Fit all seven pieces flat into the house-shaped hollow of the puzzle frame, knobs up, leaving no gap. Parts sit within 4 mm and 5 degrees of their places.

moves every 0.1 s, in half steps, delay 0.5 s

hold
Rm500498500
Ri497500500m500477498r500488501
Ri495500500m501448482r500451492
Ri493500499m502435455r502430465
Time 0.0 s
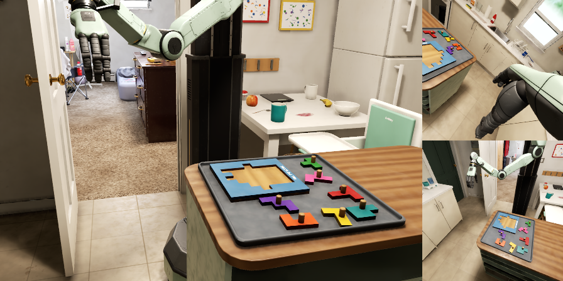C519 R424538502500600500540500408115t519487648i527625649m505626650r484626645e461526577

Rm502452449r503439437
Rm502479463r504470444
hold
Rm501498492r500500491
Ri499500500m500499494r500500497
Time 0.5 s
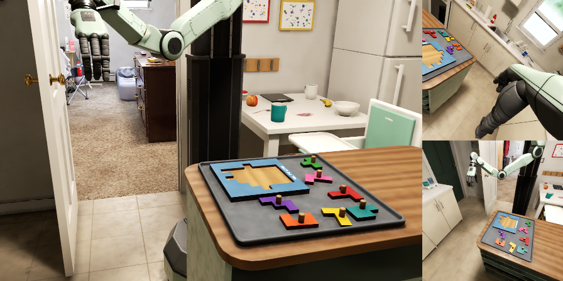C519 R424538502500600500540500408100t519487648i524624649m506587641r483594644e461526577

R509502498500500498500t500503501i500497500
R520508495501502496500t500507501i500494500
R540518489504504491500t500510501i500491500
R561526484506506485500t500511501i500491500
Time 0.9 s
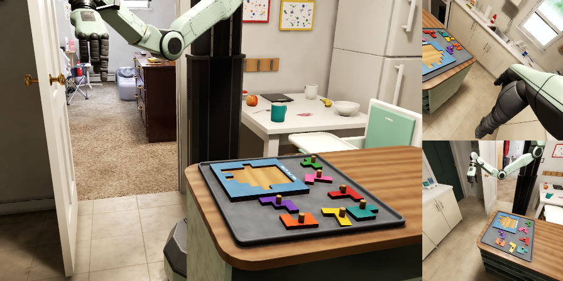C519 R424538502500600500540500408081t520487647i520621650m508553595r487548581e460526577

R581536479507508481500t500511500i500490500
R594542476510510478500t500511500i500489500
R599544475510510476500t500510500i500489500
R599544475508510475500t500510500i500489500
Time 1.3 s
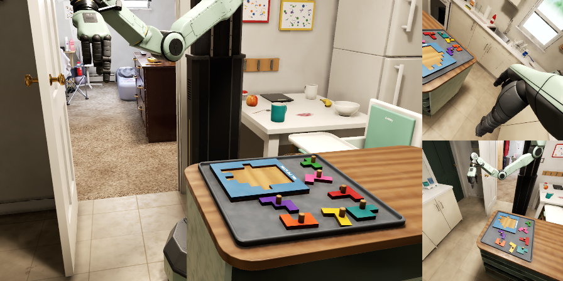C519 R427539501502600501539500408073t520492649i520615650m508552589r487548580e461527577

R599544475506510475500t500510500i500489500
R599544475506510475500t500509500i500489500
R599544475506510475500t500509500i500489500
R599546475504510474500t500510500i500495500
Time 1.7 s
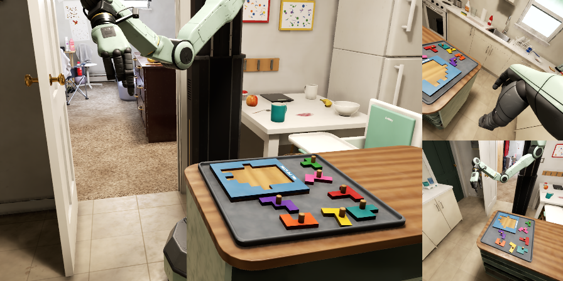C519 R446548497518598507533501405053t520506649i520602650m508552589r487548580e469534576

R601546475504510474500t500510500i500496500
R600546477504510476500t500500499i500496499
R598546477504510476500t500504499i501491499m500500498r500501498
R598546477504510474500t500502500i500499500m500501500r500501500
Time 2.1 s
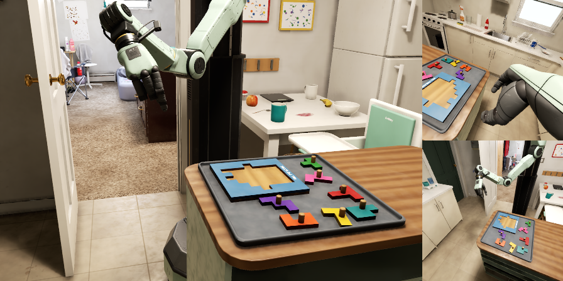C519 R469557491536593510525501403035t520517649i520589650m508552589r487548580e480542576

R592542477502510476500t500504500r500500501
R581538481501508478500t500501500i500501500
R563530486502506484500t500502500i500501500m500500501
R539520491500506490500
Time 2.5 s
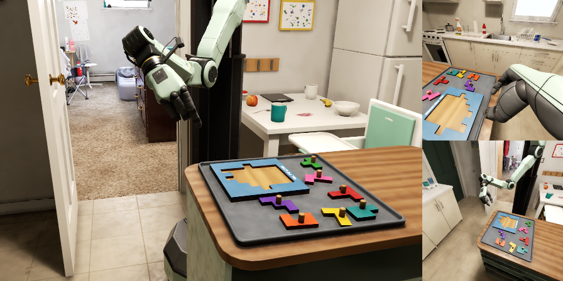C519 R492567486553584510518500402024t520525649i520583650m508552589r487548579e490550578

R520510495i499501500
R507502498499502498500
hold
hold
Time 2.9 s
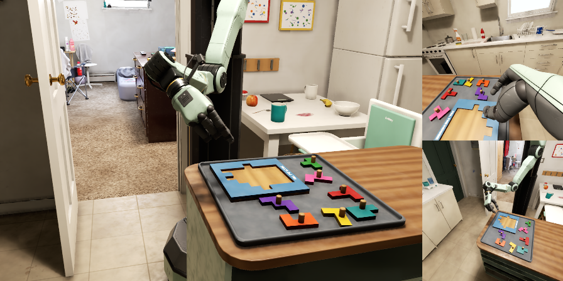C519 R512575481568573509512501401021t520528648i520582650m508553589r487548580e499556582

hold
B501500500
B510500500
B524500500
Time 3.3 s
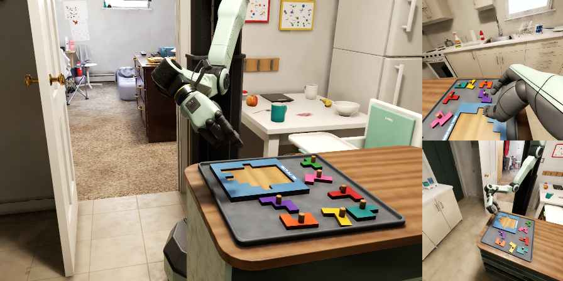C519 R516577480570571507510500400019t520529649i520583650m508553590r487548580e502557583

B536500500
B540500500
B536500500
B525500499
hold
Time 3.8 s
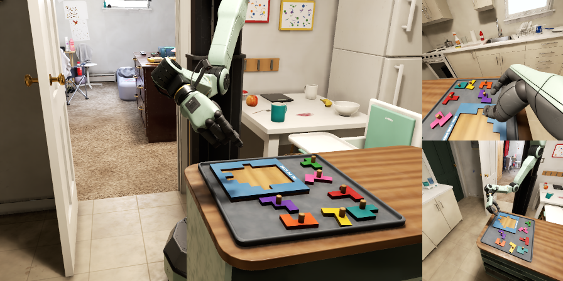C519 R516577479571571507510500400019t520529649i520583650m508553590r487548580e503557582

hold
hold
hold
hold
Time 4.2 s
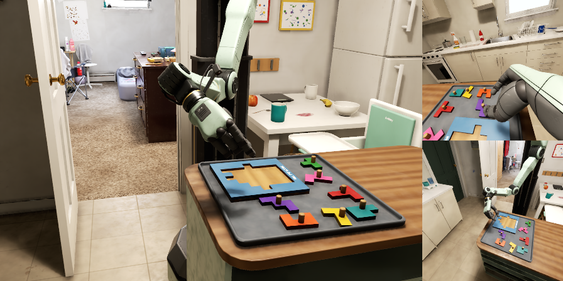C519 R523578463570571507510500400019t520529649i520583650m508553590r487548580e509557567

hold
hold
hold
hold
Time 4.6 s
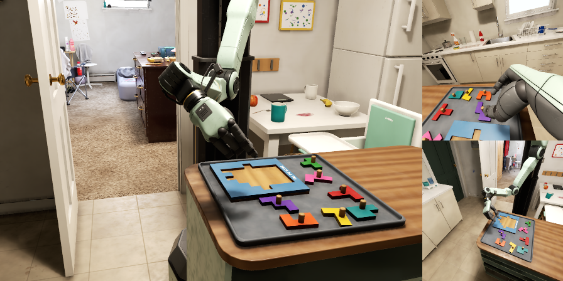C519 R523577462570571507510500400019t520529649i520583650m508553590r487548580e510557565

hold
R512506495500504500500
R527510492500508500500
R548516487500516500500
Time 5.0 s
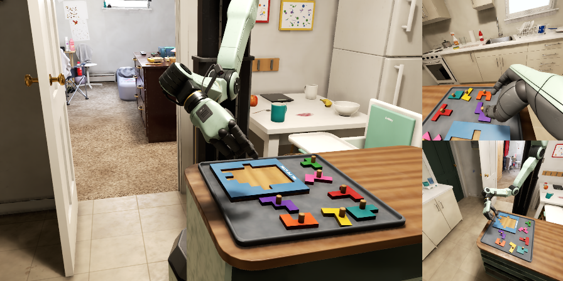C519 R523577461570571507510500400019t520529649i520583650m508553590r487548580e510557565

R566524481500522498500
R582532475500528498500
R591536471499532498500
R596538470499532498500
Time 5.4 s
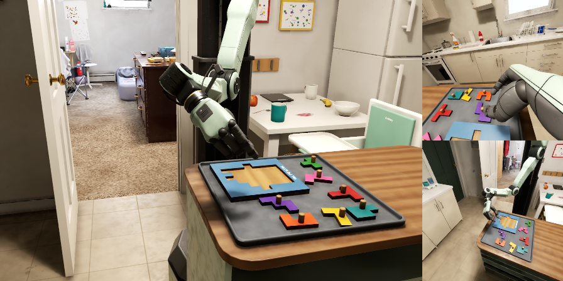C519 R524578461571571506508500400019t520529649i520583650m508553590r487548580e510558565

R597536472498532500500
R597536472498532500500
R596536470499532498500
R587534472499530498500
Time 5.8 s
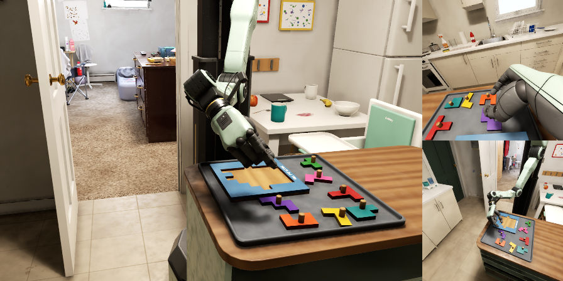C519 R538583456571570495493501400019t520529649i520583650m508553590r487548580e519563570

R575530477498526500500
R553528484498518500500
R533526491498512500500
R514520495
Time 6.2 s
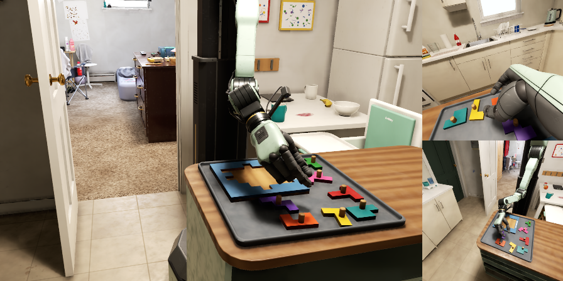C519 R559591449569569478470500405019t520529649i520583650m508553590r487548580e530567576

R502514499500502500500
R500506500
hold
hold
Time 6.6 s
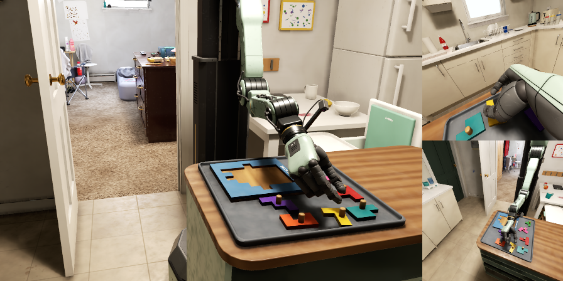C519 R574598444564568466453500412019t520529649i520583650m508553590r487548580e538567577

R500500500
hold
hold
R500514498t499501500i500499500
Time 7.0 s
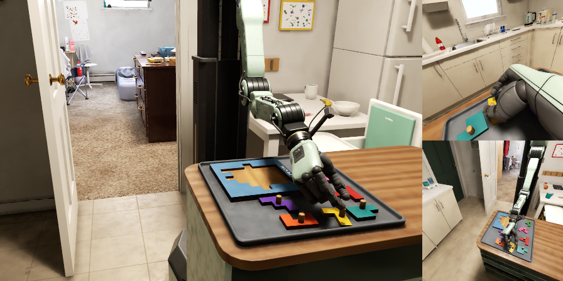C519 R576601443564568464450500413019t520529649i520583650m508553590r487548580e539566577

R502526499t500505500i501496500
R502528500
R500524500t500504500i500495500
R500516500t500504500i500496500
R500506500i500496500
Rt500504500i501495500
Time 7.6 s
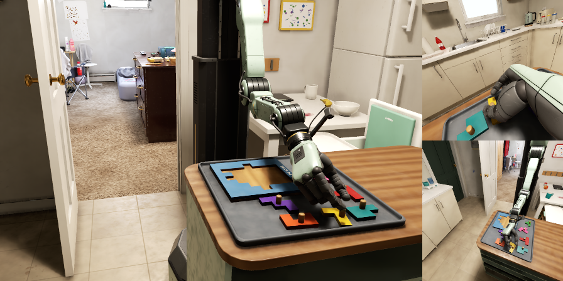C519 R576602443564568464450500413019t520530649i520583650m508553590r487548580e539566576

Rt500504500i501495500
Rt499504500i500495500
Rt499504500i500495500
Rt499504500i500495500
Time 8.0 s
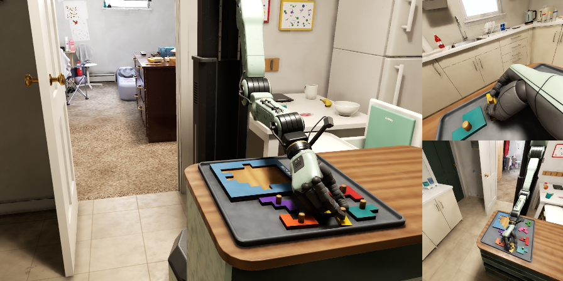C519 R577608443564568464451500413011t520535649i521578650m508553590r487548580e539566576

Rt500501500i500499500
Rt501506498i501494498m500500499r500500498
R500502500t502512496i502489496m500500496r500500496
Rt502515495i503485494
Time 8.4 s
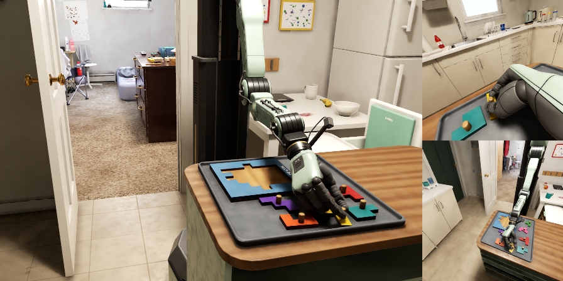C519 R577608443564568464450500413004t520539649i521572650m508553590r487548580e539566576

Rm500500496r500500496
R500498500t501515495m500500496r500500497
R500486500i502486495m500500496r500500497
R500470502m500500496r500500497
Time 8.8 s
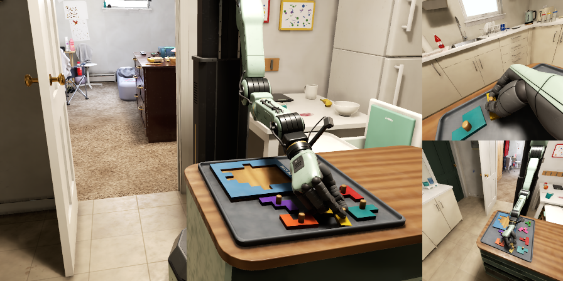C519 R576608443564568464450500413002t519541649i521570650m508553589r487548580e539566576

R495458513500498500500
R487454530500496500500t502514496m500500496r500501497
R472460557500492500500
R460470581500486500500m500500497r500501497
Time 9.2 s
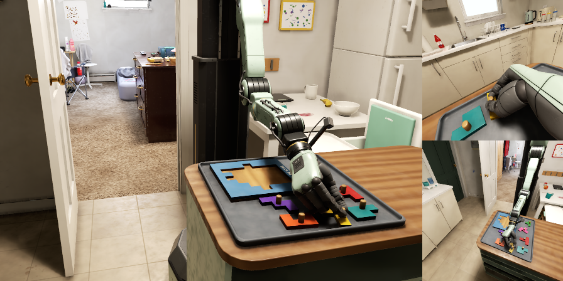C519 R577608443564568464450500413000t520542648i522569650m508553584r487548575e539566576

R451484599500482500500m500501497r500501498
R447496611499482498500
R445502616500482498500r499502499
R446502614500480500500
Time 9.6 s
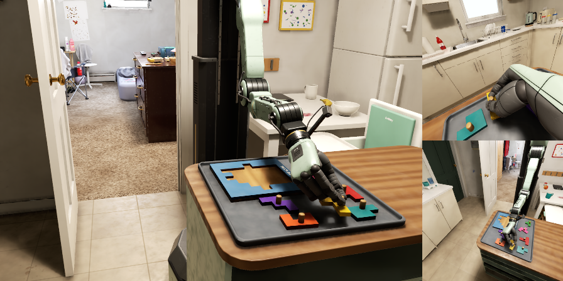C519 R575600446564568464451500413000t519543648i522569650m508553580r487549571e538568579

R452502604500482500500
R458504589500484498500
R470518563500488498500
R483532537
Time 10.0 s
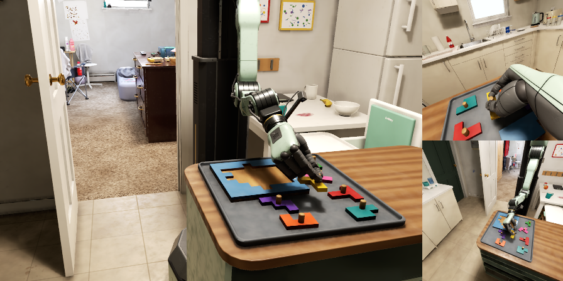C519 R565595467567568471461499408000t519542648i522569650m508554576r487550569e533573597

R492532517500496500500
R497524505
R498512500t503514495r500500499
R500504500502500500500
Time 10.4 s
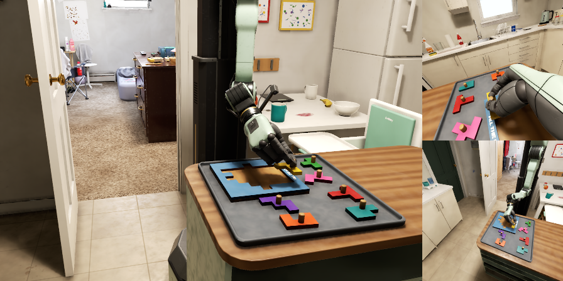C519 R554595490570568479473499404000t519542648i522569650m508554576r486552568e532575615

hold
hold
hold
R500502500500502498500
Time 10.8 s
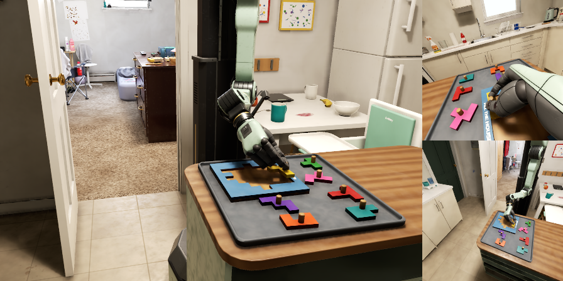C519 R552601495571568481476499403000t519542648i522569650m508554576r486552568e533575619

R501506502
R501510502500502500500
R500512500
R502512499
R502510499
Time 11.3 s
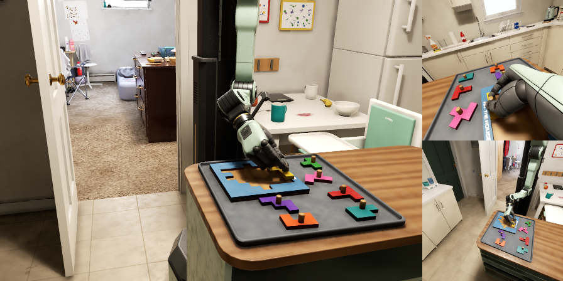C519 R552602495571568482476499403000t520542648i522569650m508554576r486552567e533575619

R502508499
R504506499
hold
hold
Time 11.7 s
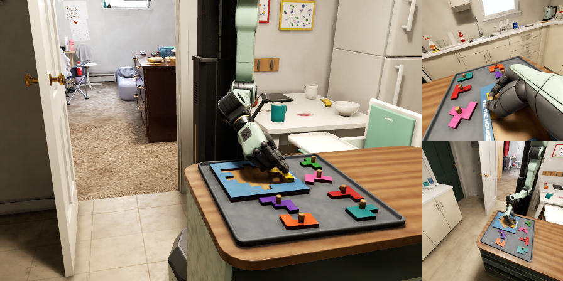C519 R552604495571568481475500403000t520542648i522569650m508554576r486552567e533575620

hold
R500502498t502507498i501493498
Rt499500500i500499500
R500502500t500499500i500501500
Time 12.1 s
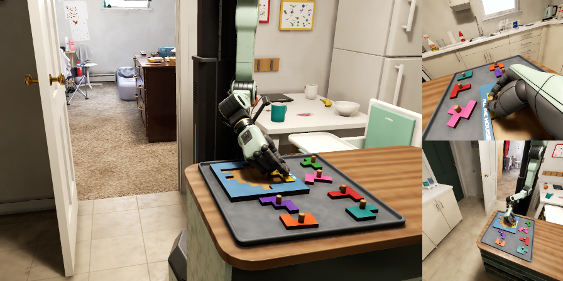C519 R553606495571568481475500403000t520543648i522569650m508554576r486552567e533575620

Ri500501500
R502498500
R502494500t500499500i500501500
R500486500t500495500i499505500m500500501r500500501
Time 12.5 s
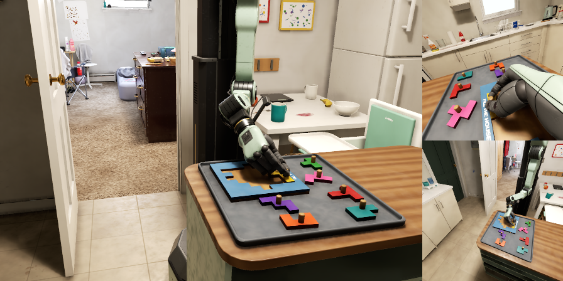C519 R553606495571568481475500403000t520542648i522569650m508554576r486552567e533575620

R498480500500502500500t500491500i499510500m500500502r500498506
R499474496500506500500t500490500i498511500m500499508r501497508
R499470494500514500500m500499505r501497508
R497474487501526502500m500499509r500499506
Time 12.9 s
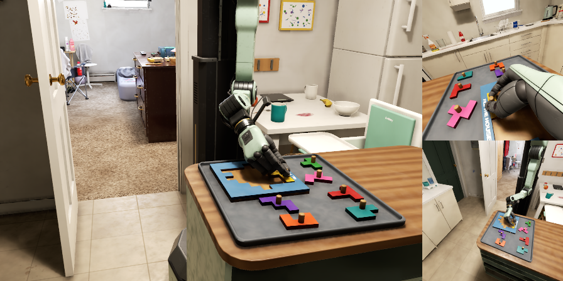C519 R553606495571568481475500403003t520541648i522571650m508554576r486552567e533575620

R496482483501536502500m500500506r500500505
R496490481501538502500m500500506
R497496479501538502500
R497498479501540502500m500500502
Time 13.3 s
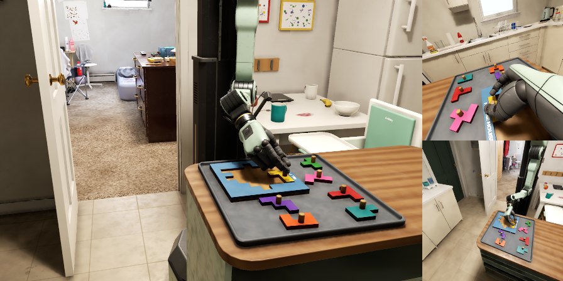C519 R553601494570568479471500404016t520532648i521581650m508553581r486549573e533575620

R497500479501540502500
R497500479501538502500
R497500477503542503500
R496500474503546503500
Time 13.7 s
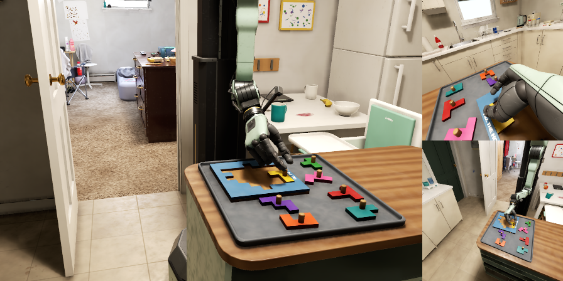C519 R552598490561569462448500415019t520530648i520583650m508552588r487548579e533575623

R497500470503548503500
R497500468505550503500
R497500468505552503500
R495500468504554501500
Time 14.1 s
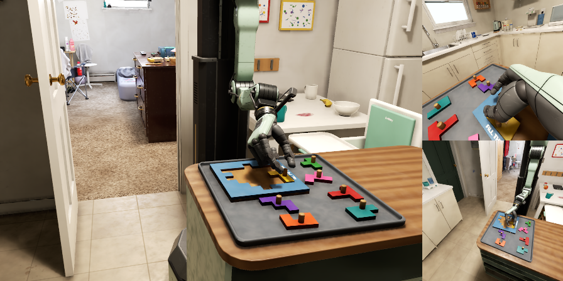C519 R550598484547571447425500434019t520529648i520583650m508552589r487549579e532575621

R496500466504554501500
R496500466506554499500
R496500466506552499500
R498500465506550499500
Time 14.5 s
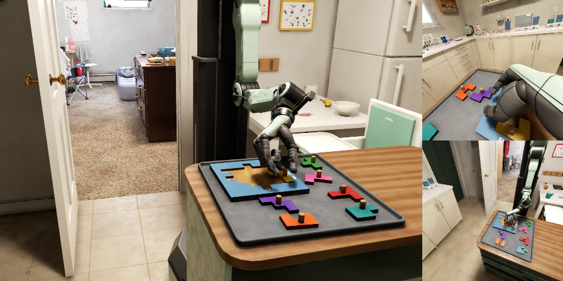C519 R549597477523573436406500466019t520529648i520583650m508552589r487549579e535575610

R498500467506548499500
R497498470506544499500
R496498472505540497500
R496498474505536497500
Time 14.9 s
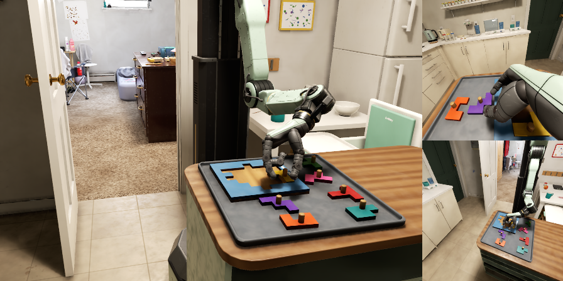C519 R547597470496575434400500506019t520529648i520583650m508552589r487549579e545571590

R495500478504532499500
R496500481502528499500
R498508483503522497500
R498516489503516497500
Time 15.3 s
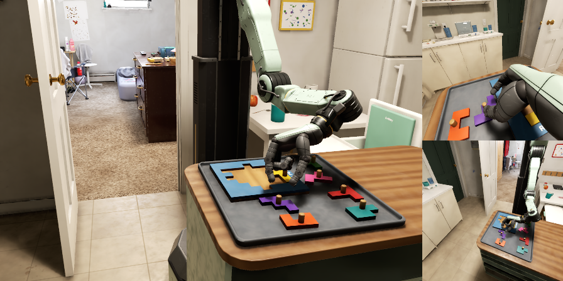C519 R545598463474577441408500540019t520529648i520583650m508552589r487549579e554560569

R499516496
R500512500500502500500
hold
hold
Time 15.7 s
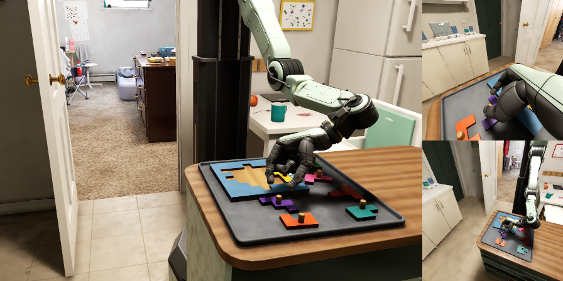C519 R544598459462578450421500561019t520529648i520583650m508552589r487549579e560546552

hold
hold
hold
R500514500t500502500i500497500
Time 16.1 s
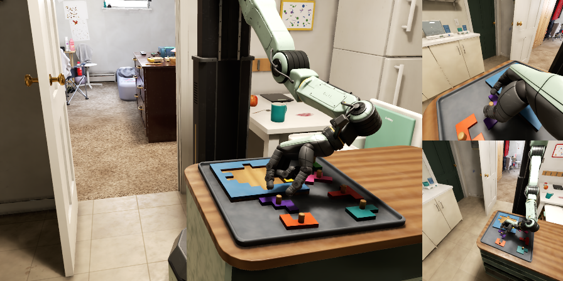C519 R543601458459578453424500565019t520529648i520583650m508552589r487549579e562539545

R498526501t500504500i500495500
R498528500i500495500
R500524500i500495500
R500514500t500503500i501495500
R500508500i501495500
Rt500503500i501495500
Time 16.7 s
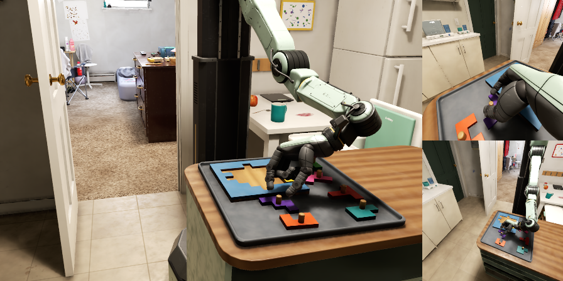C519 R543602458460579453424500565019t520530648i520583650m508552589r487549579e562538545

Rt499503500i500495500
Rt499503500i500495500
Rt499503500i500495500
Rt500503500i501494500
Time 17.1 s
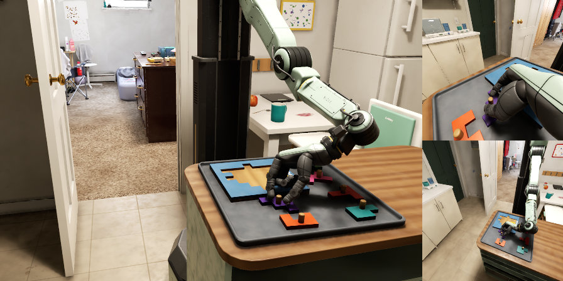C519 R543607458460578453424500565012t520533648i521577650m508552589r487549579e563536543

Rt500504500
Rt501503499i501496498
Rt501509497i501491496m500500497r500500497
Rt501514495i502486494m500500496r500500496
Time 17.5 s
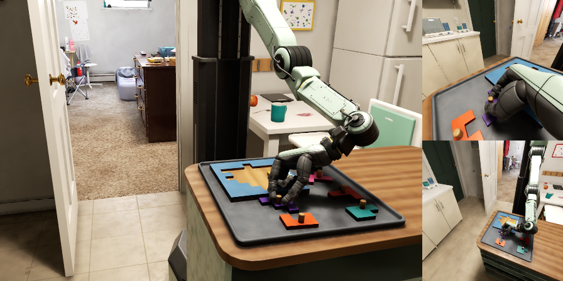C519 R543607458460579453424500565006t519537648i521571650m508552589r487549579e563535542

Rt501515496
R500498500i503486495m500500496r500500497
R500486502m500500496r500500497
R500472502t502513496m500500496r500500497
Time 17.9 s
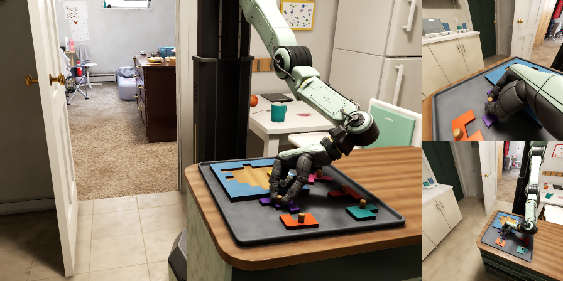C519 R543607458460579453424500565003t519538649i522567651m508552589r487549579e563535542

R500464502500494500500m500500496r500501497
R499462504500490500500t503513496m500500496r500501497
R498466510500486500500t503512496i501486495r500501497
R497474512500478500500t503513496m500500497r500501497
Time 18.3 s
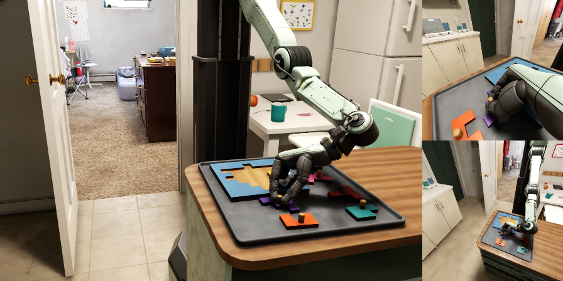C519 R543607458460579453424500565001t519540648i522567650m508553585r487549575e563535542

R497482514500474502500m500501497
R494486515500470502500r500501498
R494492517498464501500
R493498519498458501500
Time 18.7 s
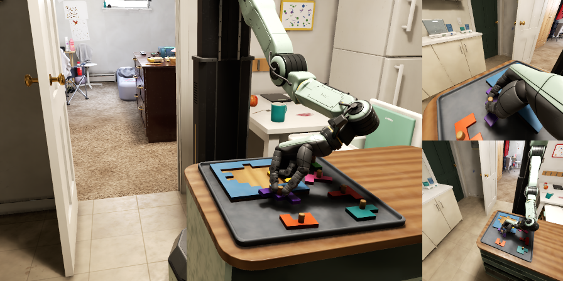C519 R543600459462579452422500562001t519540648i523567650m508553580r487549571e560543548

R492500523500452502500
R490500524500448502500
R490502526498444500500
R490502524498442500500
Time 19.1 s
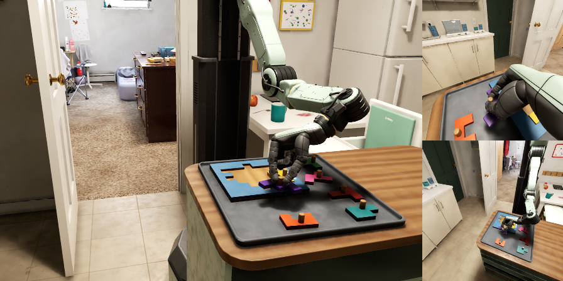C519 R543595461472579446411500546001t519540648i522567650m508554576r487551568e556555561

R490500524498442501500
R492500523498444500500
R492500523498444500500
R491500520498446500500
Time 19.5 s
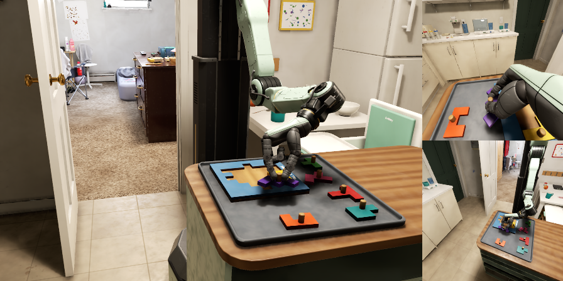C519 R542595466493579439401500512002t519540648i522567650m508554576r487551568e547567579

R491500519498450500500
R494500517498452500500
R494502517500452500500
R494502515500454500500
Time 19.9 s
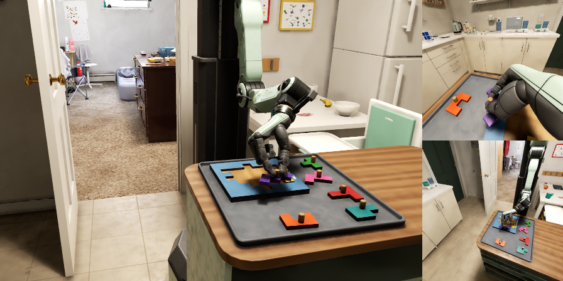C519 R542595471520579442405500468002t519540648i522567650m508554576r487551568e538573598

R494500515498454500500
R494500515500454500500
R494500515500450500500
R496500516500446498500t504514496r500501500
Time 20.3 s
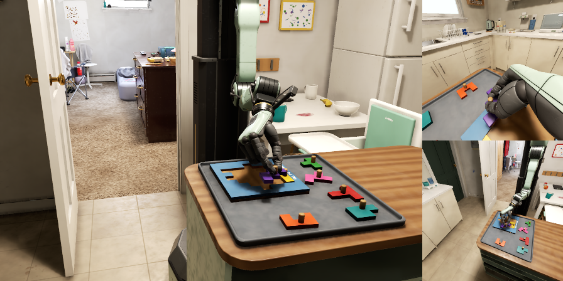C519 R541595476541578453425499434002t519540648i522567650m508554576r487551568e533575608

R496500518500444498500
R496500518500442500500
R498500518500442500500
R498500518500442500500
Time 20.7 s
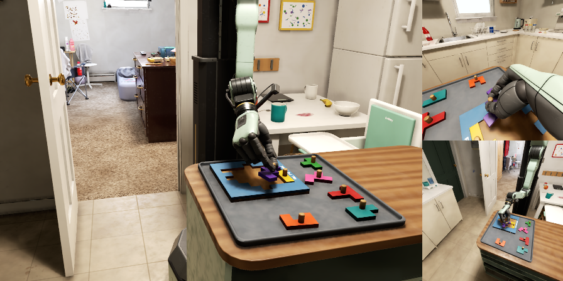C519 R540595480554578470452499412002t519540648i522567650m508554576r487551568e531575608

R500500518502442500500
R500500518502442500500
R500500518502440499500
R502500517502442500500
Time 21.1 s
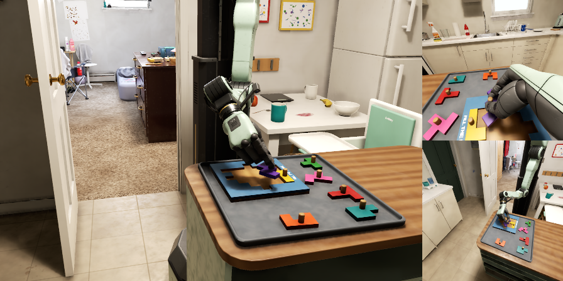C519 R540595485562578494492499400002t520540648i522567650m508554576r487552568e527573599

R503500515502448500500
R503504515502458500500
R502518511502472500500
R501530506502482500500
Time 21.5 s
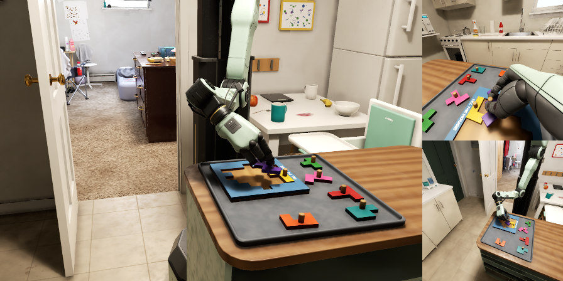C519 R539595490559578520535498406002t520540648i522567650m508554576r487552568e520569585

R501528502
R500520500
R500512500
hold
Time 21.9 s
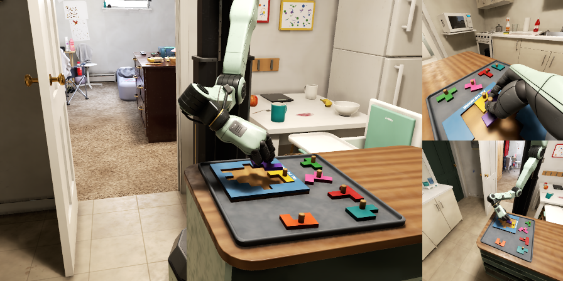C519 R539596495547578541568498426002t520540648i522567650m508554576r487552568e516563571

hold
hold
hold
R500500500500496500500
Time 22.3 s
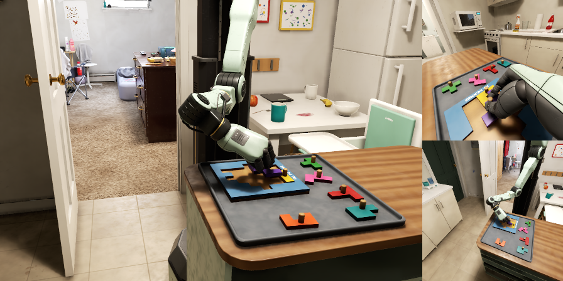C519 R539601496544577546573499432002t520540648i522567650m508554576r487552568e516561568

R500500502500492500500
R500502500
R500504500
R500508500
R500512500
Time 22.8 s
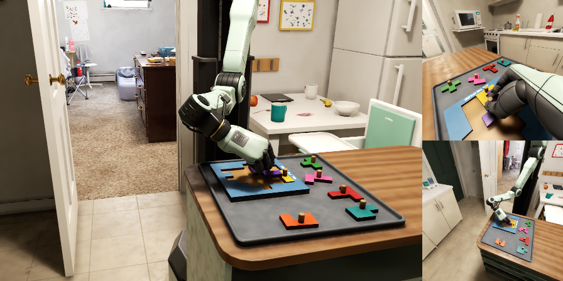C519 R539602496544577546573499432002t520540648i522567650m508554576r487552568e516561569

R502510500
R501508502
R503508503500498502500
R503506503
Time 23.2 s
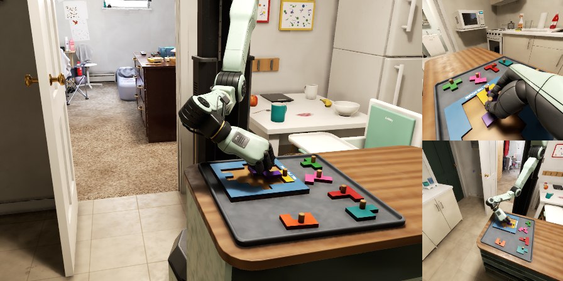C519 R539603496542577547576499435002t520540648i522567650m508554576r487552568e516560567

Rt501514496
hold
hold
R500502500t501507498i501493498
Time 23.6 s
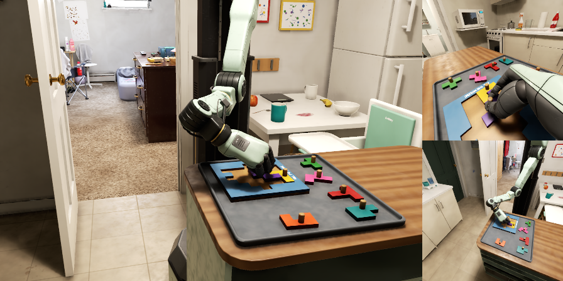C519 R539605496542577547576499435002t520540648i522567650m508554576r487552568e516560567

Rt501500500i500499500
Rt500499500i500501500
hold
R500498500t500499500i500501500
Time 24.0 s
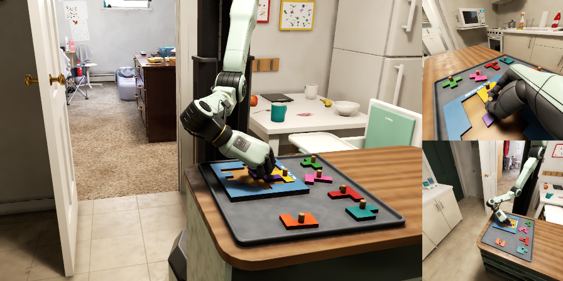C519 R539606496541578547576499435002t520540648i522567650m508554576r487552568e516560567

R500494500
R500486500t500495500i499505500m500500501r500500501
R502480500t500491500i498512499m500500502r500498505
R510474500500506498500t500490500i498513499m500499509r500497508
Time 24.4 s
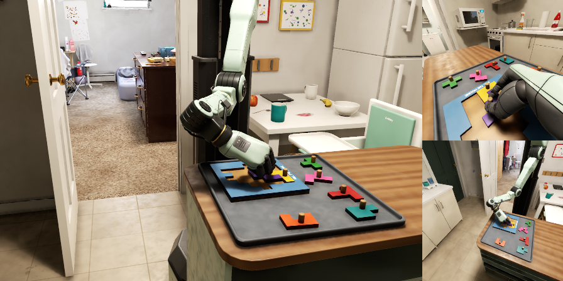C519 R539606496541578547576499435004t520538648i522568651m508554576r487552568e516560567

R522472501502512499500i499510500m500499506r500497508
R540476504502522499500t500498500m500497506r500499506
R559484504502534499500t500501500m500498505r500500504
R572492507503542497500r500500503
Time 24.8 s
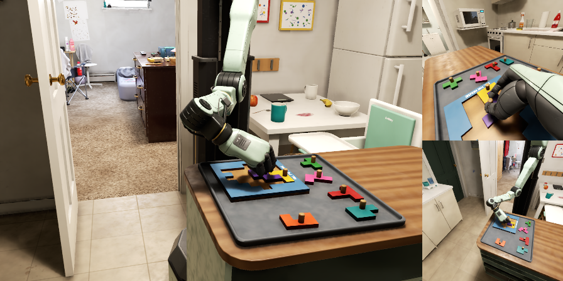C519 R539604496541578547576499435008t520535648i522571650m508554576r487552568e516561567

R581496507503546495500
R585500506503548495500m500501502
R583502506501548494500
R577502506501544494500
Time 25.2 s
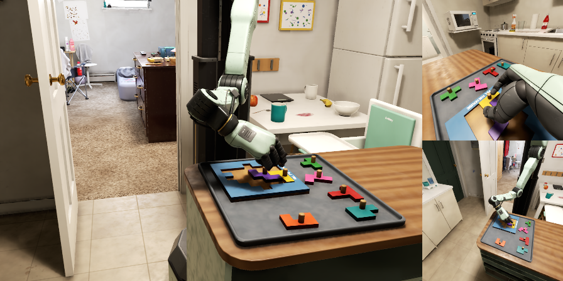C519 R546598496547577542567500426021t520527648i520583650m508551584r487549577e519564572

R567504506501538496500m499501501
R547510503499526498500m499501501
R527516500499516498500
R513516499m500501501
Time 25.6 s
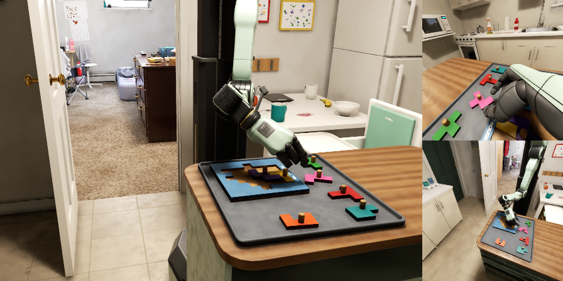C519 R564597497561575525538500407019t520529648i520583650m508551588r487548580e527571590

R504514501
R500508500
hold
R500500500
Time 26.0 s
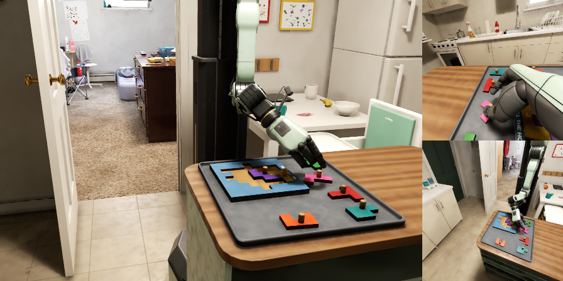C519 R577599497567573510515500401020t520529648i520583650m508552589r487548580e532575605

hold
hold
R500512500t500502501i500496500
R500526500t500504501i500494500
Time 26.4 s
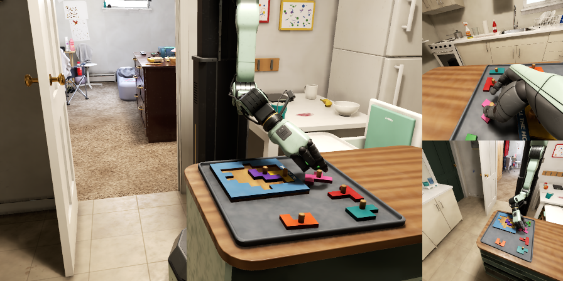C519 R578601497568573509513500401020t520529648i520583650m508552590r487548580e533575607

R500528500t500504500i500494500
R500524502t500506500i501494500
R500516502t500506500i501494500
R500508500i501494500
Rt499505500i500494500
Rt499505500i500494500
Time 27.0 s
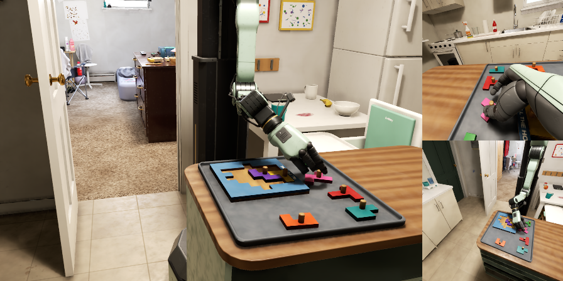C519 R578604497568573509513500401017t520530649i520580650m508552590r487548580e533575607

Rt500506500i501494500
Rt500501499i500498499
Rt500506498i501493498m500500499r500500499
R500500500t501512496i502488496m500499496r500500496
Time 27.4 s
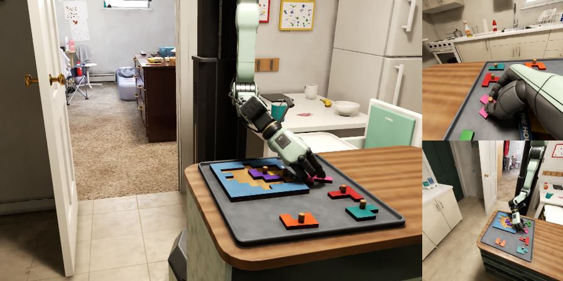C519 R578608497568573509513500401007t520537649i521573650m508553590r487548580e533575607

Rt501510497i501491497
Rt501507498i501493498m500500496r500500496
Rt501507498m500500496r500500497
Rm500500496r500500497
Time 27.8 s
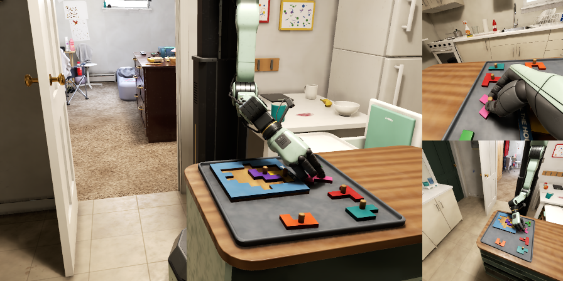C519 R578608497568573509513500401002t519540650i522569651m508553590r487548580e533575607

R500498500m500500496r500500497
R500486500m500500496r500501497
R500470500
R500458500m500500497r500501498
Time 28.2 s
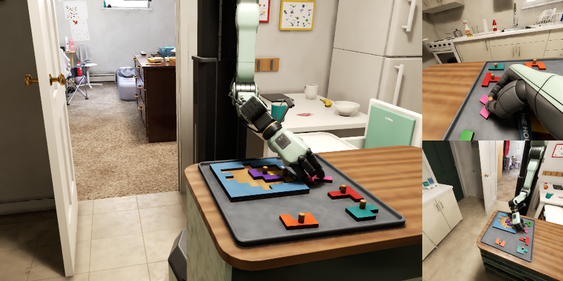C519 R578608497568573509513500401001t519540649i522568650m508552586r487548576e533575607

R498454500
R487460503500498500500m500501498r500501498
R472470506500492500500t501509498i501491497m500501498
R446484510500484498500t501507498i501493497m500501498r500501498
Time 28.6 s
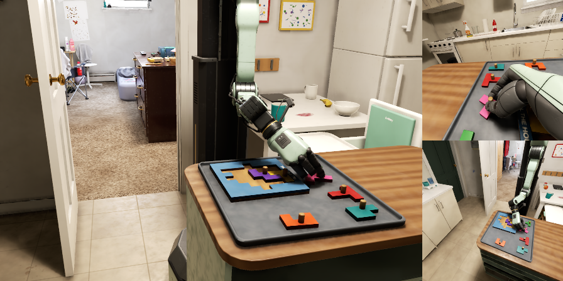C519 R578606497568573509513500401001t519540649i522568651m508552581r487549572e533575607

R423494514502478499500t502509498i502492497r500501499
R405500518502474500500t502510497i502490497
R394500520500472500500t502512496i502489496
R390500521500470500500t502513496i502487495
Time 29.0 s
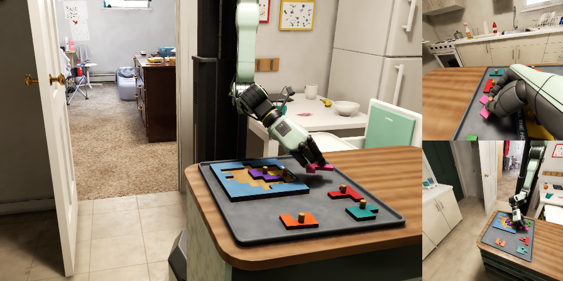C519 R577597497568573509513500401001t519540649i522568651m508553578r487550570e532575606

R392502521501470502500t502514496i502485495
R403502518501472502500t502515496i502485495
R418502515502476500500
R441516513502482500500
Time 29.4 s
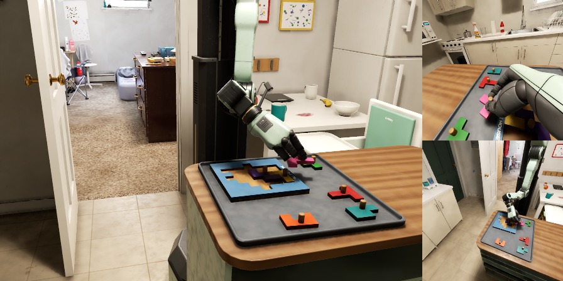C519 R561595501566573519527500404001t519541649i522568650m508554576r487551568e529574600

R463530508501488502500
R485532505
R496522501
R500512500
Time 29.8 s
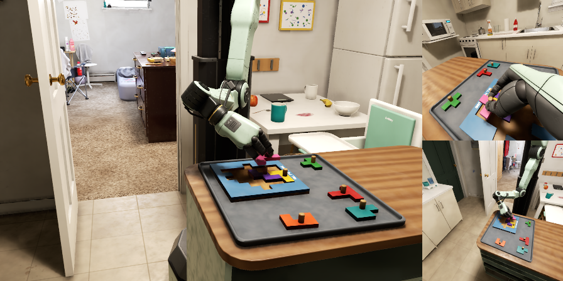C519 R538595506561573532547500412001t519541648i522568650m508554576r487551568e520571590

hold
hold
hold
hold
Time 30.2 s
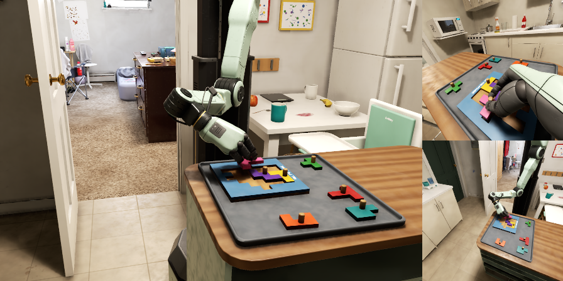C519 R529600508557573538555500416001t519541649i522568650m508554576r487551568e516569585

R500502500500504500500
R500504502500506502500
R500506502500504502500t503515495r500501499
R501508502
R502506499
R501504496
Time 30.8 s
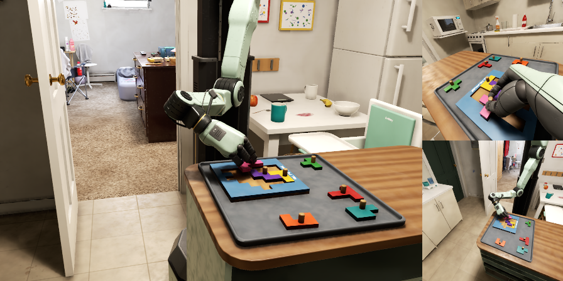C519 R529602508557573538555501416001t519541649i522568650m508554576r487551568e516569586

hold
R500502500
R502502500
R504502501
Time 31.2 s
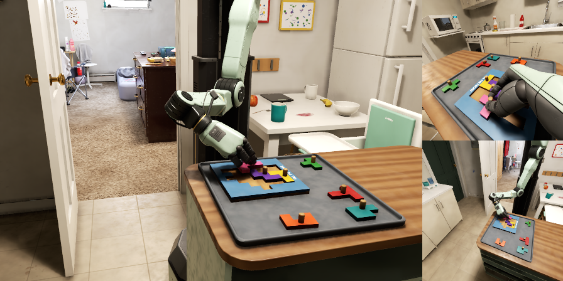C519 R529603508557574536552501415000t519541648i522568650m508554576r487552567e517569587

R502504500
R500504500
R500506500
R500508500
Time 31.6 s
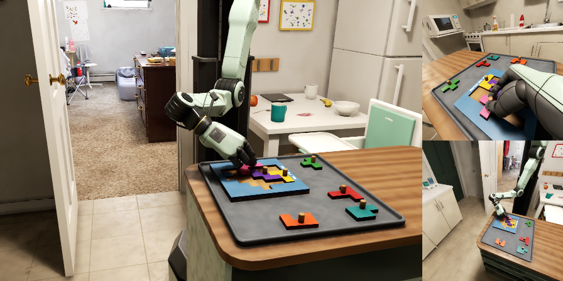C519 R529604507557574536552501415000t519541648i522568650m508554576r487552567e516569587

R500506502
hold
R500500500
Rt504514495
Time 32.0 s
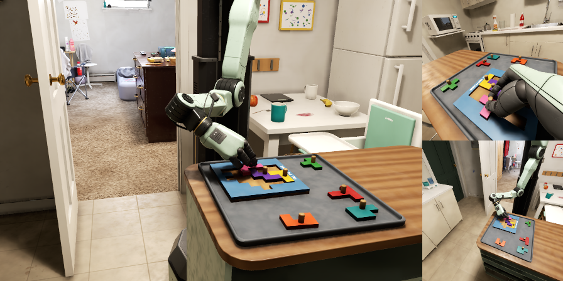C519 R529604508557574536552501415000t519541648i522568650m508554576r487552567e517569587

hold
hold
R500500500t502507498i501492497
R500502500t499500500i500501500
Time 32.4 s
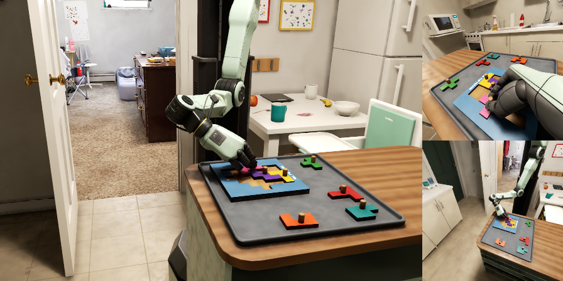C519 R529606508557574536552501415000t519541648i522568650m508554576r487552567e517569587

hold
Rt499500500i500501500
R500498500t500499500i500501500
R500494500i500501500
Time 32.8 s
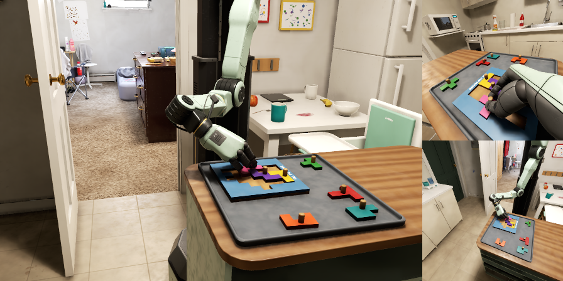C519 R529606508557574536552501415001t520541648i522568650m508554576r487552567e517569587

R500486500t500495500i499505500m500500501r500500501
R502480499t500492500i498510499m500498504r500498505
R514472493500496502500t500489500i498512499m500499509r500496508
R529470482497488503500t500493500i499509500m500500506r500497508
R553474468494478507500t500497500m500500504r500499507
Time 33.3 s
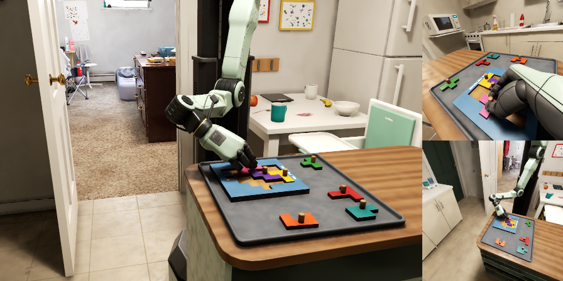C519 R529606508557574536552501415004t519539648i522570651m508554576r487552567e517569587

R577480453491470510500m500500503r500500505
R598488441489464512500
R610494438487460513500m500500503
R612496436483458512500m500500503
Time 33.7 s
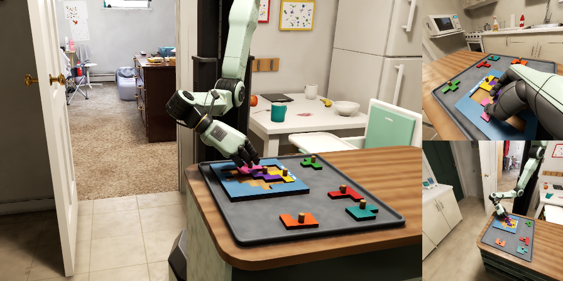C519 R530601507556574537553501415015t519532649i520579650m508552580r487550571e517569586

R612496436481458510500
R610496438482460508500m500501503
R605498441482460508500
R593498446482464506500
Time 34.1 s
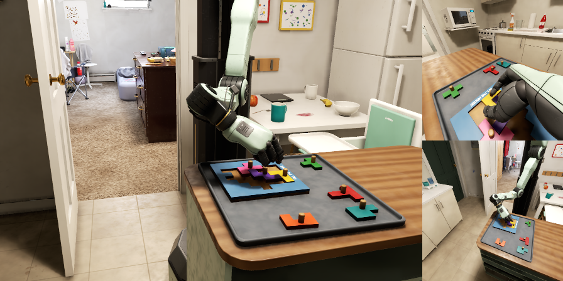C519 R546597498542580543570501429020t519529648i520584650m508552586r487549579e520565574

R581498454485470503500
R560504465487478501500
R539514476489486502500
R517518488494494501500
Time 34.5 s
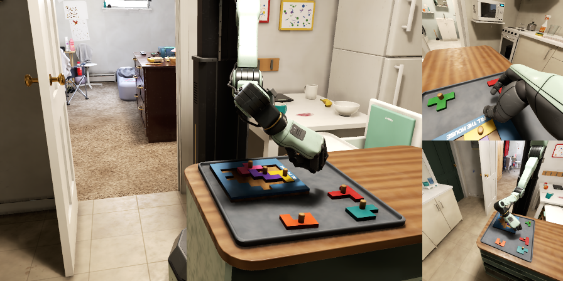C519 R569597484521588543590501455020t519529648i520584650m508552588r487549579e531553555

R505514495
hold
R498502500
hold
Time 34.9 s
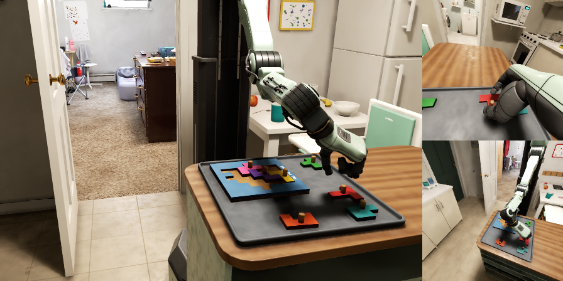C519 R587597474508592538598500478021t519529648i520584650m508553590r487549579e542538539

R500500500
hold
hold
R500512500t500502500i500497500
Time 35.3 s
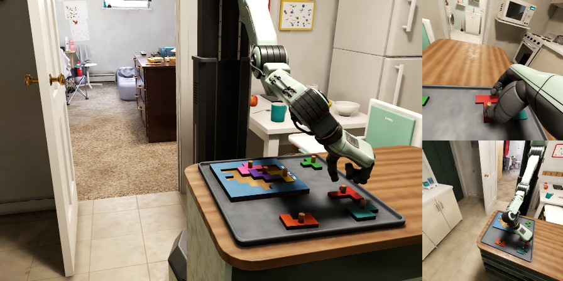C519 R589600472507593536598500481021t519529648i520584650m508553590r487549579e543535537

R500526500t500505500i500494500
R500528500
R500524500t500504500i501494500
R500516500t500504500i501494500
R500506500i501494500
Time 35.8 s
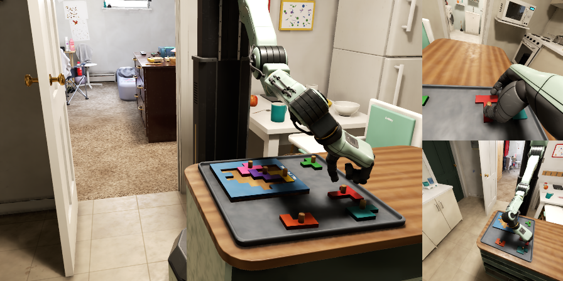C519 R589601472507593535598500481021t519529648i520584650m508553590r487549579e543535537

Rt500504500i500494500
R500500500t500504500i501494500
Rt500504500i501494500
Rt500504500i501494500
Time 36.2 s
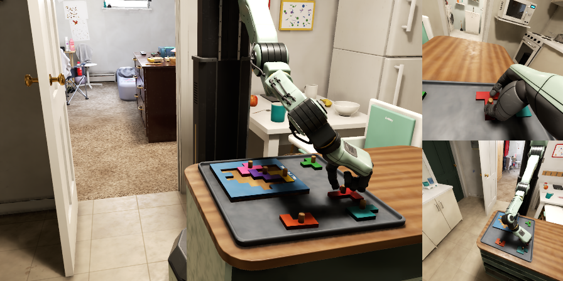C519 R589607472507593536598500481012t520534649i521577650m508553590r487549579e544532535

Rt500502500i500496499
Rt500508498i501491497m500500497r500500498
Rt501514495i502486494m500499496r500500496
Rt501515495i502485494
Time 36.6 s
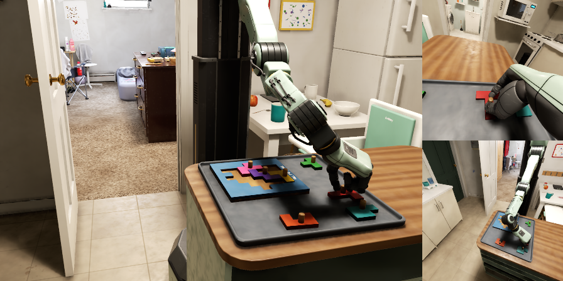C519 R589607472507593535598500481004t520538649i522570651m508553590r487549579e544532535

Rt502517495i503484494m500500496r500500497
Rm500500496r500500497
R500498500m500500496r500500497
R500486500t502515495m500500496r500500497
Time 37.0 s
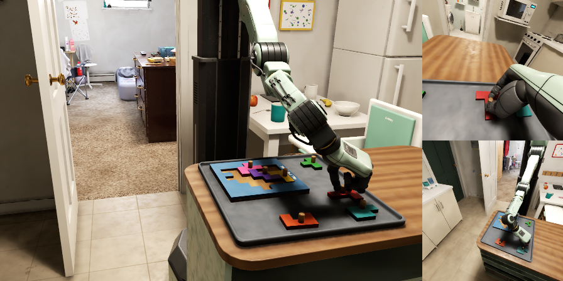C519 R589607472507593535598500481002t520539649i522567651m508553588r487549578e544532535

R500470500m500500496r500501497
R496460501500506500500
R491456502500514500500m500500497r500501497
R486462505500522500500
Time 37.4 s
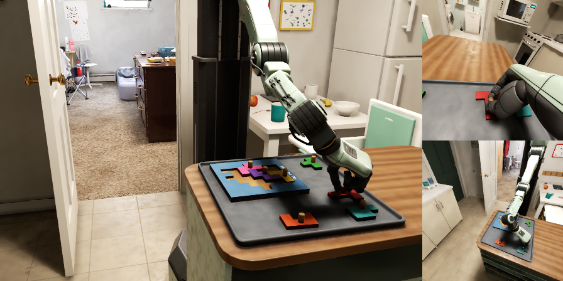C519 R589607472507593535598500481000t519540648i522567650m508552583r487549574e544532535

R482472506500530500500t502515496m500501497r500501498
R478484507502538499500
R473494510502544499500m500501498r500502499
R471500511500550500500
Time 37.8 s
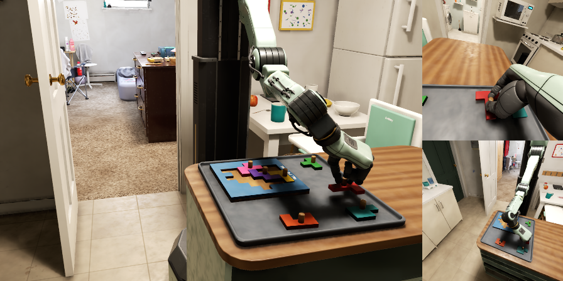C519 R589600472508593535597500478000t519540648i522567650m508552579r487550570e543536538

R471500511500554500500
R469500511500554498500
R469500511500554498500
R471502511500554500500
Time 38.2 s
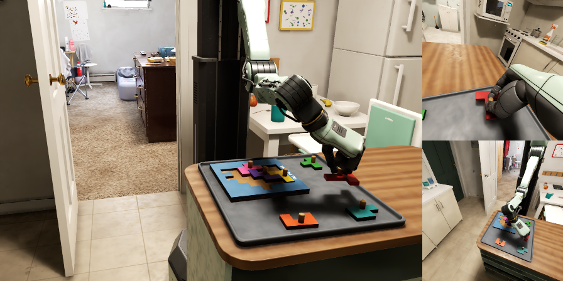C519 R585595473517593532589500454001t519540648i522567650m508553576r487551568e539548548

R471502511500554500500
R471502511500552500500
R472500512500552502500
R472500512500554502500
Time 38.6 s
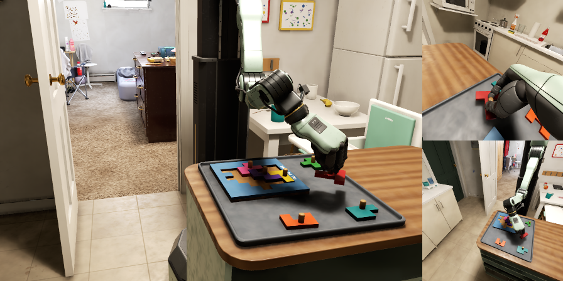C519 R578594475529593522563499423001t519540649i522567650m508554575r487552568e535560564

R472502512500554500500
R472502512500554500500
R475502510500554500500t503516495
R475502510500554502500
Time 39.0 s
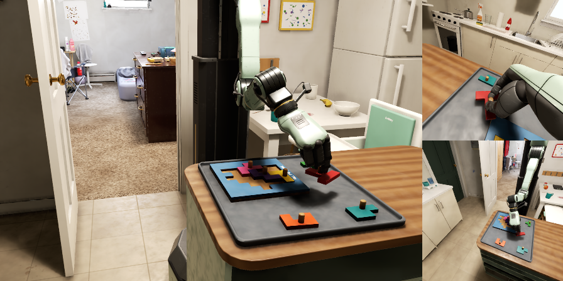C519 R572595477535593509527499404001t519540648i522567650m508554575r487552568e535568580

R475502510501554502500
R474502512502554500500
R475502510500554500500
R475502510500554502500
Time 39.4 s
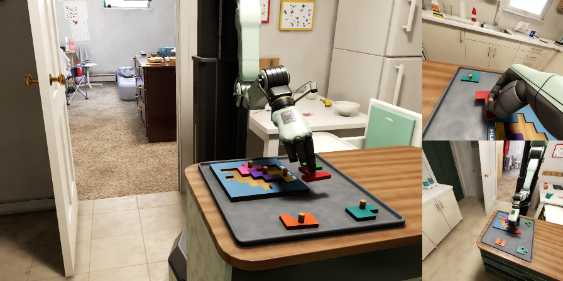C519 R566594479536593493485499401001t519540648i522567650m508554575r487552568e535572592

R475502510501554502500
R475502508501554502500
R477502509501554502500
R477502509502554500500
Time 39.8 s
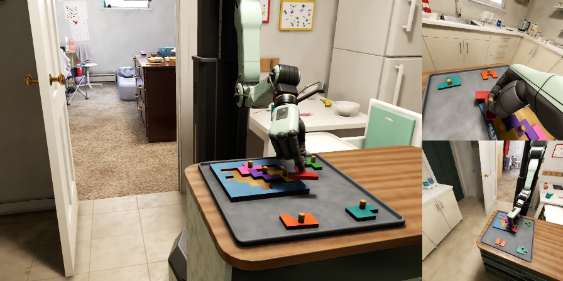C519 R559594481531593479446499416001t520540648i522567650m508554575r487552568e537573599

R477502509502554500500
R477502509504554501500
R478502507504554501500
R478502505504552501500
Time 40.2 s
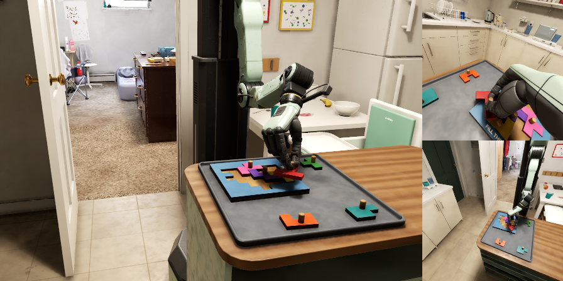C519 R553594483520593468417498444001t520540648i522567650m508554575r487552568e539573598

R480502506504546501500
R485508505502538500500
R489522503502526500500
R493530502502514500500
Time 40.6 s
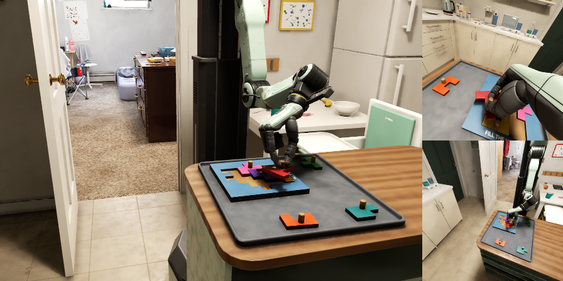C519 R547594485506593463402499482001t520540648i522567650m508554575r487552568e543572592

R498528501
R500518500
hold
R502502500
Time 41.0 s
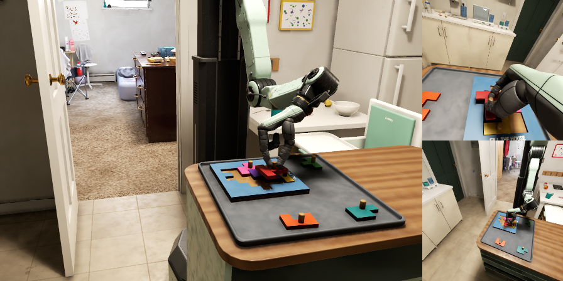C519 R543596486494593463401499515001t520540648i522567650m508554575r487552568e547568583

hold
R500500500
hold
Rt504516495
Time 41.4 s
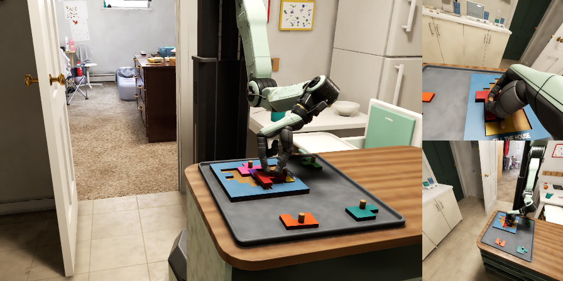C519 R542601486492593465402499518001t520540648i522567650m508554575r487552568e547568583

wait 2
R502502500500502502500
R502504500497502503500
R500506500
R500508502
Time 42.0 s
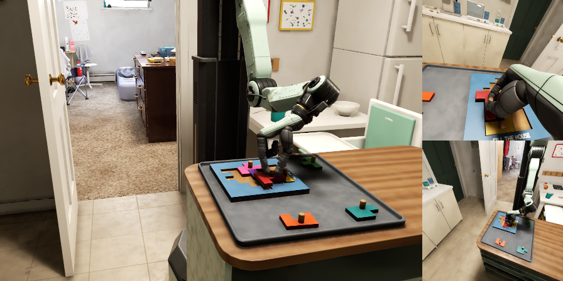C519 R542601486492593465402499518001t520540648i522567650m508554575r487552568e547568583

hold
R501502504
R501502504
R500504502
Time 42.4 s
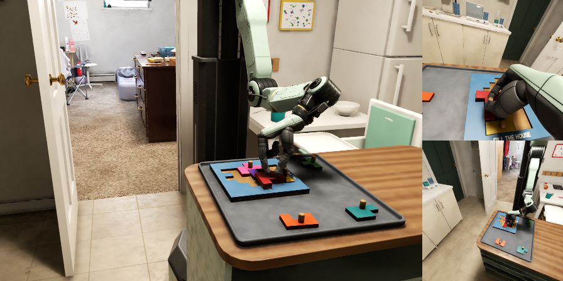C519 R542602486491593464402498519001t521540649i522567650m508554575r487552568e547568583

R502502500
R502502500
R502502500
R500504500
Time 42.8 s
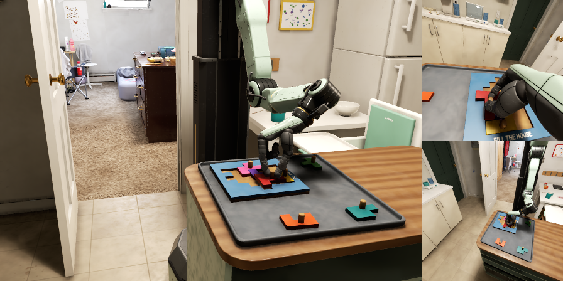C519 R542603486491593464402497519001t521540649i522567650m508554575r487552568e547568583

R500508500
R498508500
R498506500
hold
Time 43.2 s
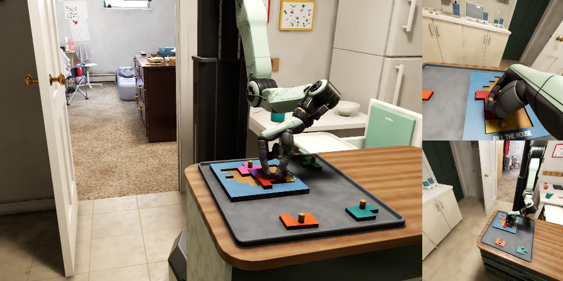C519 R542603487490593464402497519001t521540649i522567650m508554575r487552568e547568584

R500500500
hold
hold
Rt501508498i501492498
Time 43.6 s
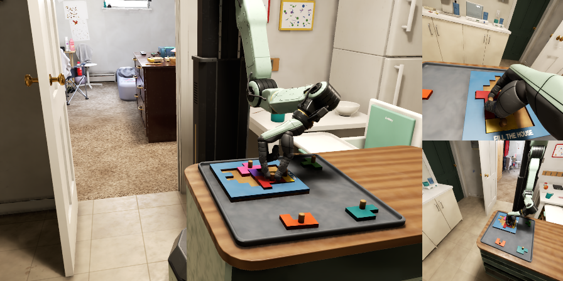C519 R542605486490593464402497519001t521540649i522567650m508554575r487552568e547569584

R500502500t500499500i500499500
Ri500501500
Rt500499500
R500498500i500501500
R500494500t500499500
R500486500t500495499i499505499m500500501r500500501
R502480500t499491500i498512499m500500502r500498505
R510476511498498500500t499490500i498513499m500499508r500499506
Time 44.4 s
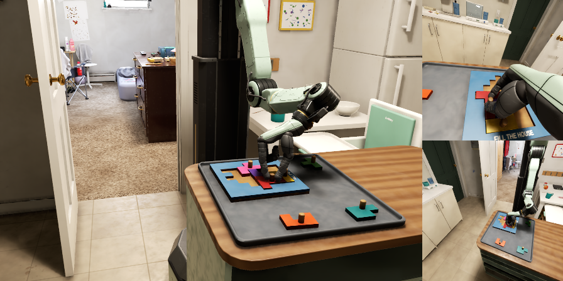C519 R542605486490593464402497519004t521538649i522569651m508554575r487552568e547569584

R523474524494496501500m500499506r500499506
R545478546489490502500t499498500m500499509r500499506
R562484566485484503500t500501500m500500506r500498505
R574492584481480502500m500500506r500498504
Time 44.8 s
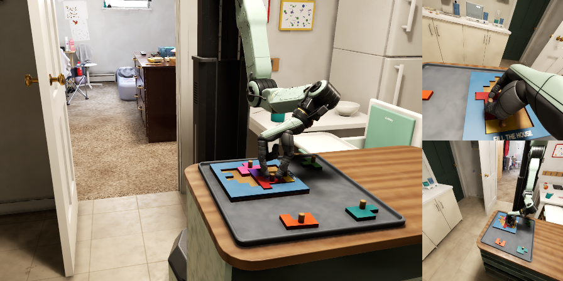C519 R542603486491593463402497519008t521536648i522571650m508554576r487552568e547569584

R583500592478478499500
R583504590478480499500
R580504585480480497500m499500501r500500501
R575504580483480496500
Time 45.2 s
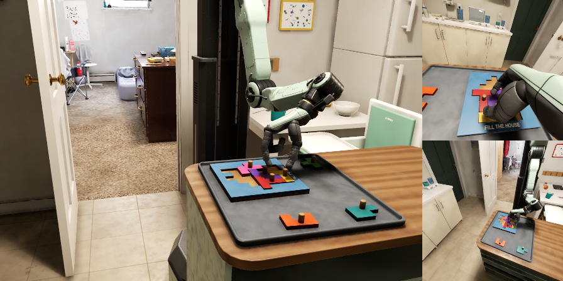C519 R550598493492590458401498514021t520528649i520583650m508552584r487550576e547570589

R567504572484482496500
R551512553488486497500
R533518535492490498500
R517520516
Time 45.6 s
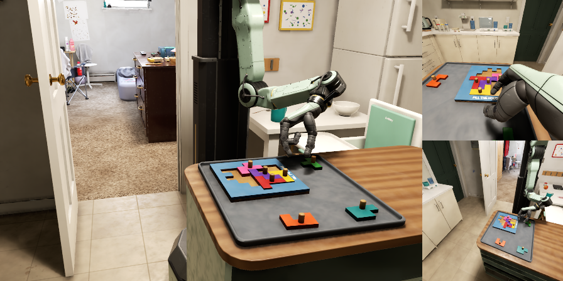C519 R568597512500582443400499499019t520529649i520583650m508552589r487548579e542574608

R505516505
hold
R500502500
hold
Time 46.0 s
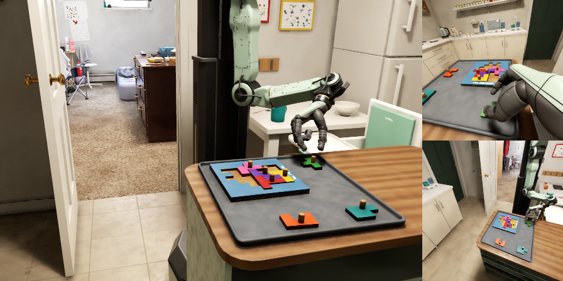C519 R581598526508575434401499487019t520529649i520583650m508552589r487548580e536575616

hold
hold
R500512500t500502500i500498500
R500526500t500505500i500496500
R500528500
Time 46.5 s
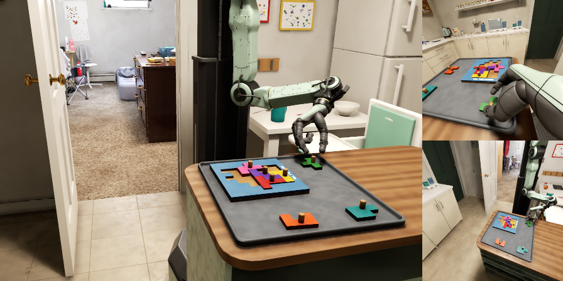C519 R582601527509574434401500486019t520529649i520583650m508552589r487548580e534575617

R500524500t500504500i500496500
R500516500t500504500i500496500
Ri500496500
Rt499504500i500496500
R500500500t499504500i500496500
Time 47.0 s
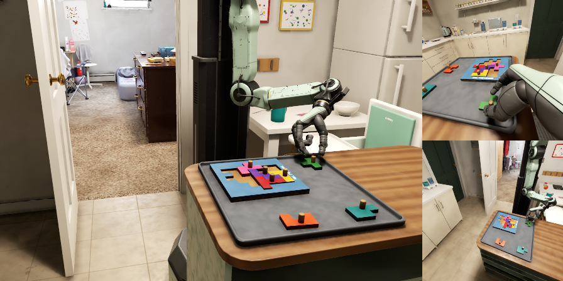C519 R582604527509574434401500486017t520531649i520582650m508552589r487548580e534575617

Rt500504500i501496500
Rt500504500i500495500
Rt500504500i500495500
Rt500504500i500495500
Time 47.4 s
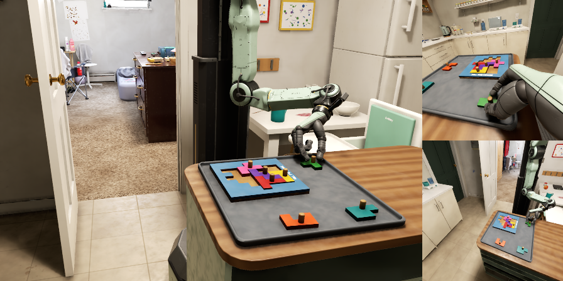C519 R582607527509574434401500486010t520536649i521577650m507552589r487548580e534575617

Rt500503499i500497499
Rt501509497i501492497m501500497r500500497
Rt501514495i502487495m501500496r500500496
Rt502515495i503486495
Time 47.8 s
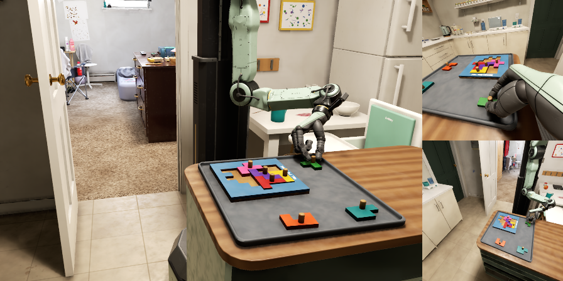C519 R582607527509575434401500486003t519541649i521573650m507552589r487548580e534575617

R500498500t502515495i503485495m500500496r500500496
R500486500m500500496
R498470500m500500496r500500497
R487460493m500500496r500501497
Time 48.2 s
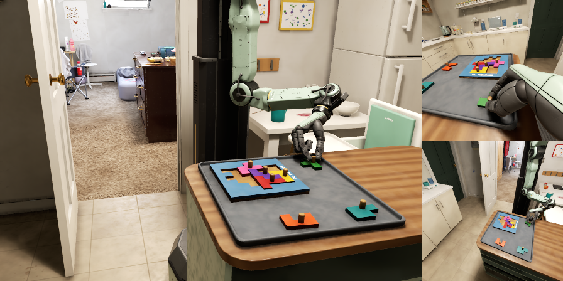C519 R582607527509575434401500486001t519542649i521571650m508552589r487548579e534575617

R474454481
R453460466m500500496r500501497
R433470453
R417484443m500501497r500501497
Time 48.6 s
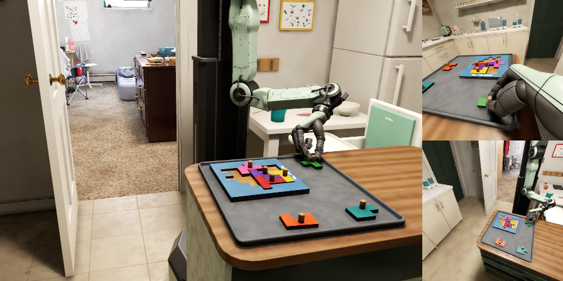C519 R582606527509575434401500486000t519543648i522570650m508552583r487548574e534575617

R410496439498498501500
R406500436
R406500438m500501499r499501499
R406500436
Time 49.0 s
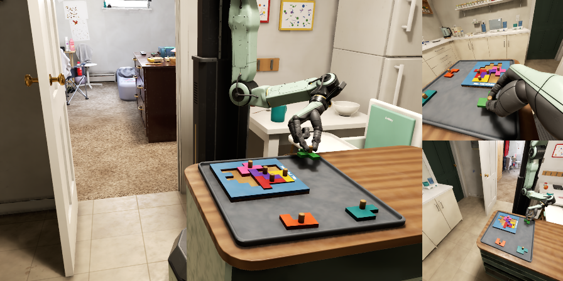C519 R576597523510575434401500485000t519543648i522570650m508553579r487549571e533575618

R406500436498500501500
R414500440
R422500446
R440512461500500502500
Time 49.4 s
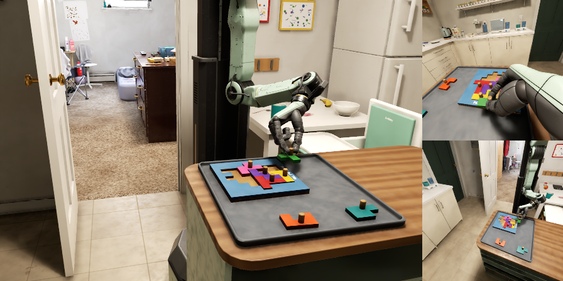C519 R557595509511575435401500484000t519543648i522570650m508554576r487550568e530575621

R461528474
R480532487
R495528497
R500518500
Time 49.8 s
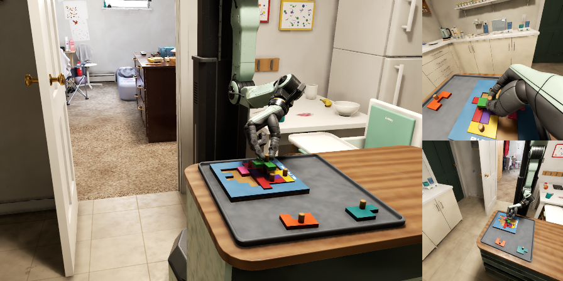C519 R537595496511575434401500483000t519543648i522570650m508554576r486551567e532575620

R502506500t503514496
hold
hold
hold
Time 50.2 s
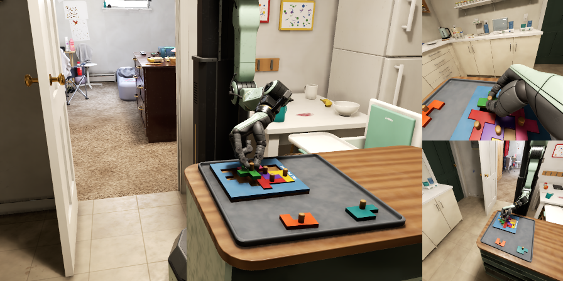C519 R528599489511575434401499483000t519543648i522570650m508554576r486551567e533575618

R501502502500508498500
R503502503502514499500
R504502501502510500500
R502502499
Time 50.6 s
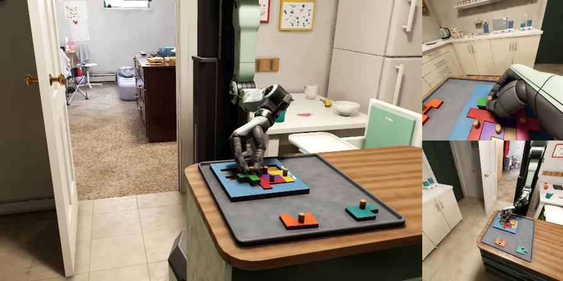C519 R528602489510575434401499483000t520543648i522570650m508554576r486551567e533575618

R500506500
R500508502
R501506504
R503502505
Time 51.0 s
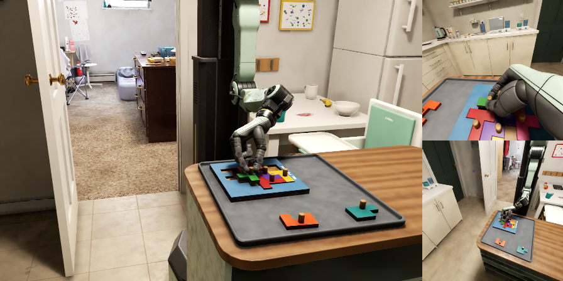C519 R528602490507575434401500489000t520543648i522570650m508554575r486551567e533575616

R503504503
R501506502
R498510500
R499510498
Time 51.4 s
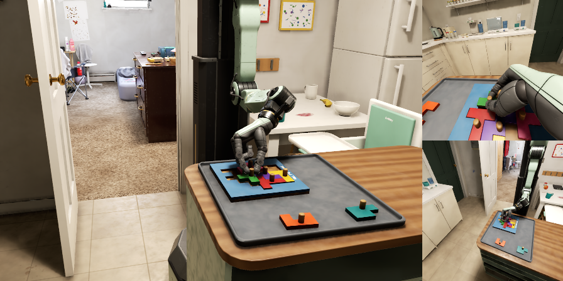C519 R528603490506575434400499490000t520543648i522570650m508554575r486551567e533575616

hold
R500502500
R500500500
hold
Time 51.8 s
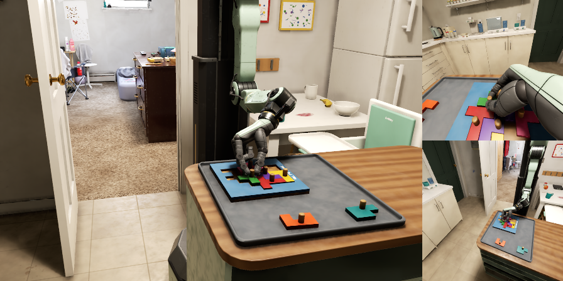C519 R529604491506575434400499490000t520543648i522570650m508554575r486551567e533575617

hold
R500502500t502507498i501493498
Rt501500500i500499500
Rt500499500i500501500
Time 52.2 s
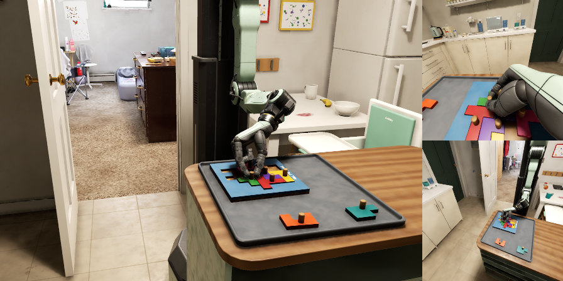C519 R529606490506575434400499490000t520543648i522570650m508554575r486551567e533575617

hold
R500498500t500499500i500501500
R500494500t500499500
R500486500t500495500i500505500m500500501r500500501
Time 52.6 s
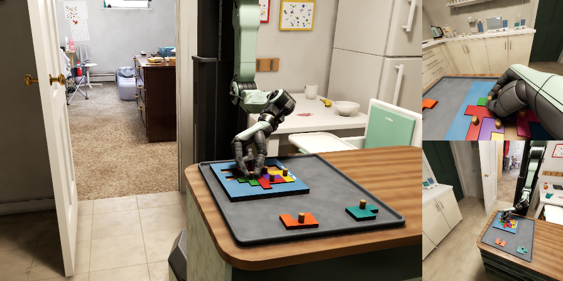C519 R528606490506575434400499490000t520543648i522570650m508554575r486551567e533575617

R501480496t499491500i498508499m500499506r500498506
R508474485498502500500t500489500i498510499m500499507r501499506
R513472470498506500500t500492500m500500507r501499506
R526476443498510500500t500496500m499501505r501499506
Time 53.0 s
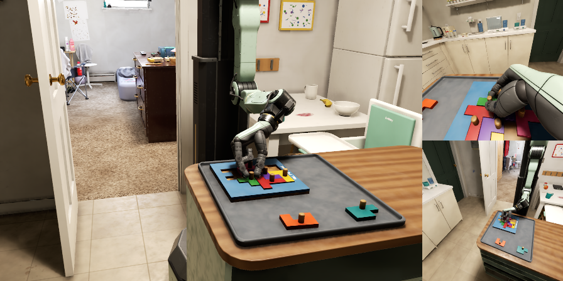C519 R528605490506575434400499490004t520541649i522573651m508554575r486551567e533575617

R538484419496516499500m500500503r500499506
R545492406496518499500i499500500m500500503
R546496402496518501500m500500503
R542498409496516501500
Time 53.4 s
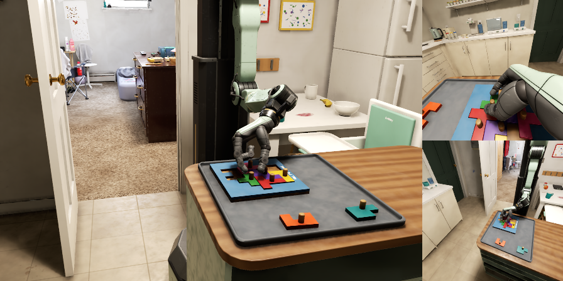C519 R529601488505574433400500491017t520532649i521581650m508553581r486550573e534575615

R538500421496514499500m500500502
R534500426496514499500
R533498432496512499500m500499502
R529500439496510499500
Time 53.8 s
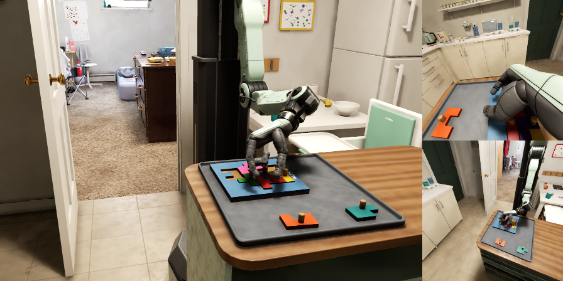C519 R537598470498573431400500503020t520529649i520584650m508553586r487549579e540573595

R525500446498510500500
R524502450498510500500
R520510460498508500500
R513516470
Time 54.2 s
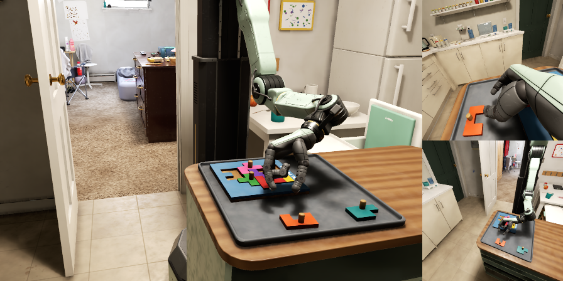C519 R545597452489570430401500515020t520529649i520584650m508553588r487549579e550563573

R508516485500502500500
R500510498
R500506502
hold
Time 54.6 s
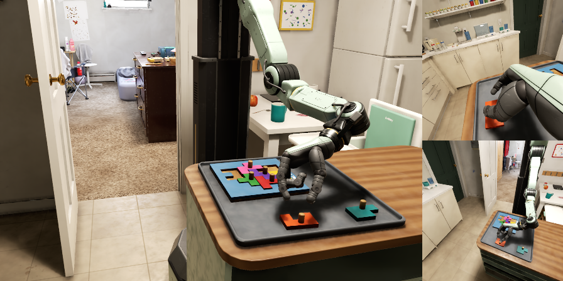C519 R551598440483568429403500523020t520529649i520584650m508552589r487549579e558551557

hold
hold
hold
R500502500i500501500
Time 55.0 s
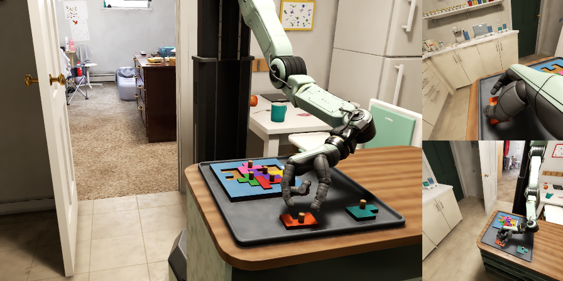C519 R552601437482568429403500525020t520529649i520584650m508552589r487549579e561544550

R500512500t500504500i500498500
R500522500t500505500i501496500
R500528500t500505500
R500524500t499504500i500496500
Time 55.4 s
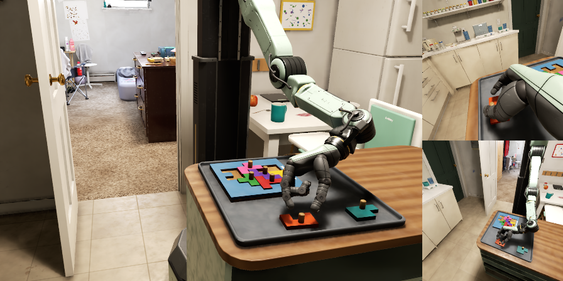C519 R552601437482568429403500525020t520529649i520584650m508552589r487549579e561544550

R500514500t500504500i500497500
R500506500t500504500i500497500
Rt500504500i500496500
Rt500504500
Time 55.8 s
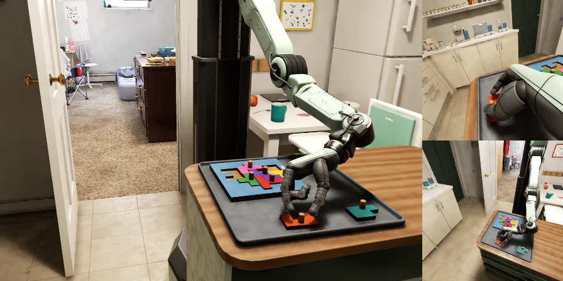C519 R552605437482568429403500525015t520533649i520581650m508552589r487549579e562543549

Rt500504500i500496500
Rt500504500i501496500
Rt500504500i501496500
Rt500504500i501496500
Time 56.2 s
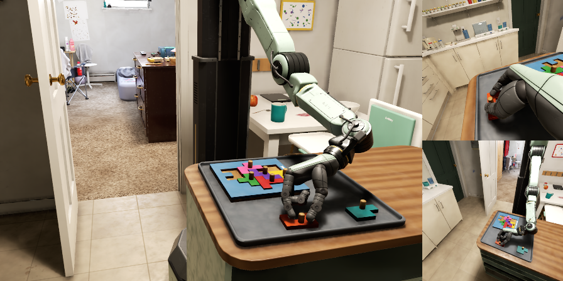C519 R552607437482568429403500524009t520538649i521578650m508552589r487549579e562541547

Rt500502499i500498499
Rt501508497i501493497m500500498r500500498
Rt501513495i502487495m500500496r500500496
Rt501515495i502486496
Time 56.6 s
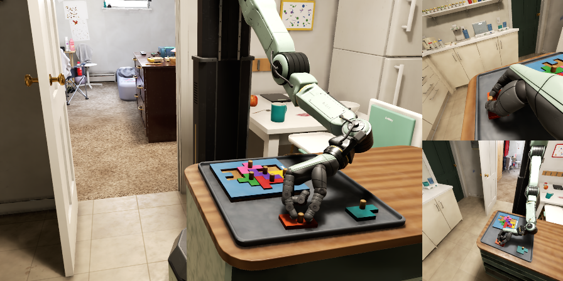C519 R552607437482568429403500524002t520542649i521573650m508552589r487549579e562541547

R500498500t501513496m500500496r500500497
R500486500m500500496r500500497
R500472502m500500496r500500497
R497466505500496500500m500500496r500501497
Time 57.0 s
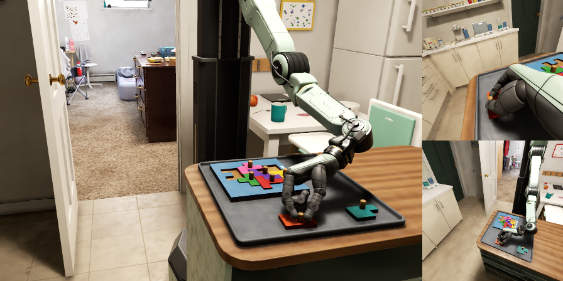C519 R552607437482568429403500524000t520543648i522572649m508553588r487549578e562541547

R493464511500490500500m500500496r500501497
R488468516500488500500
R485474521498486501500m500500497r500501497
R481482526498482501500
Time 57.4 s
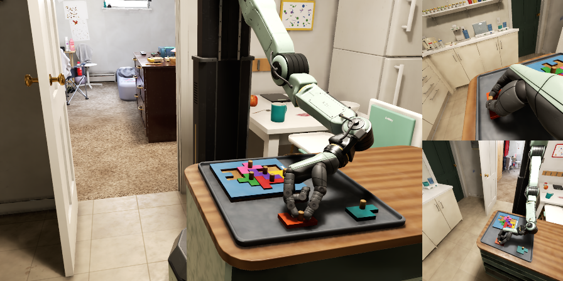C519 R552605437482568429403500524000t519544648i521571650m508553583r487549574e562541548

R483486529500478500500t503513496m500501497r500501497
R480488530500476500500
R474494539498472500500
R468500546498466501500
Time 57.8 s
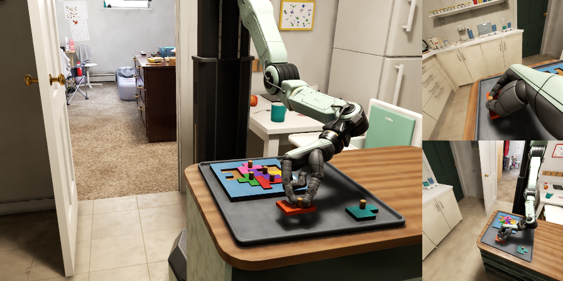C519 R551598440488569428402500517000t519544648i521571650m508553579r487550570e558551556

R467500552498460501500
R461500559500456500500
R458500562500454500500
R461500559498456500500
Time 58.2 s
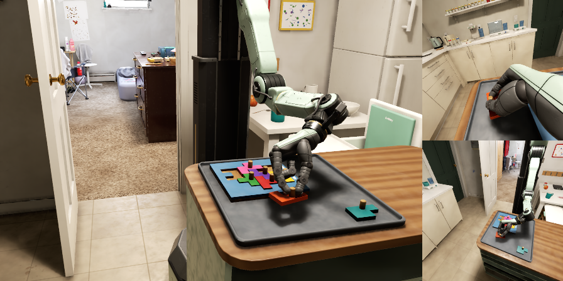C519 R547595446500569427400500500000t520544648i521571650m508554576r487551567e550562570

R467500552498460500500
R470500546498462500500
R471500544500464500500
R471500542500466500500
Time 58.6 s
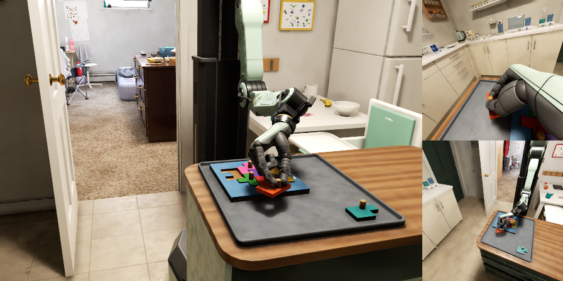C519 R540595459523569431405500469000t520544648i521571650m508554576r487551567e539571591

R472500541500466500500
R473502543500466500500
R474500541500466500500
R473500543500464500500
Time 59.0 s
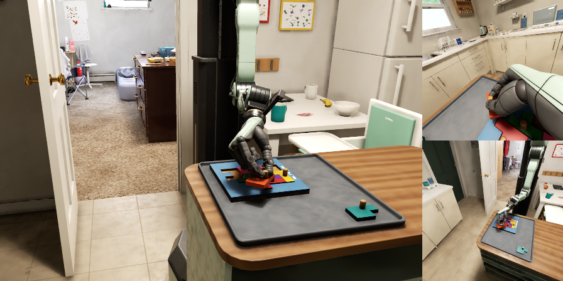C519 R533595470543568441419500442000t520544648i521571650m508554576r487551567e533575608

R470500548500460500500
R467500554500454500500
R467500554500454500500
R468502548500458500500
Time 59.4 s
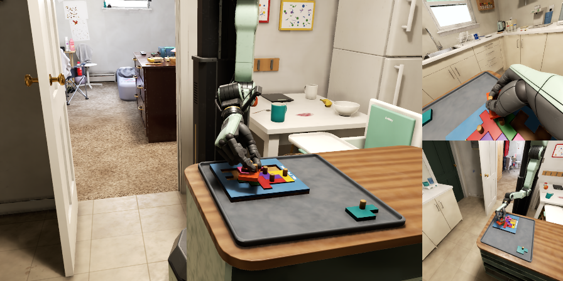C519 R528595480556568453436500423000t520544648i521571650m508554576r487551567e532575614

R477514538500468500500
R486528523502478500500
R495532511502488500500
R500524502
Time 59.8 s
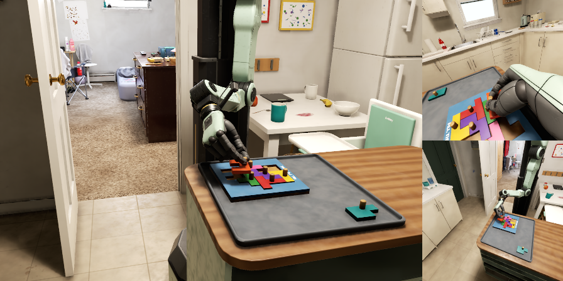C519 R521595492568568472463499407000t520544648i521571650m508554576r487551567e530575613

R500514500
hold
hold
R500500500
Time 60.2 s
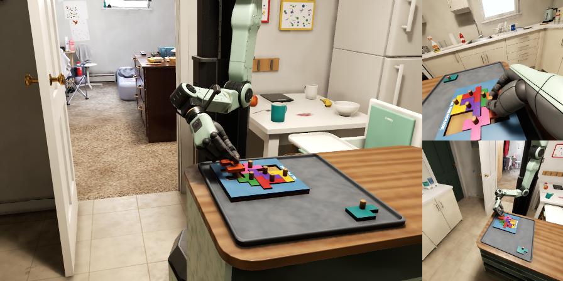C519 R517599500572568487483499402000t520544648i521571650m508554576r487551567e526575608

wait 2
R501502502500508500500
R501502504500514500500
R501502502500510500500
R502504500
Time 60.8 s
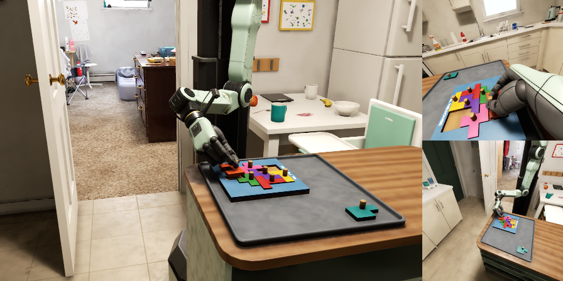C519 R517602500572568487483499401000t520544648i521571650m508554576r487551567e526575608

R500506500
R500508500
R502504499
R504502499
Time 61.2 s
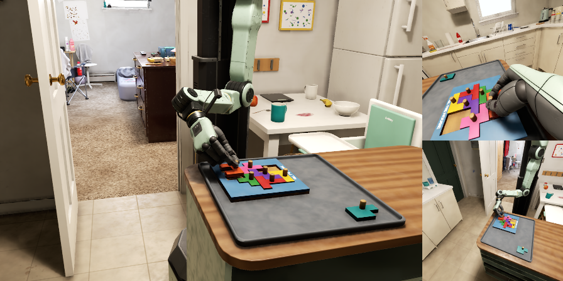C519 R517602500571568483477499403000t520544648i521571650m508554576r487551567e528575610

R502502500500502500500
R500502500
R500502498
R500502498
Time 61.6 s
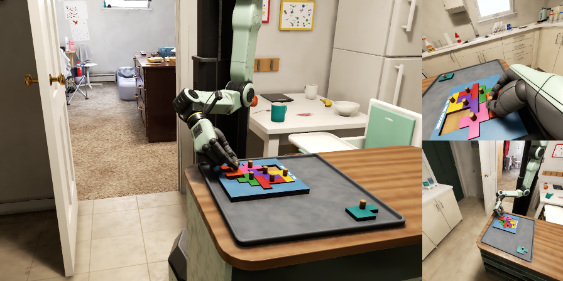C519 R517603500571568483477500403000t520544648i521571650m508554576r487551567e528575611

R500504498
R500504500
R500506500
R500508502
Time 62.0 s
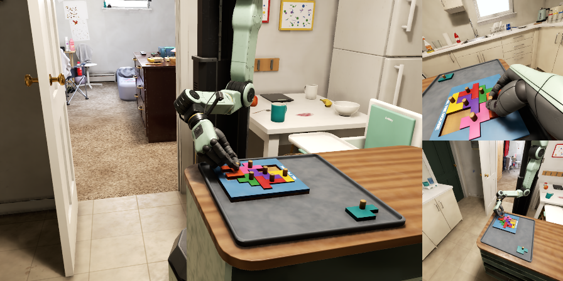C519 R518604500571568482476500403000t520544648i521571650m508554576r487551567e528575612

R500506502
hold
hold
Rt501507498i501493498
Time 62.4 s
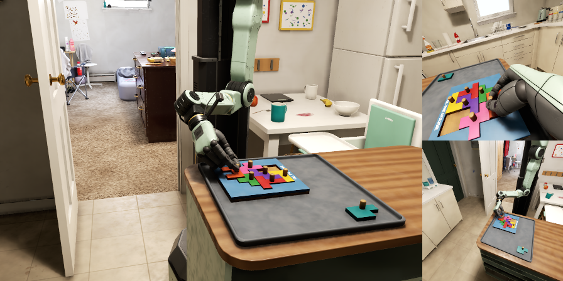C519 R518605500571568482476500403000t520544648i521571650m508554576r487551567e528575611

R500502500t499500500i500499500
Rt500499500i500501500
hold
R500498500t500499500i500501500
R500492500t500499500i500501500
R500486500t500495500i499505500m500500501r500500501
R502480499t500490500i499509500m500500502r500498506
R512474495500504502500t500489500i499509500m500499508
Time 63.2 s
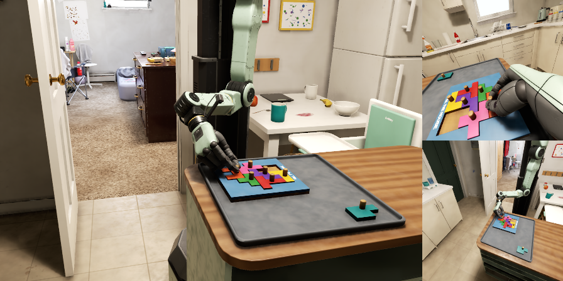C519 R517606500571568482476500403002t520542649i521573650m508554576r487551567e528575612

R526470486501510504500m500499506r500499506
R547476474502518507500t500496500m500498509r500499507
R564482466504526509500t500498500m500500506r500499506
R569488463504528509500m499500506
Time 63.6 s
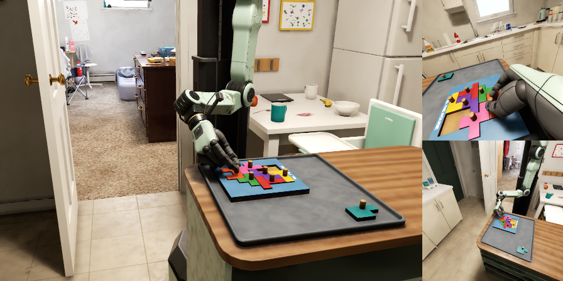C519 R517604500571568482476500403006t520540649i521576650m508554576r487551568e528575612

R569494463504528509500r500500502
R567496463504528509500
R565498462506526510500m500500501
R565498462506526510500
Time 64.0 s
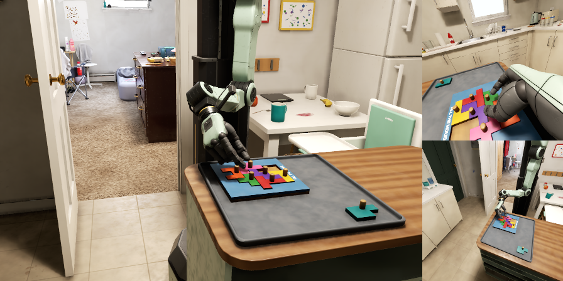C519 R525598495566571476466500406019t519530648i520584650m508552585r487549577e531575614

R567498463506528510500
R569500461506528508500
R572498456508530508500
R575498454510532509500
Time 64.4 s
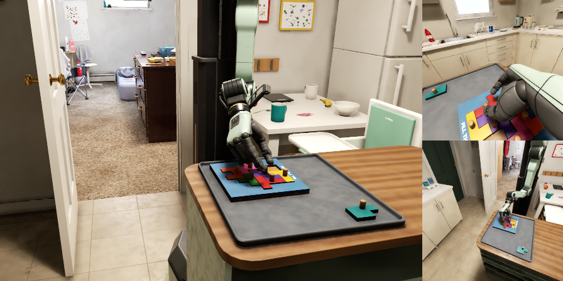C519 R539597487554577466447500415020t519529649i520584650m508552589r487548580e533575617

R580498451510532509500
R582498450510534509500
R580498451511532507500
R574498456511530505500
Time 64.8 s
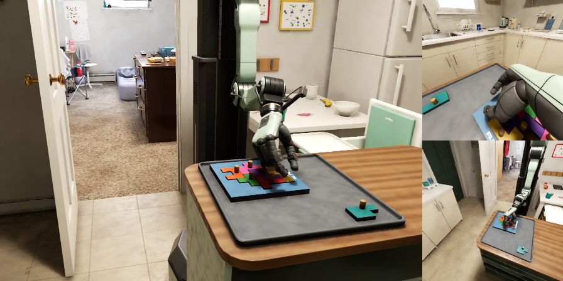C519 R554597478541582460431500428020t519529649i520584650m508552589r487548580e534575609

R568498459511528505500
R560496463511524505500
R553498468510522502500
R548498470510520502500
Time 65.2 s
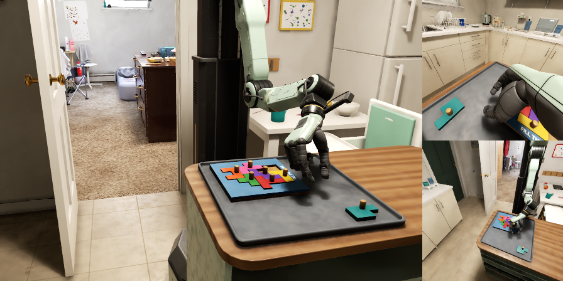C519 R571597467525587458415500448020t519529649i520584650m508552589r487548580e545571589

R543502475508516502500
R534512479506512501500
R519518488504508501500
R507514496
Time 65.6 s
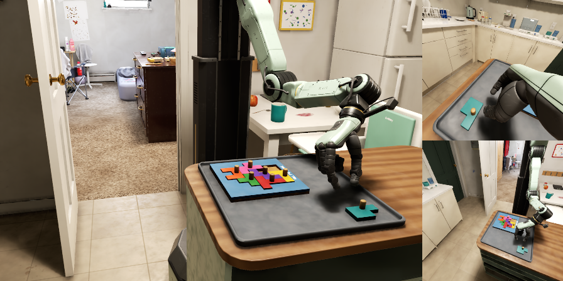C519 R585597458514591461406500467020t519529649i520584650m508552589r487548580e560559570

R500508500
hold
hold
hold
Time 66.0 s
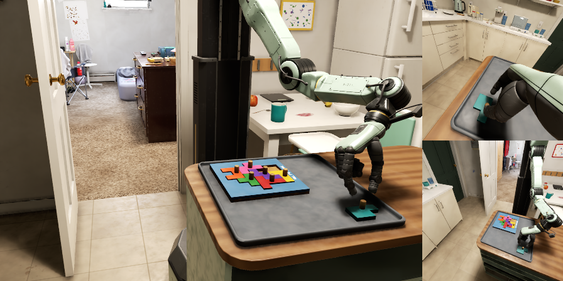C519 R593599453508593465402500478020t519529649i520584650m508552589r487548580e571547558

hold
hold
R500514500t500503500i500496500
R500526500t500505500i500494500
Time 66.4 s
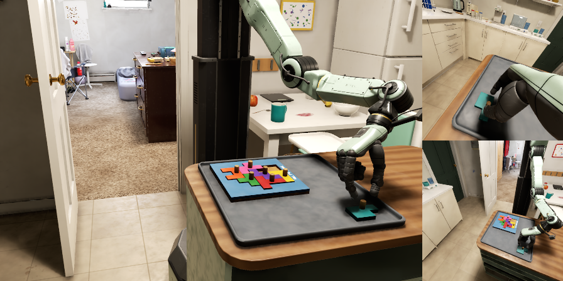C519 R593600453507593465402500479020t519529649i520584650m508552589r487548580e572545556

R500528500
R500524500t500504500i500494500
R500514500t500504500i501494500
R500506500i501494500
Rt500504500i501494500
Rt500504500i500494500
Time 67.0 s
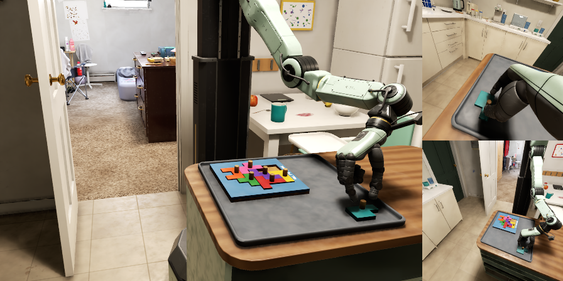C519 R593603453507593465402500479016t520532649i521581650m508552589r487548580e572544556

Rt500504500i500494500
Rt500504500i501494500
Rt500503499i501496498
Rt501509497i502491496m500500497r500500497
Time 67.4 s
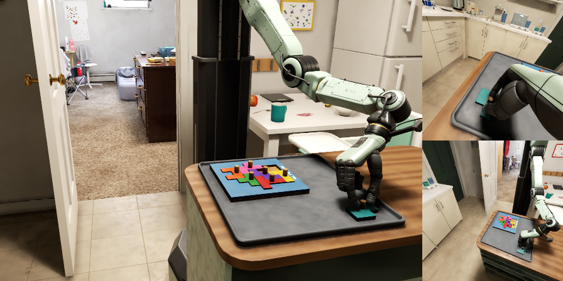C519 R593607453507593465402500479008t520536649i521574650m508552589r487548580e572544556

Rt501515495i502486494m500500496r500500496
hold
Ri502485495m500500496r500500497
Rm500500496r500500497
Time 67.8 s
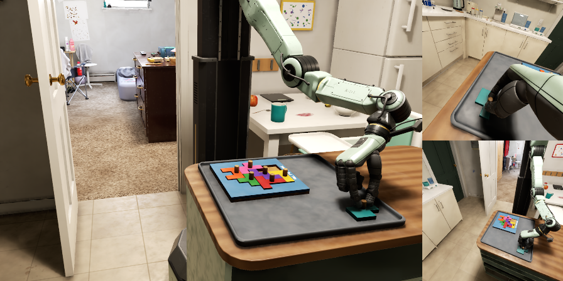C519 R593607453508593465402500479003t520539649i521569651m508552590r487548580e572544556

Rr500500497
R500492500m500500496r500501497e500492500
R500480500m500500496r500501497e500478500
R500466500e500464500
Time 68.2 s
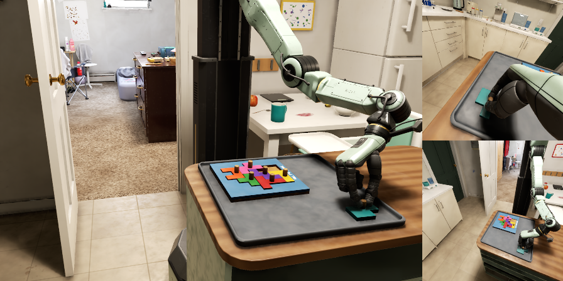C519 R593607453508593465402500479000t520541648i522568650m508552586r487548576e572544556

R500454500m500500497r500501497e500460500
R500446500e500462502
R500454502t502514496m500501497r500501498e500462502
R500458500e500458500
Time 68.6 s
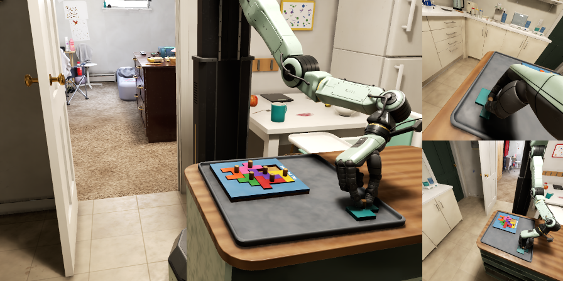C519 R593606453507593465402500479001t519540648i522568650m508552582r487549573e572543556

R500460500r500501499e500458500
R500458500e500458500
R500458500e500458500
R500460500e500458500
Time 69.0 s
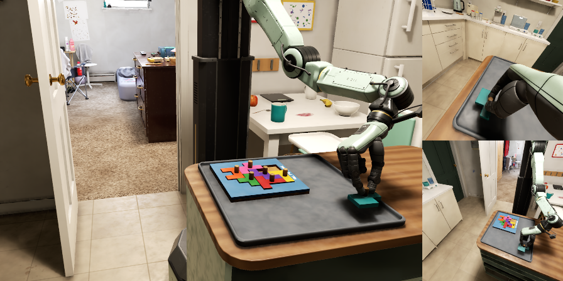C519 R593597453508593465402500479001t519540648i522567650m508553578r487550569e572536556

R500460500e500458500
R500460500e500458500
R500468500e500458498
R500484500e500470498
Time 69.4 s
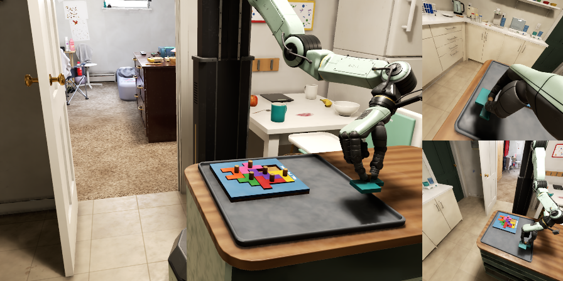C519 R593587453508593465402500479001t520540648i522567650m508554576r487551568e572526556

hold
hold
R500498500
hold
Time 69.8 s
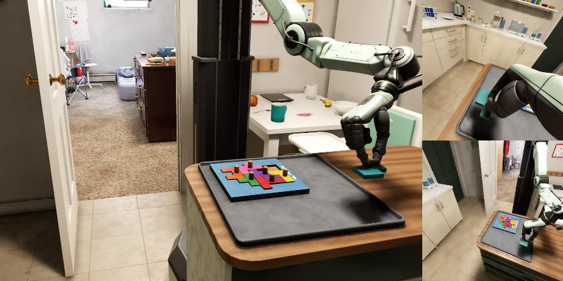C519 R593578453508593465402500479001t520540648i522567650m508554576r487551568e572517556

hold
R495500503500494500500
R492502508500486500500
R484506515500476500500
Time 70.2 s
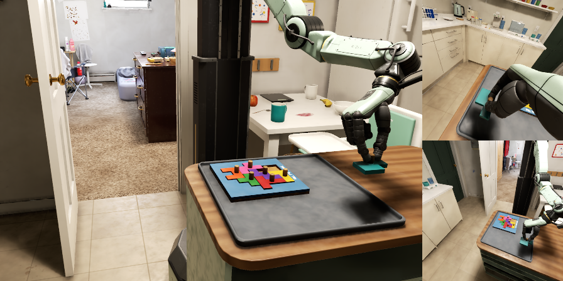C519 R593577453508593465402500479001t520540648i522567650m508554576r487551568e573513556

R479506520500466500500
R474508524500456500500
R469508527498450500500
R468510529498448500500
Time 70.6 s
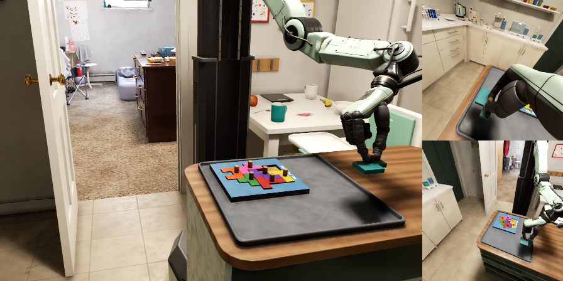C519 R593576454509593465403500475001t520540648i522567650m508554576r487551568e572514557

R468510529498446500500
R468510529500446498500
R468510529500446498500
R469510527498446500500
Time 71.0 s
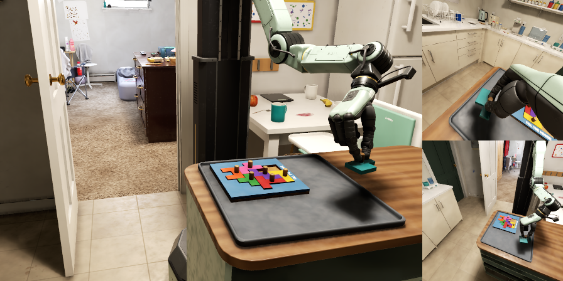C519 R588578458518594470414500449001t520540648i522567650m508554576r487551568e562527568

R469512525498448500500
R472510524500450500500
R474510524500452500500
R474510524500452500500
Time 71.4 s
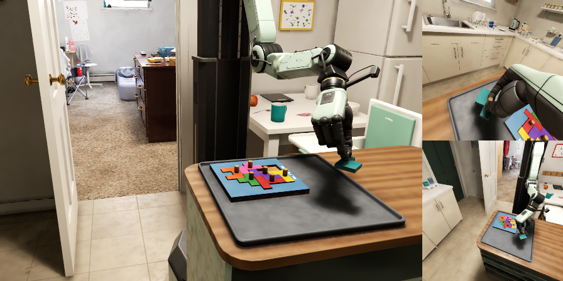C519 R582580465529593479441500419001t520540648i522567650m508554576r487551568e548537582

R473512526500450500500
R474510524500450500500
R473510526500448500500
R473510526500446500500
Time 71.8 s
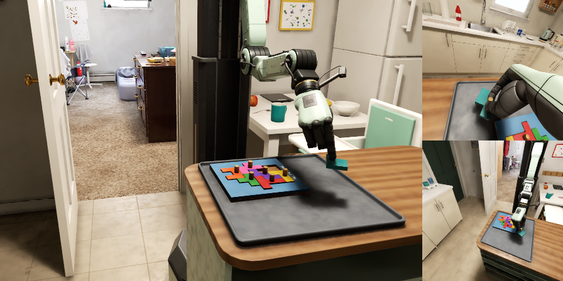C519 R576582472535593491477500403001t520540648i522567650m508554576r487551568e540541590

R471512528502444500500
R471510528502444499500
R473510528502444499500
R475510529502444500500
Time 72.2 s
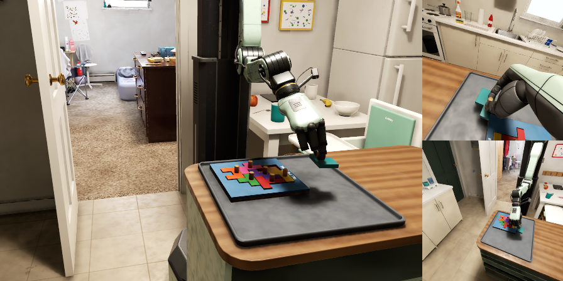C519 R570585478535593504514499401001t520540648i522567650m508554576r487551568e535541590

R475510529502444500500
R473512528502444500500
R475512529502444500500
R474510531501446502500
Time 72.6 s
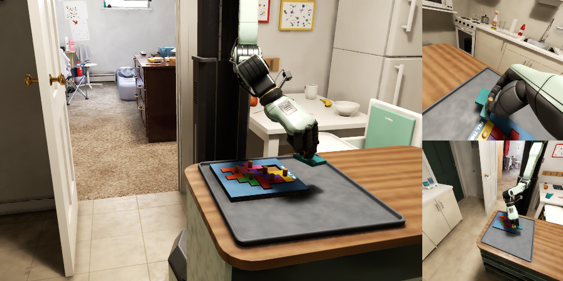C519 R564587485531593519554499416001t520540648i522567650m508554576r487551568e531539584

R474510531501446502500
R474510531502444500500
R474510531502444500500
R476510531501444502500
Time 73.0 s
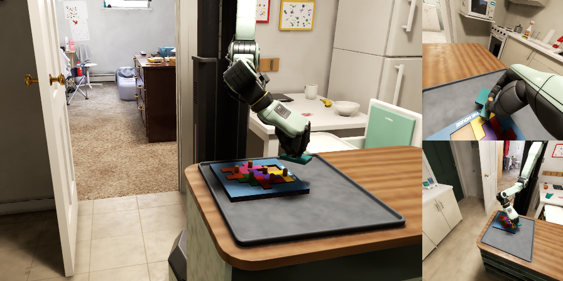C519 R557590492521593530584499445001t520540648i522567650m508554576r487551568e528535574

R478510530501450502500
R482510524501458502500
R488520518501470502500
R493532513501480502500
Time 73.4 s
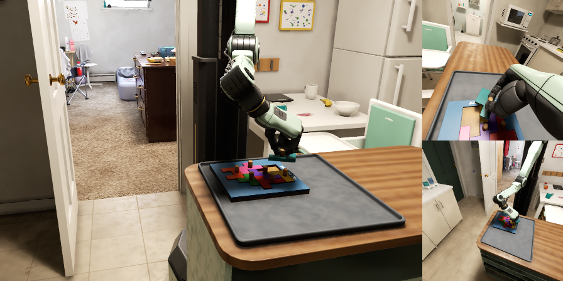C519 R551592499508593535599498483001t520540648i522567650m508554576r487551568e526529564

R495532505
R498524500500498500500
hold
R500502500
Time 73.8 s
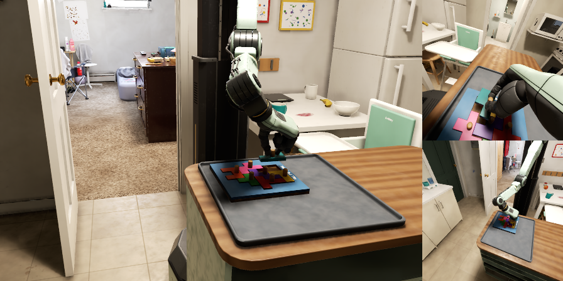C519 R546595504495593535598499518001t520540648i522567650m508554576r487551568e527525558

Rt502515495i502487495
hold
hold
R500502498500498500500
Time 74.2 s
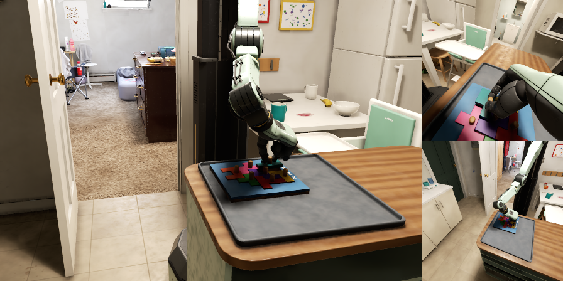C519 R545601505492593536597499524001t520540648i522567650m508554576r487551568e527522554

R502506499
R502508500502498500500
R500508500
R499504498
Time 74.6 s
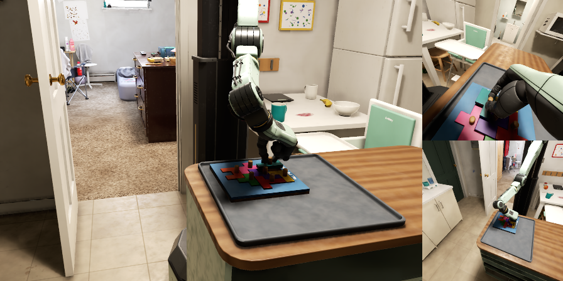C519 R545601505492593535597499524001t520541648i522568650m508554576r487551568e527522554

R497502495
R497504497
R498506500
R501508502
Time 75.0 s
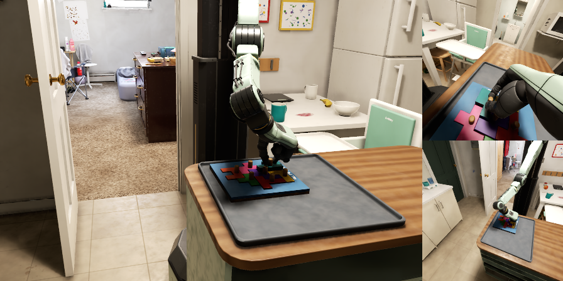C519 R545602505491593536597499526001t520541648i522568650m508554576r487551568e528521552

R501510502
R501508502
hold
hold
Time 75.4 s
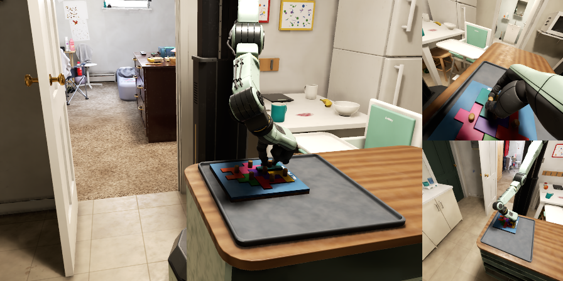C519 R544603505491593536597499525001t520541648i522568650m508554576r487551568e527519550

R500500500t502510497i502489496
Rt501503499i501496499
Rt500499500i500501500
hold
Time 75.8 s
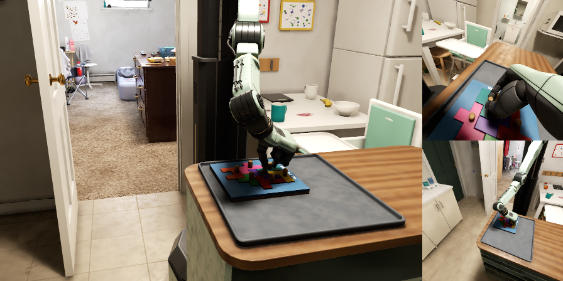C519 R545605505491593536597499525001t520541648i522568650m508554576r487551568e527519550

R500498500i500501500
R500492500t500499500i500501500
R500480500t500497500i499503500
R500470500t500492500i498509499m500499503r500499503
R500458502t500490500i498512499m500500505r500498507
R500450500t500489501i499513500m500497507r500497508
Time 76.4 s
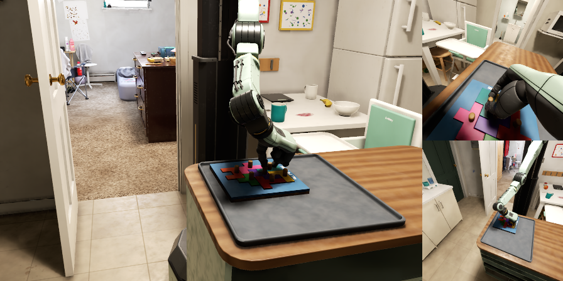C519 R545605505491593536597499525004t520539648i522570650m508554576r487551568e527519550

R503460497506504501500t500489500i499511500m500499508r500498508
R505472489510512502500t500488500i499511500m500500505
R507468479518522504500t500488500i500511500m500501505r500500503
R507456471524532504500t500489500i500510500
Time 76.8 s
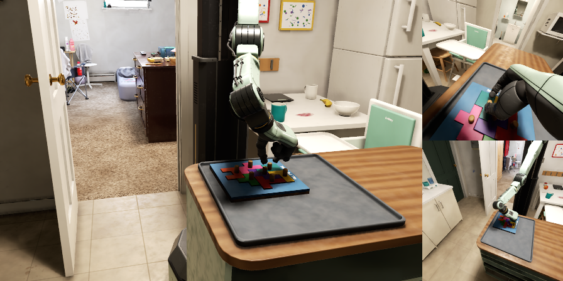C519 R545600505491593536597499525011t520534648i521575650m508553577r487551569e528521552

R508446465531538501500t500494500m500500503r500500501
R508442465533542500500t500498500
R508442465529540499500
R507452471525536498500m500500501
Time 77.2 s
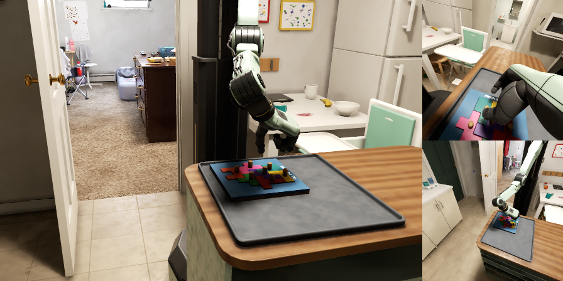C519 R545591504492591541598500519032t520521649i519590650m508552586r487548578e528522553

R505466481519526496500
R503480488511514497500
R501492494504506499500
hold
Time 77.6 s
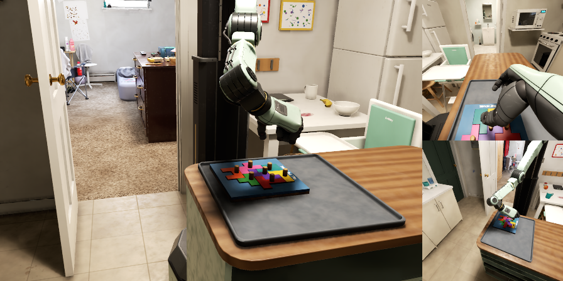C519 R548579497506579561599500490043t520513649i520598650m508552589r487548579e524512543

hold
R500500502
hold
hold
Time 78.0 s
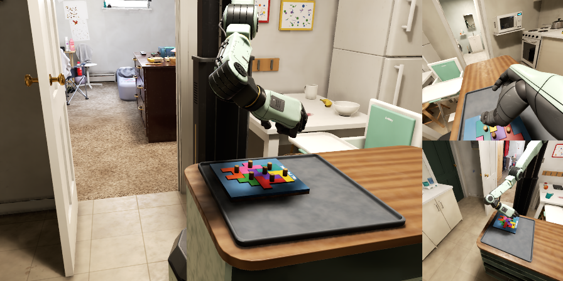C519 R549572493518571568597500474043t520513649i520598650m508552590r487548579e521506538

hold
hold
hold
hold
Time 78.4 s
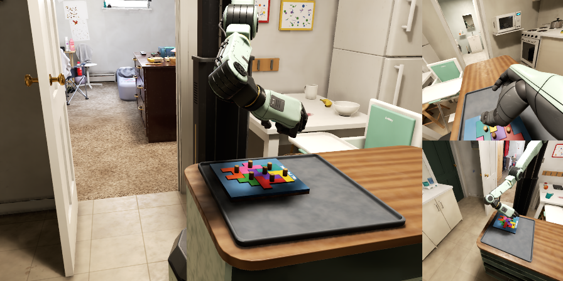C519 R549572493518571568596501473043t520513649i520598650m508552590r487548579e521506538

hold
hold
hold
hold
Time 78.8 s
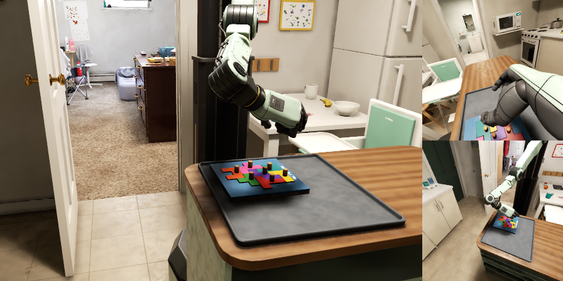C519 R549572493518571568596501473043t520513649i520598650m508552590r487548579e521506539

hold
hold
hold
hold
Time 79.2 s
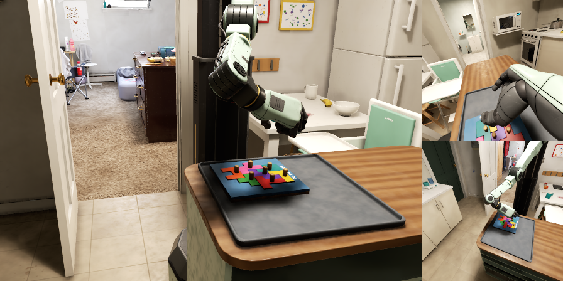C519 R549572493518571568596501474043t520513649i520598650m508552590r487548579e521506539

done
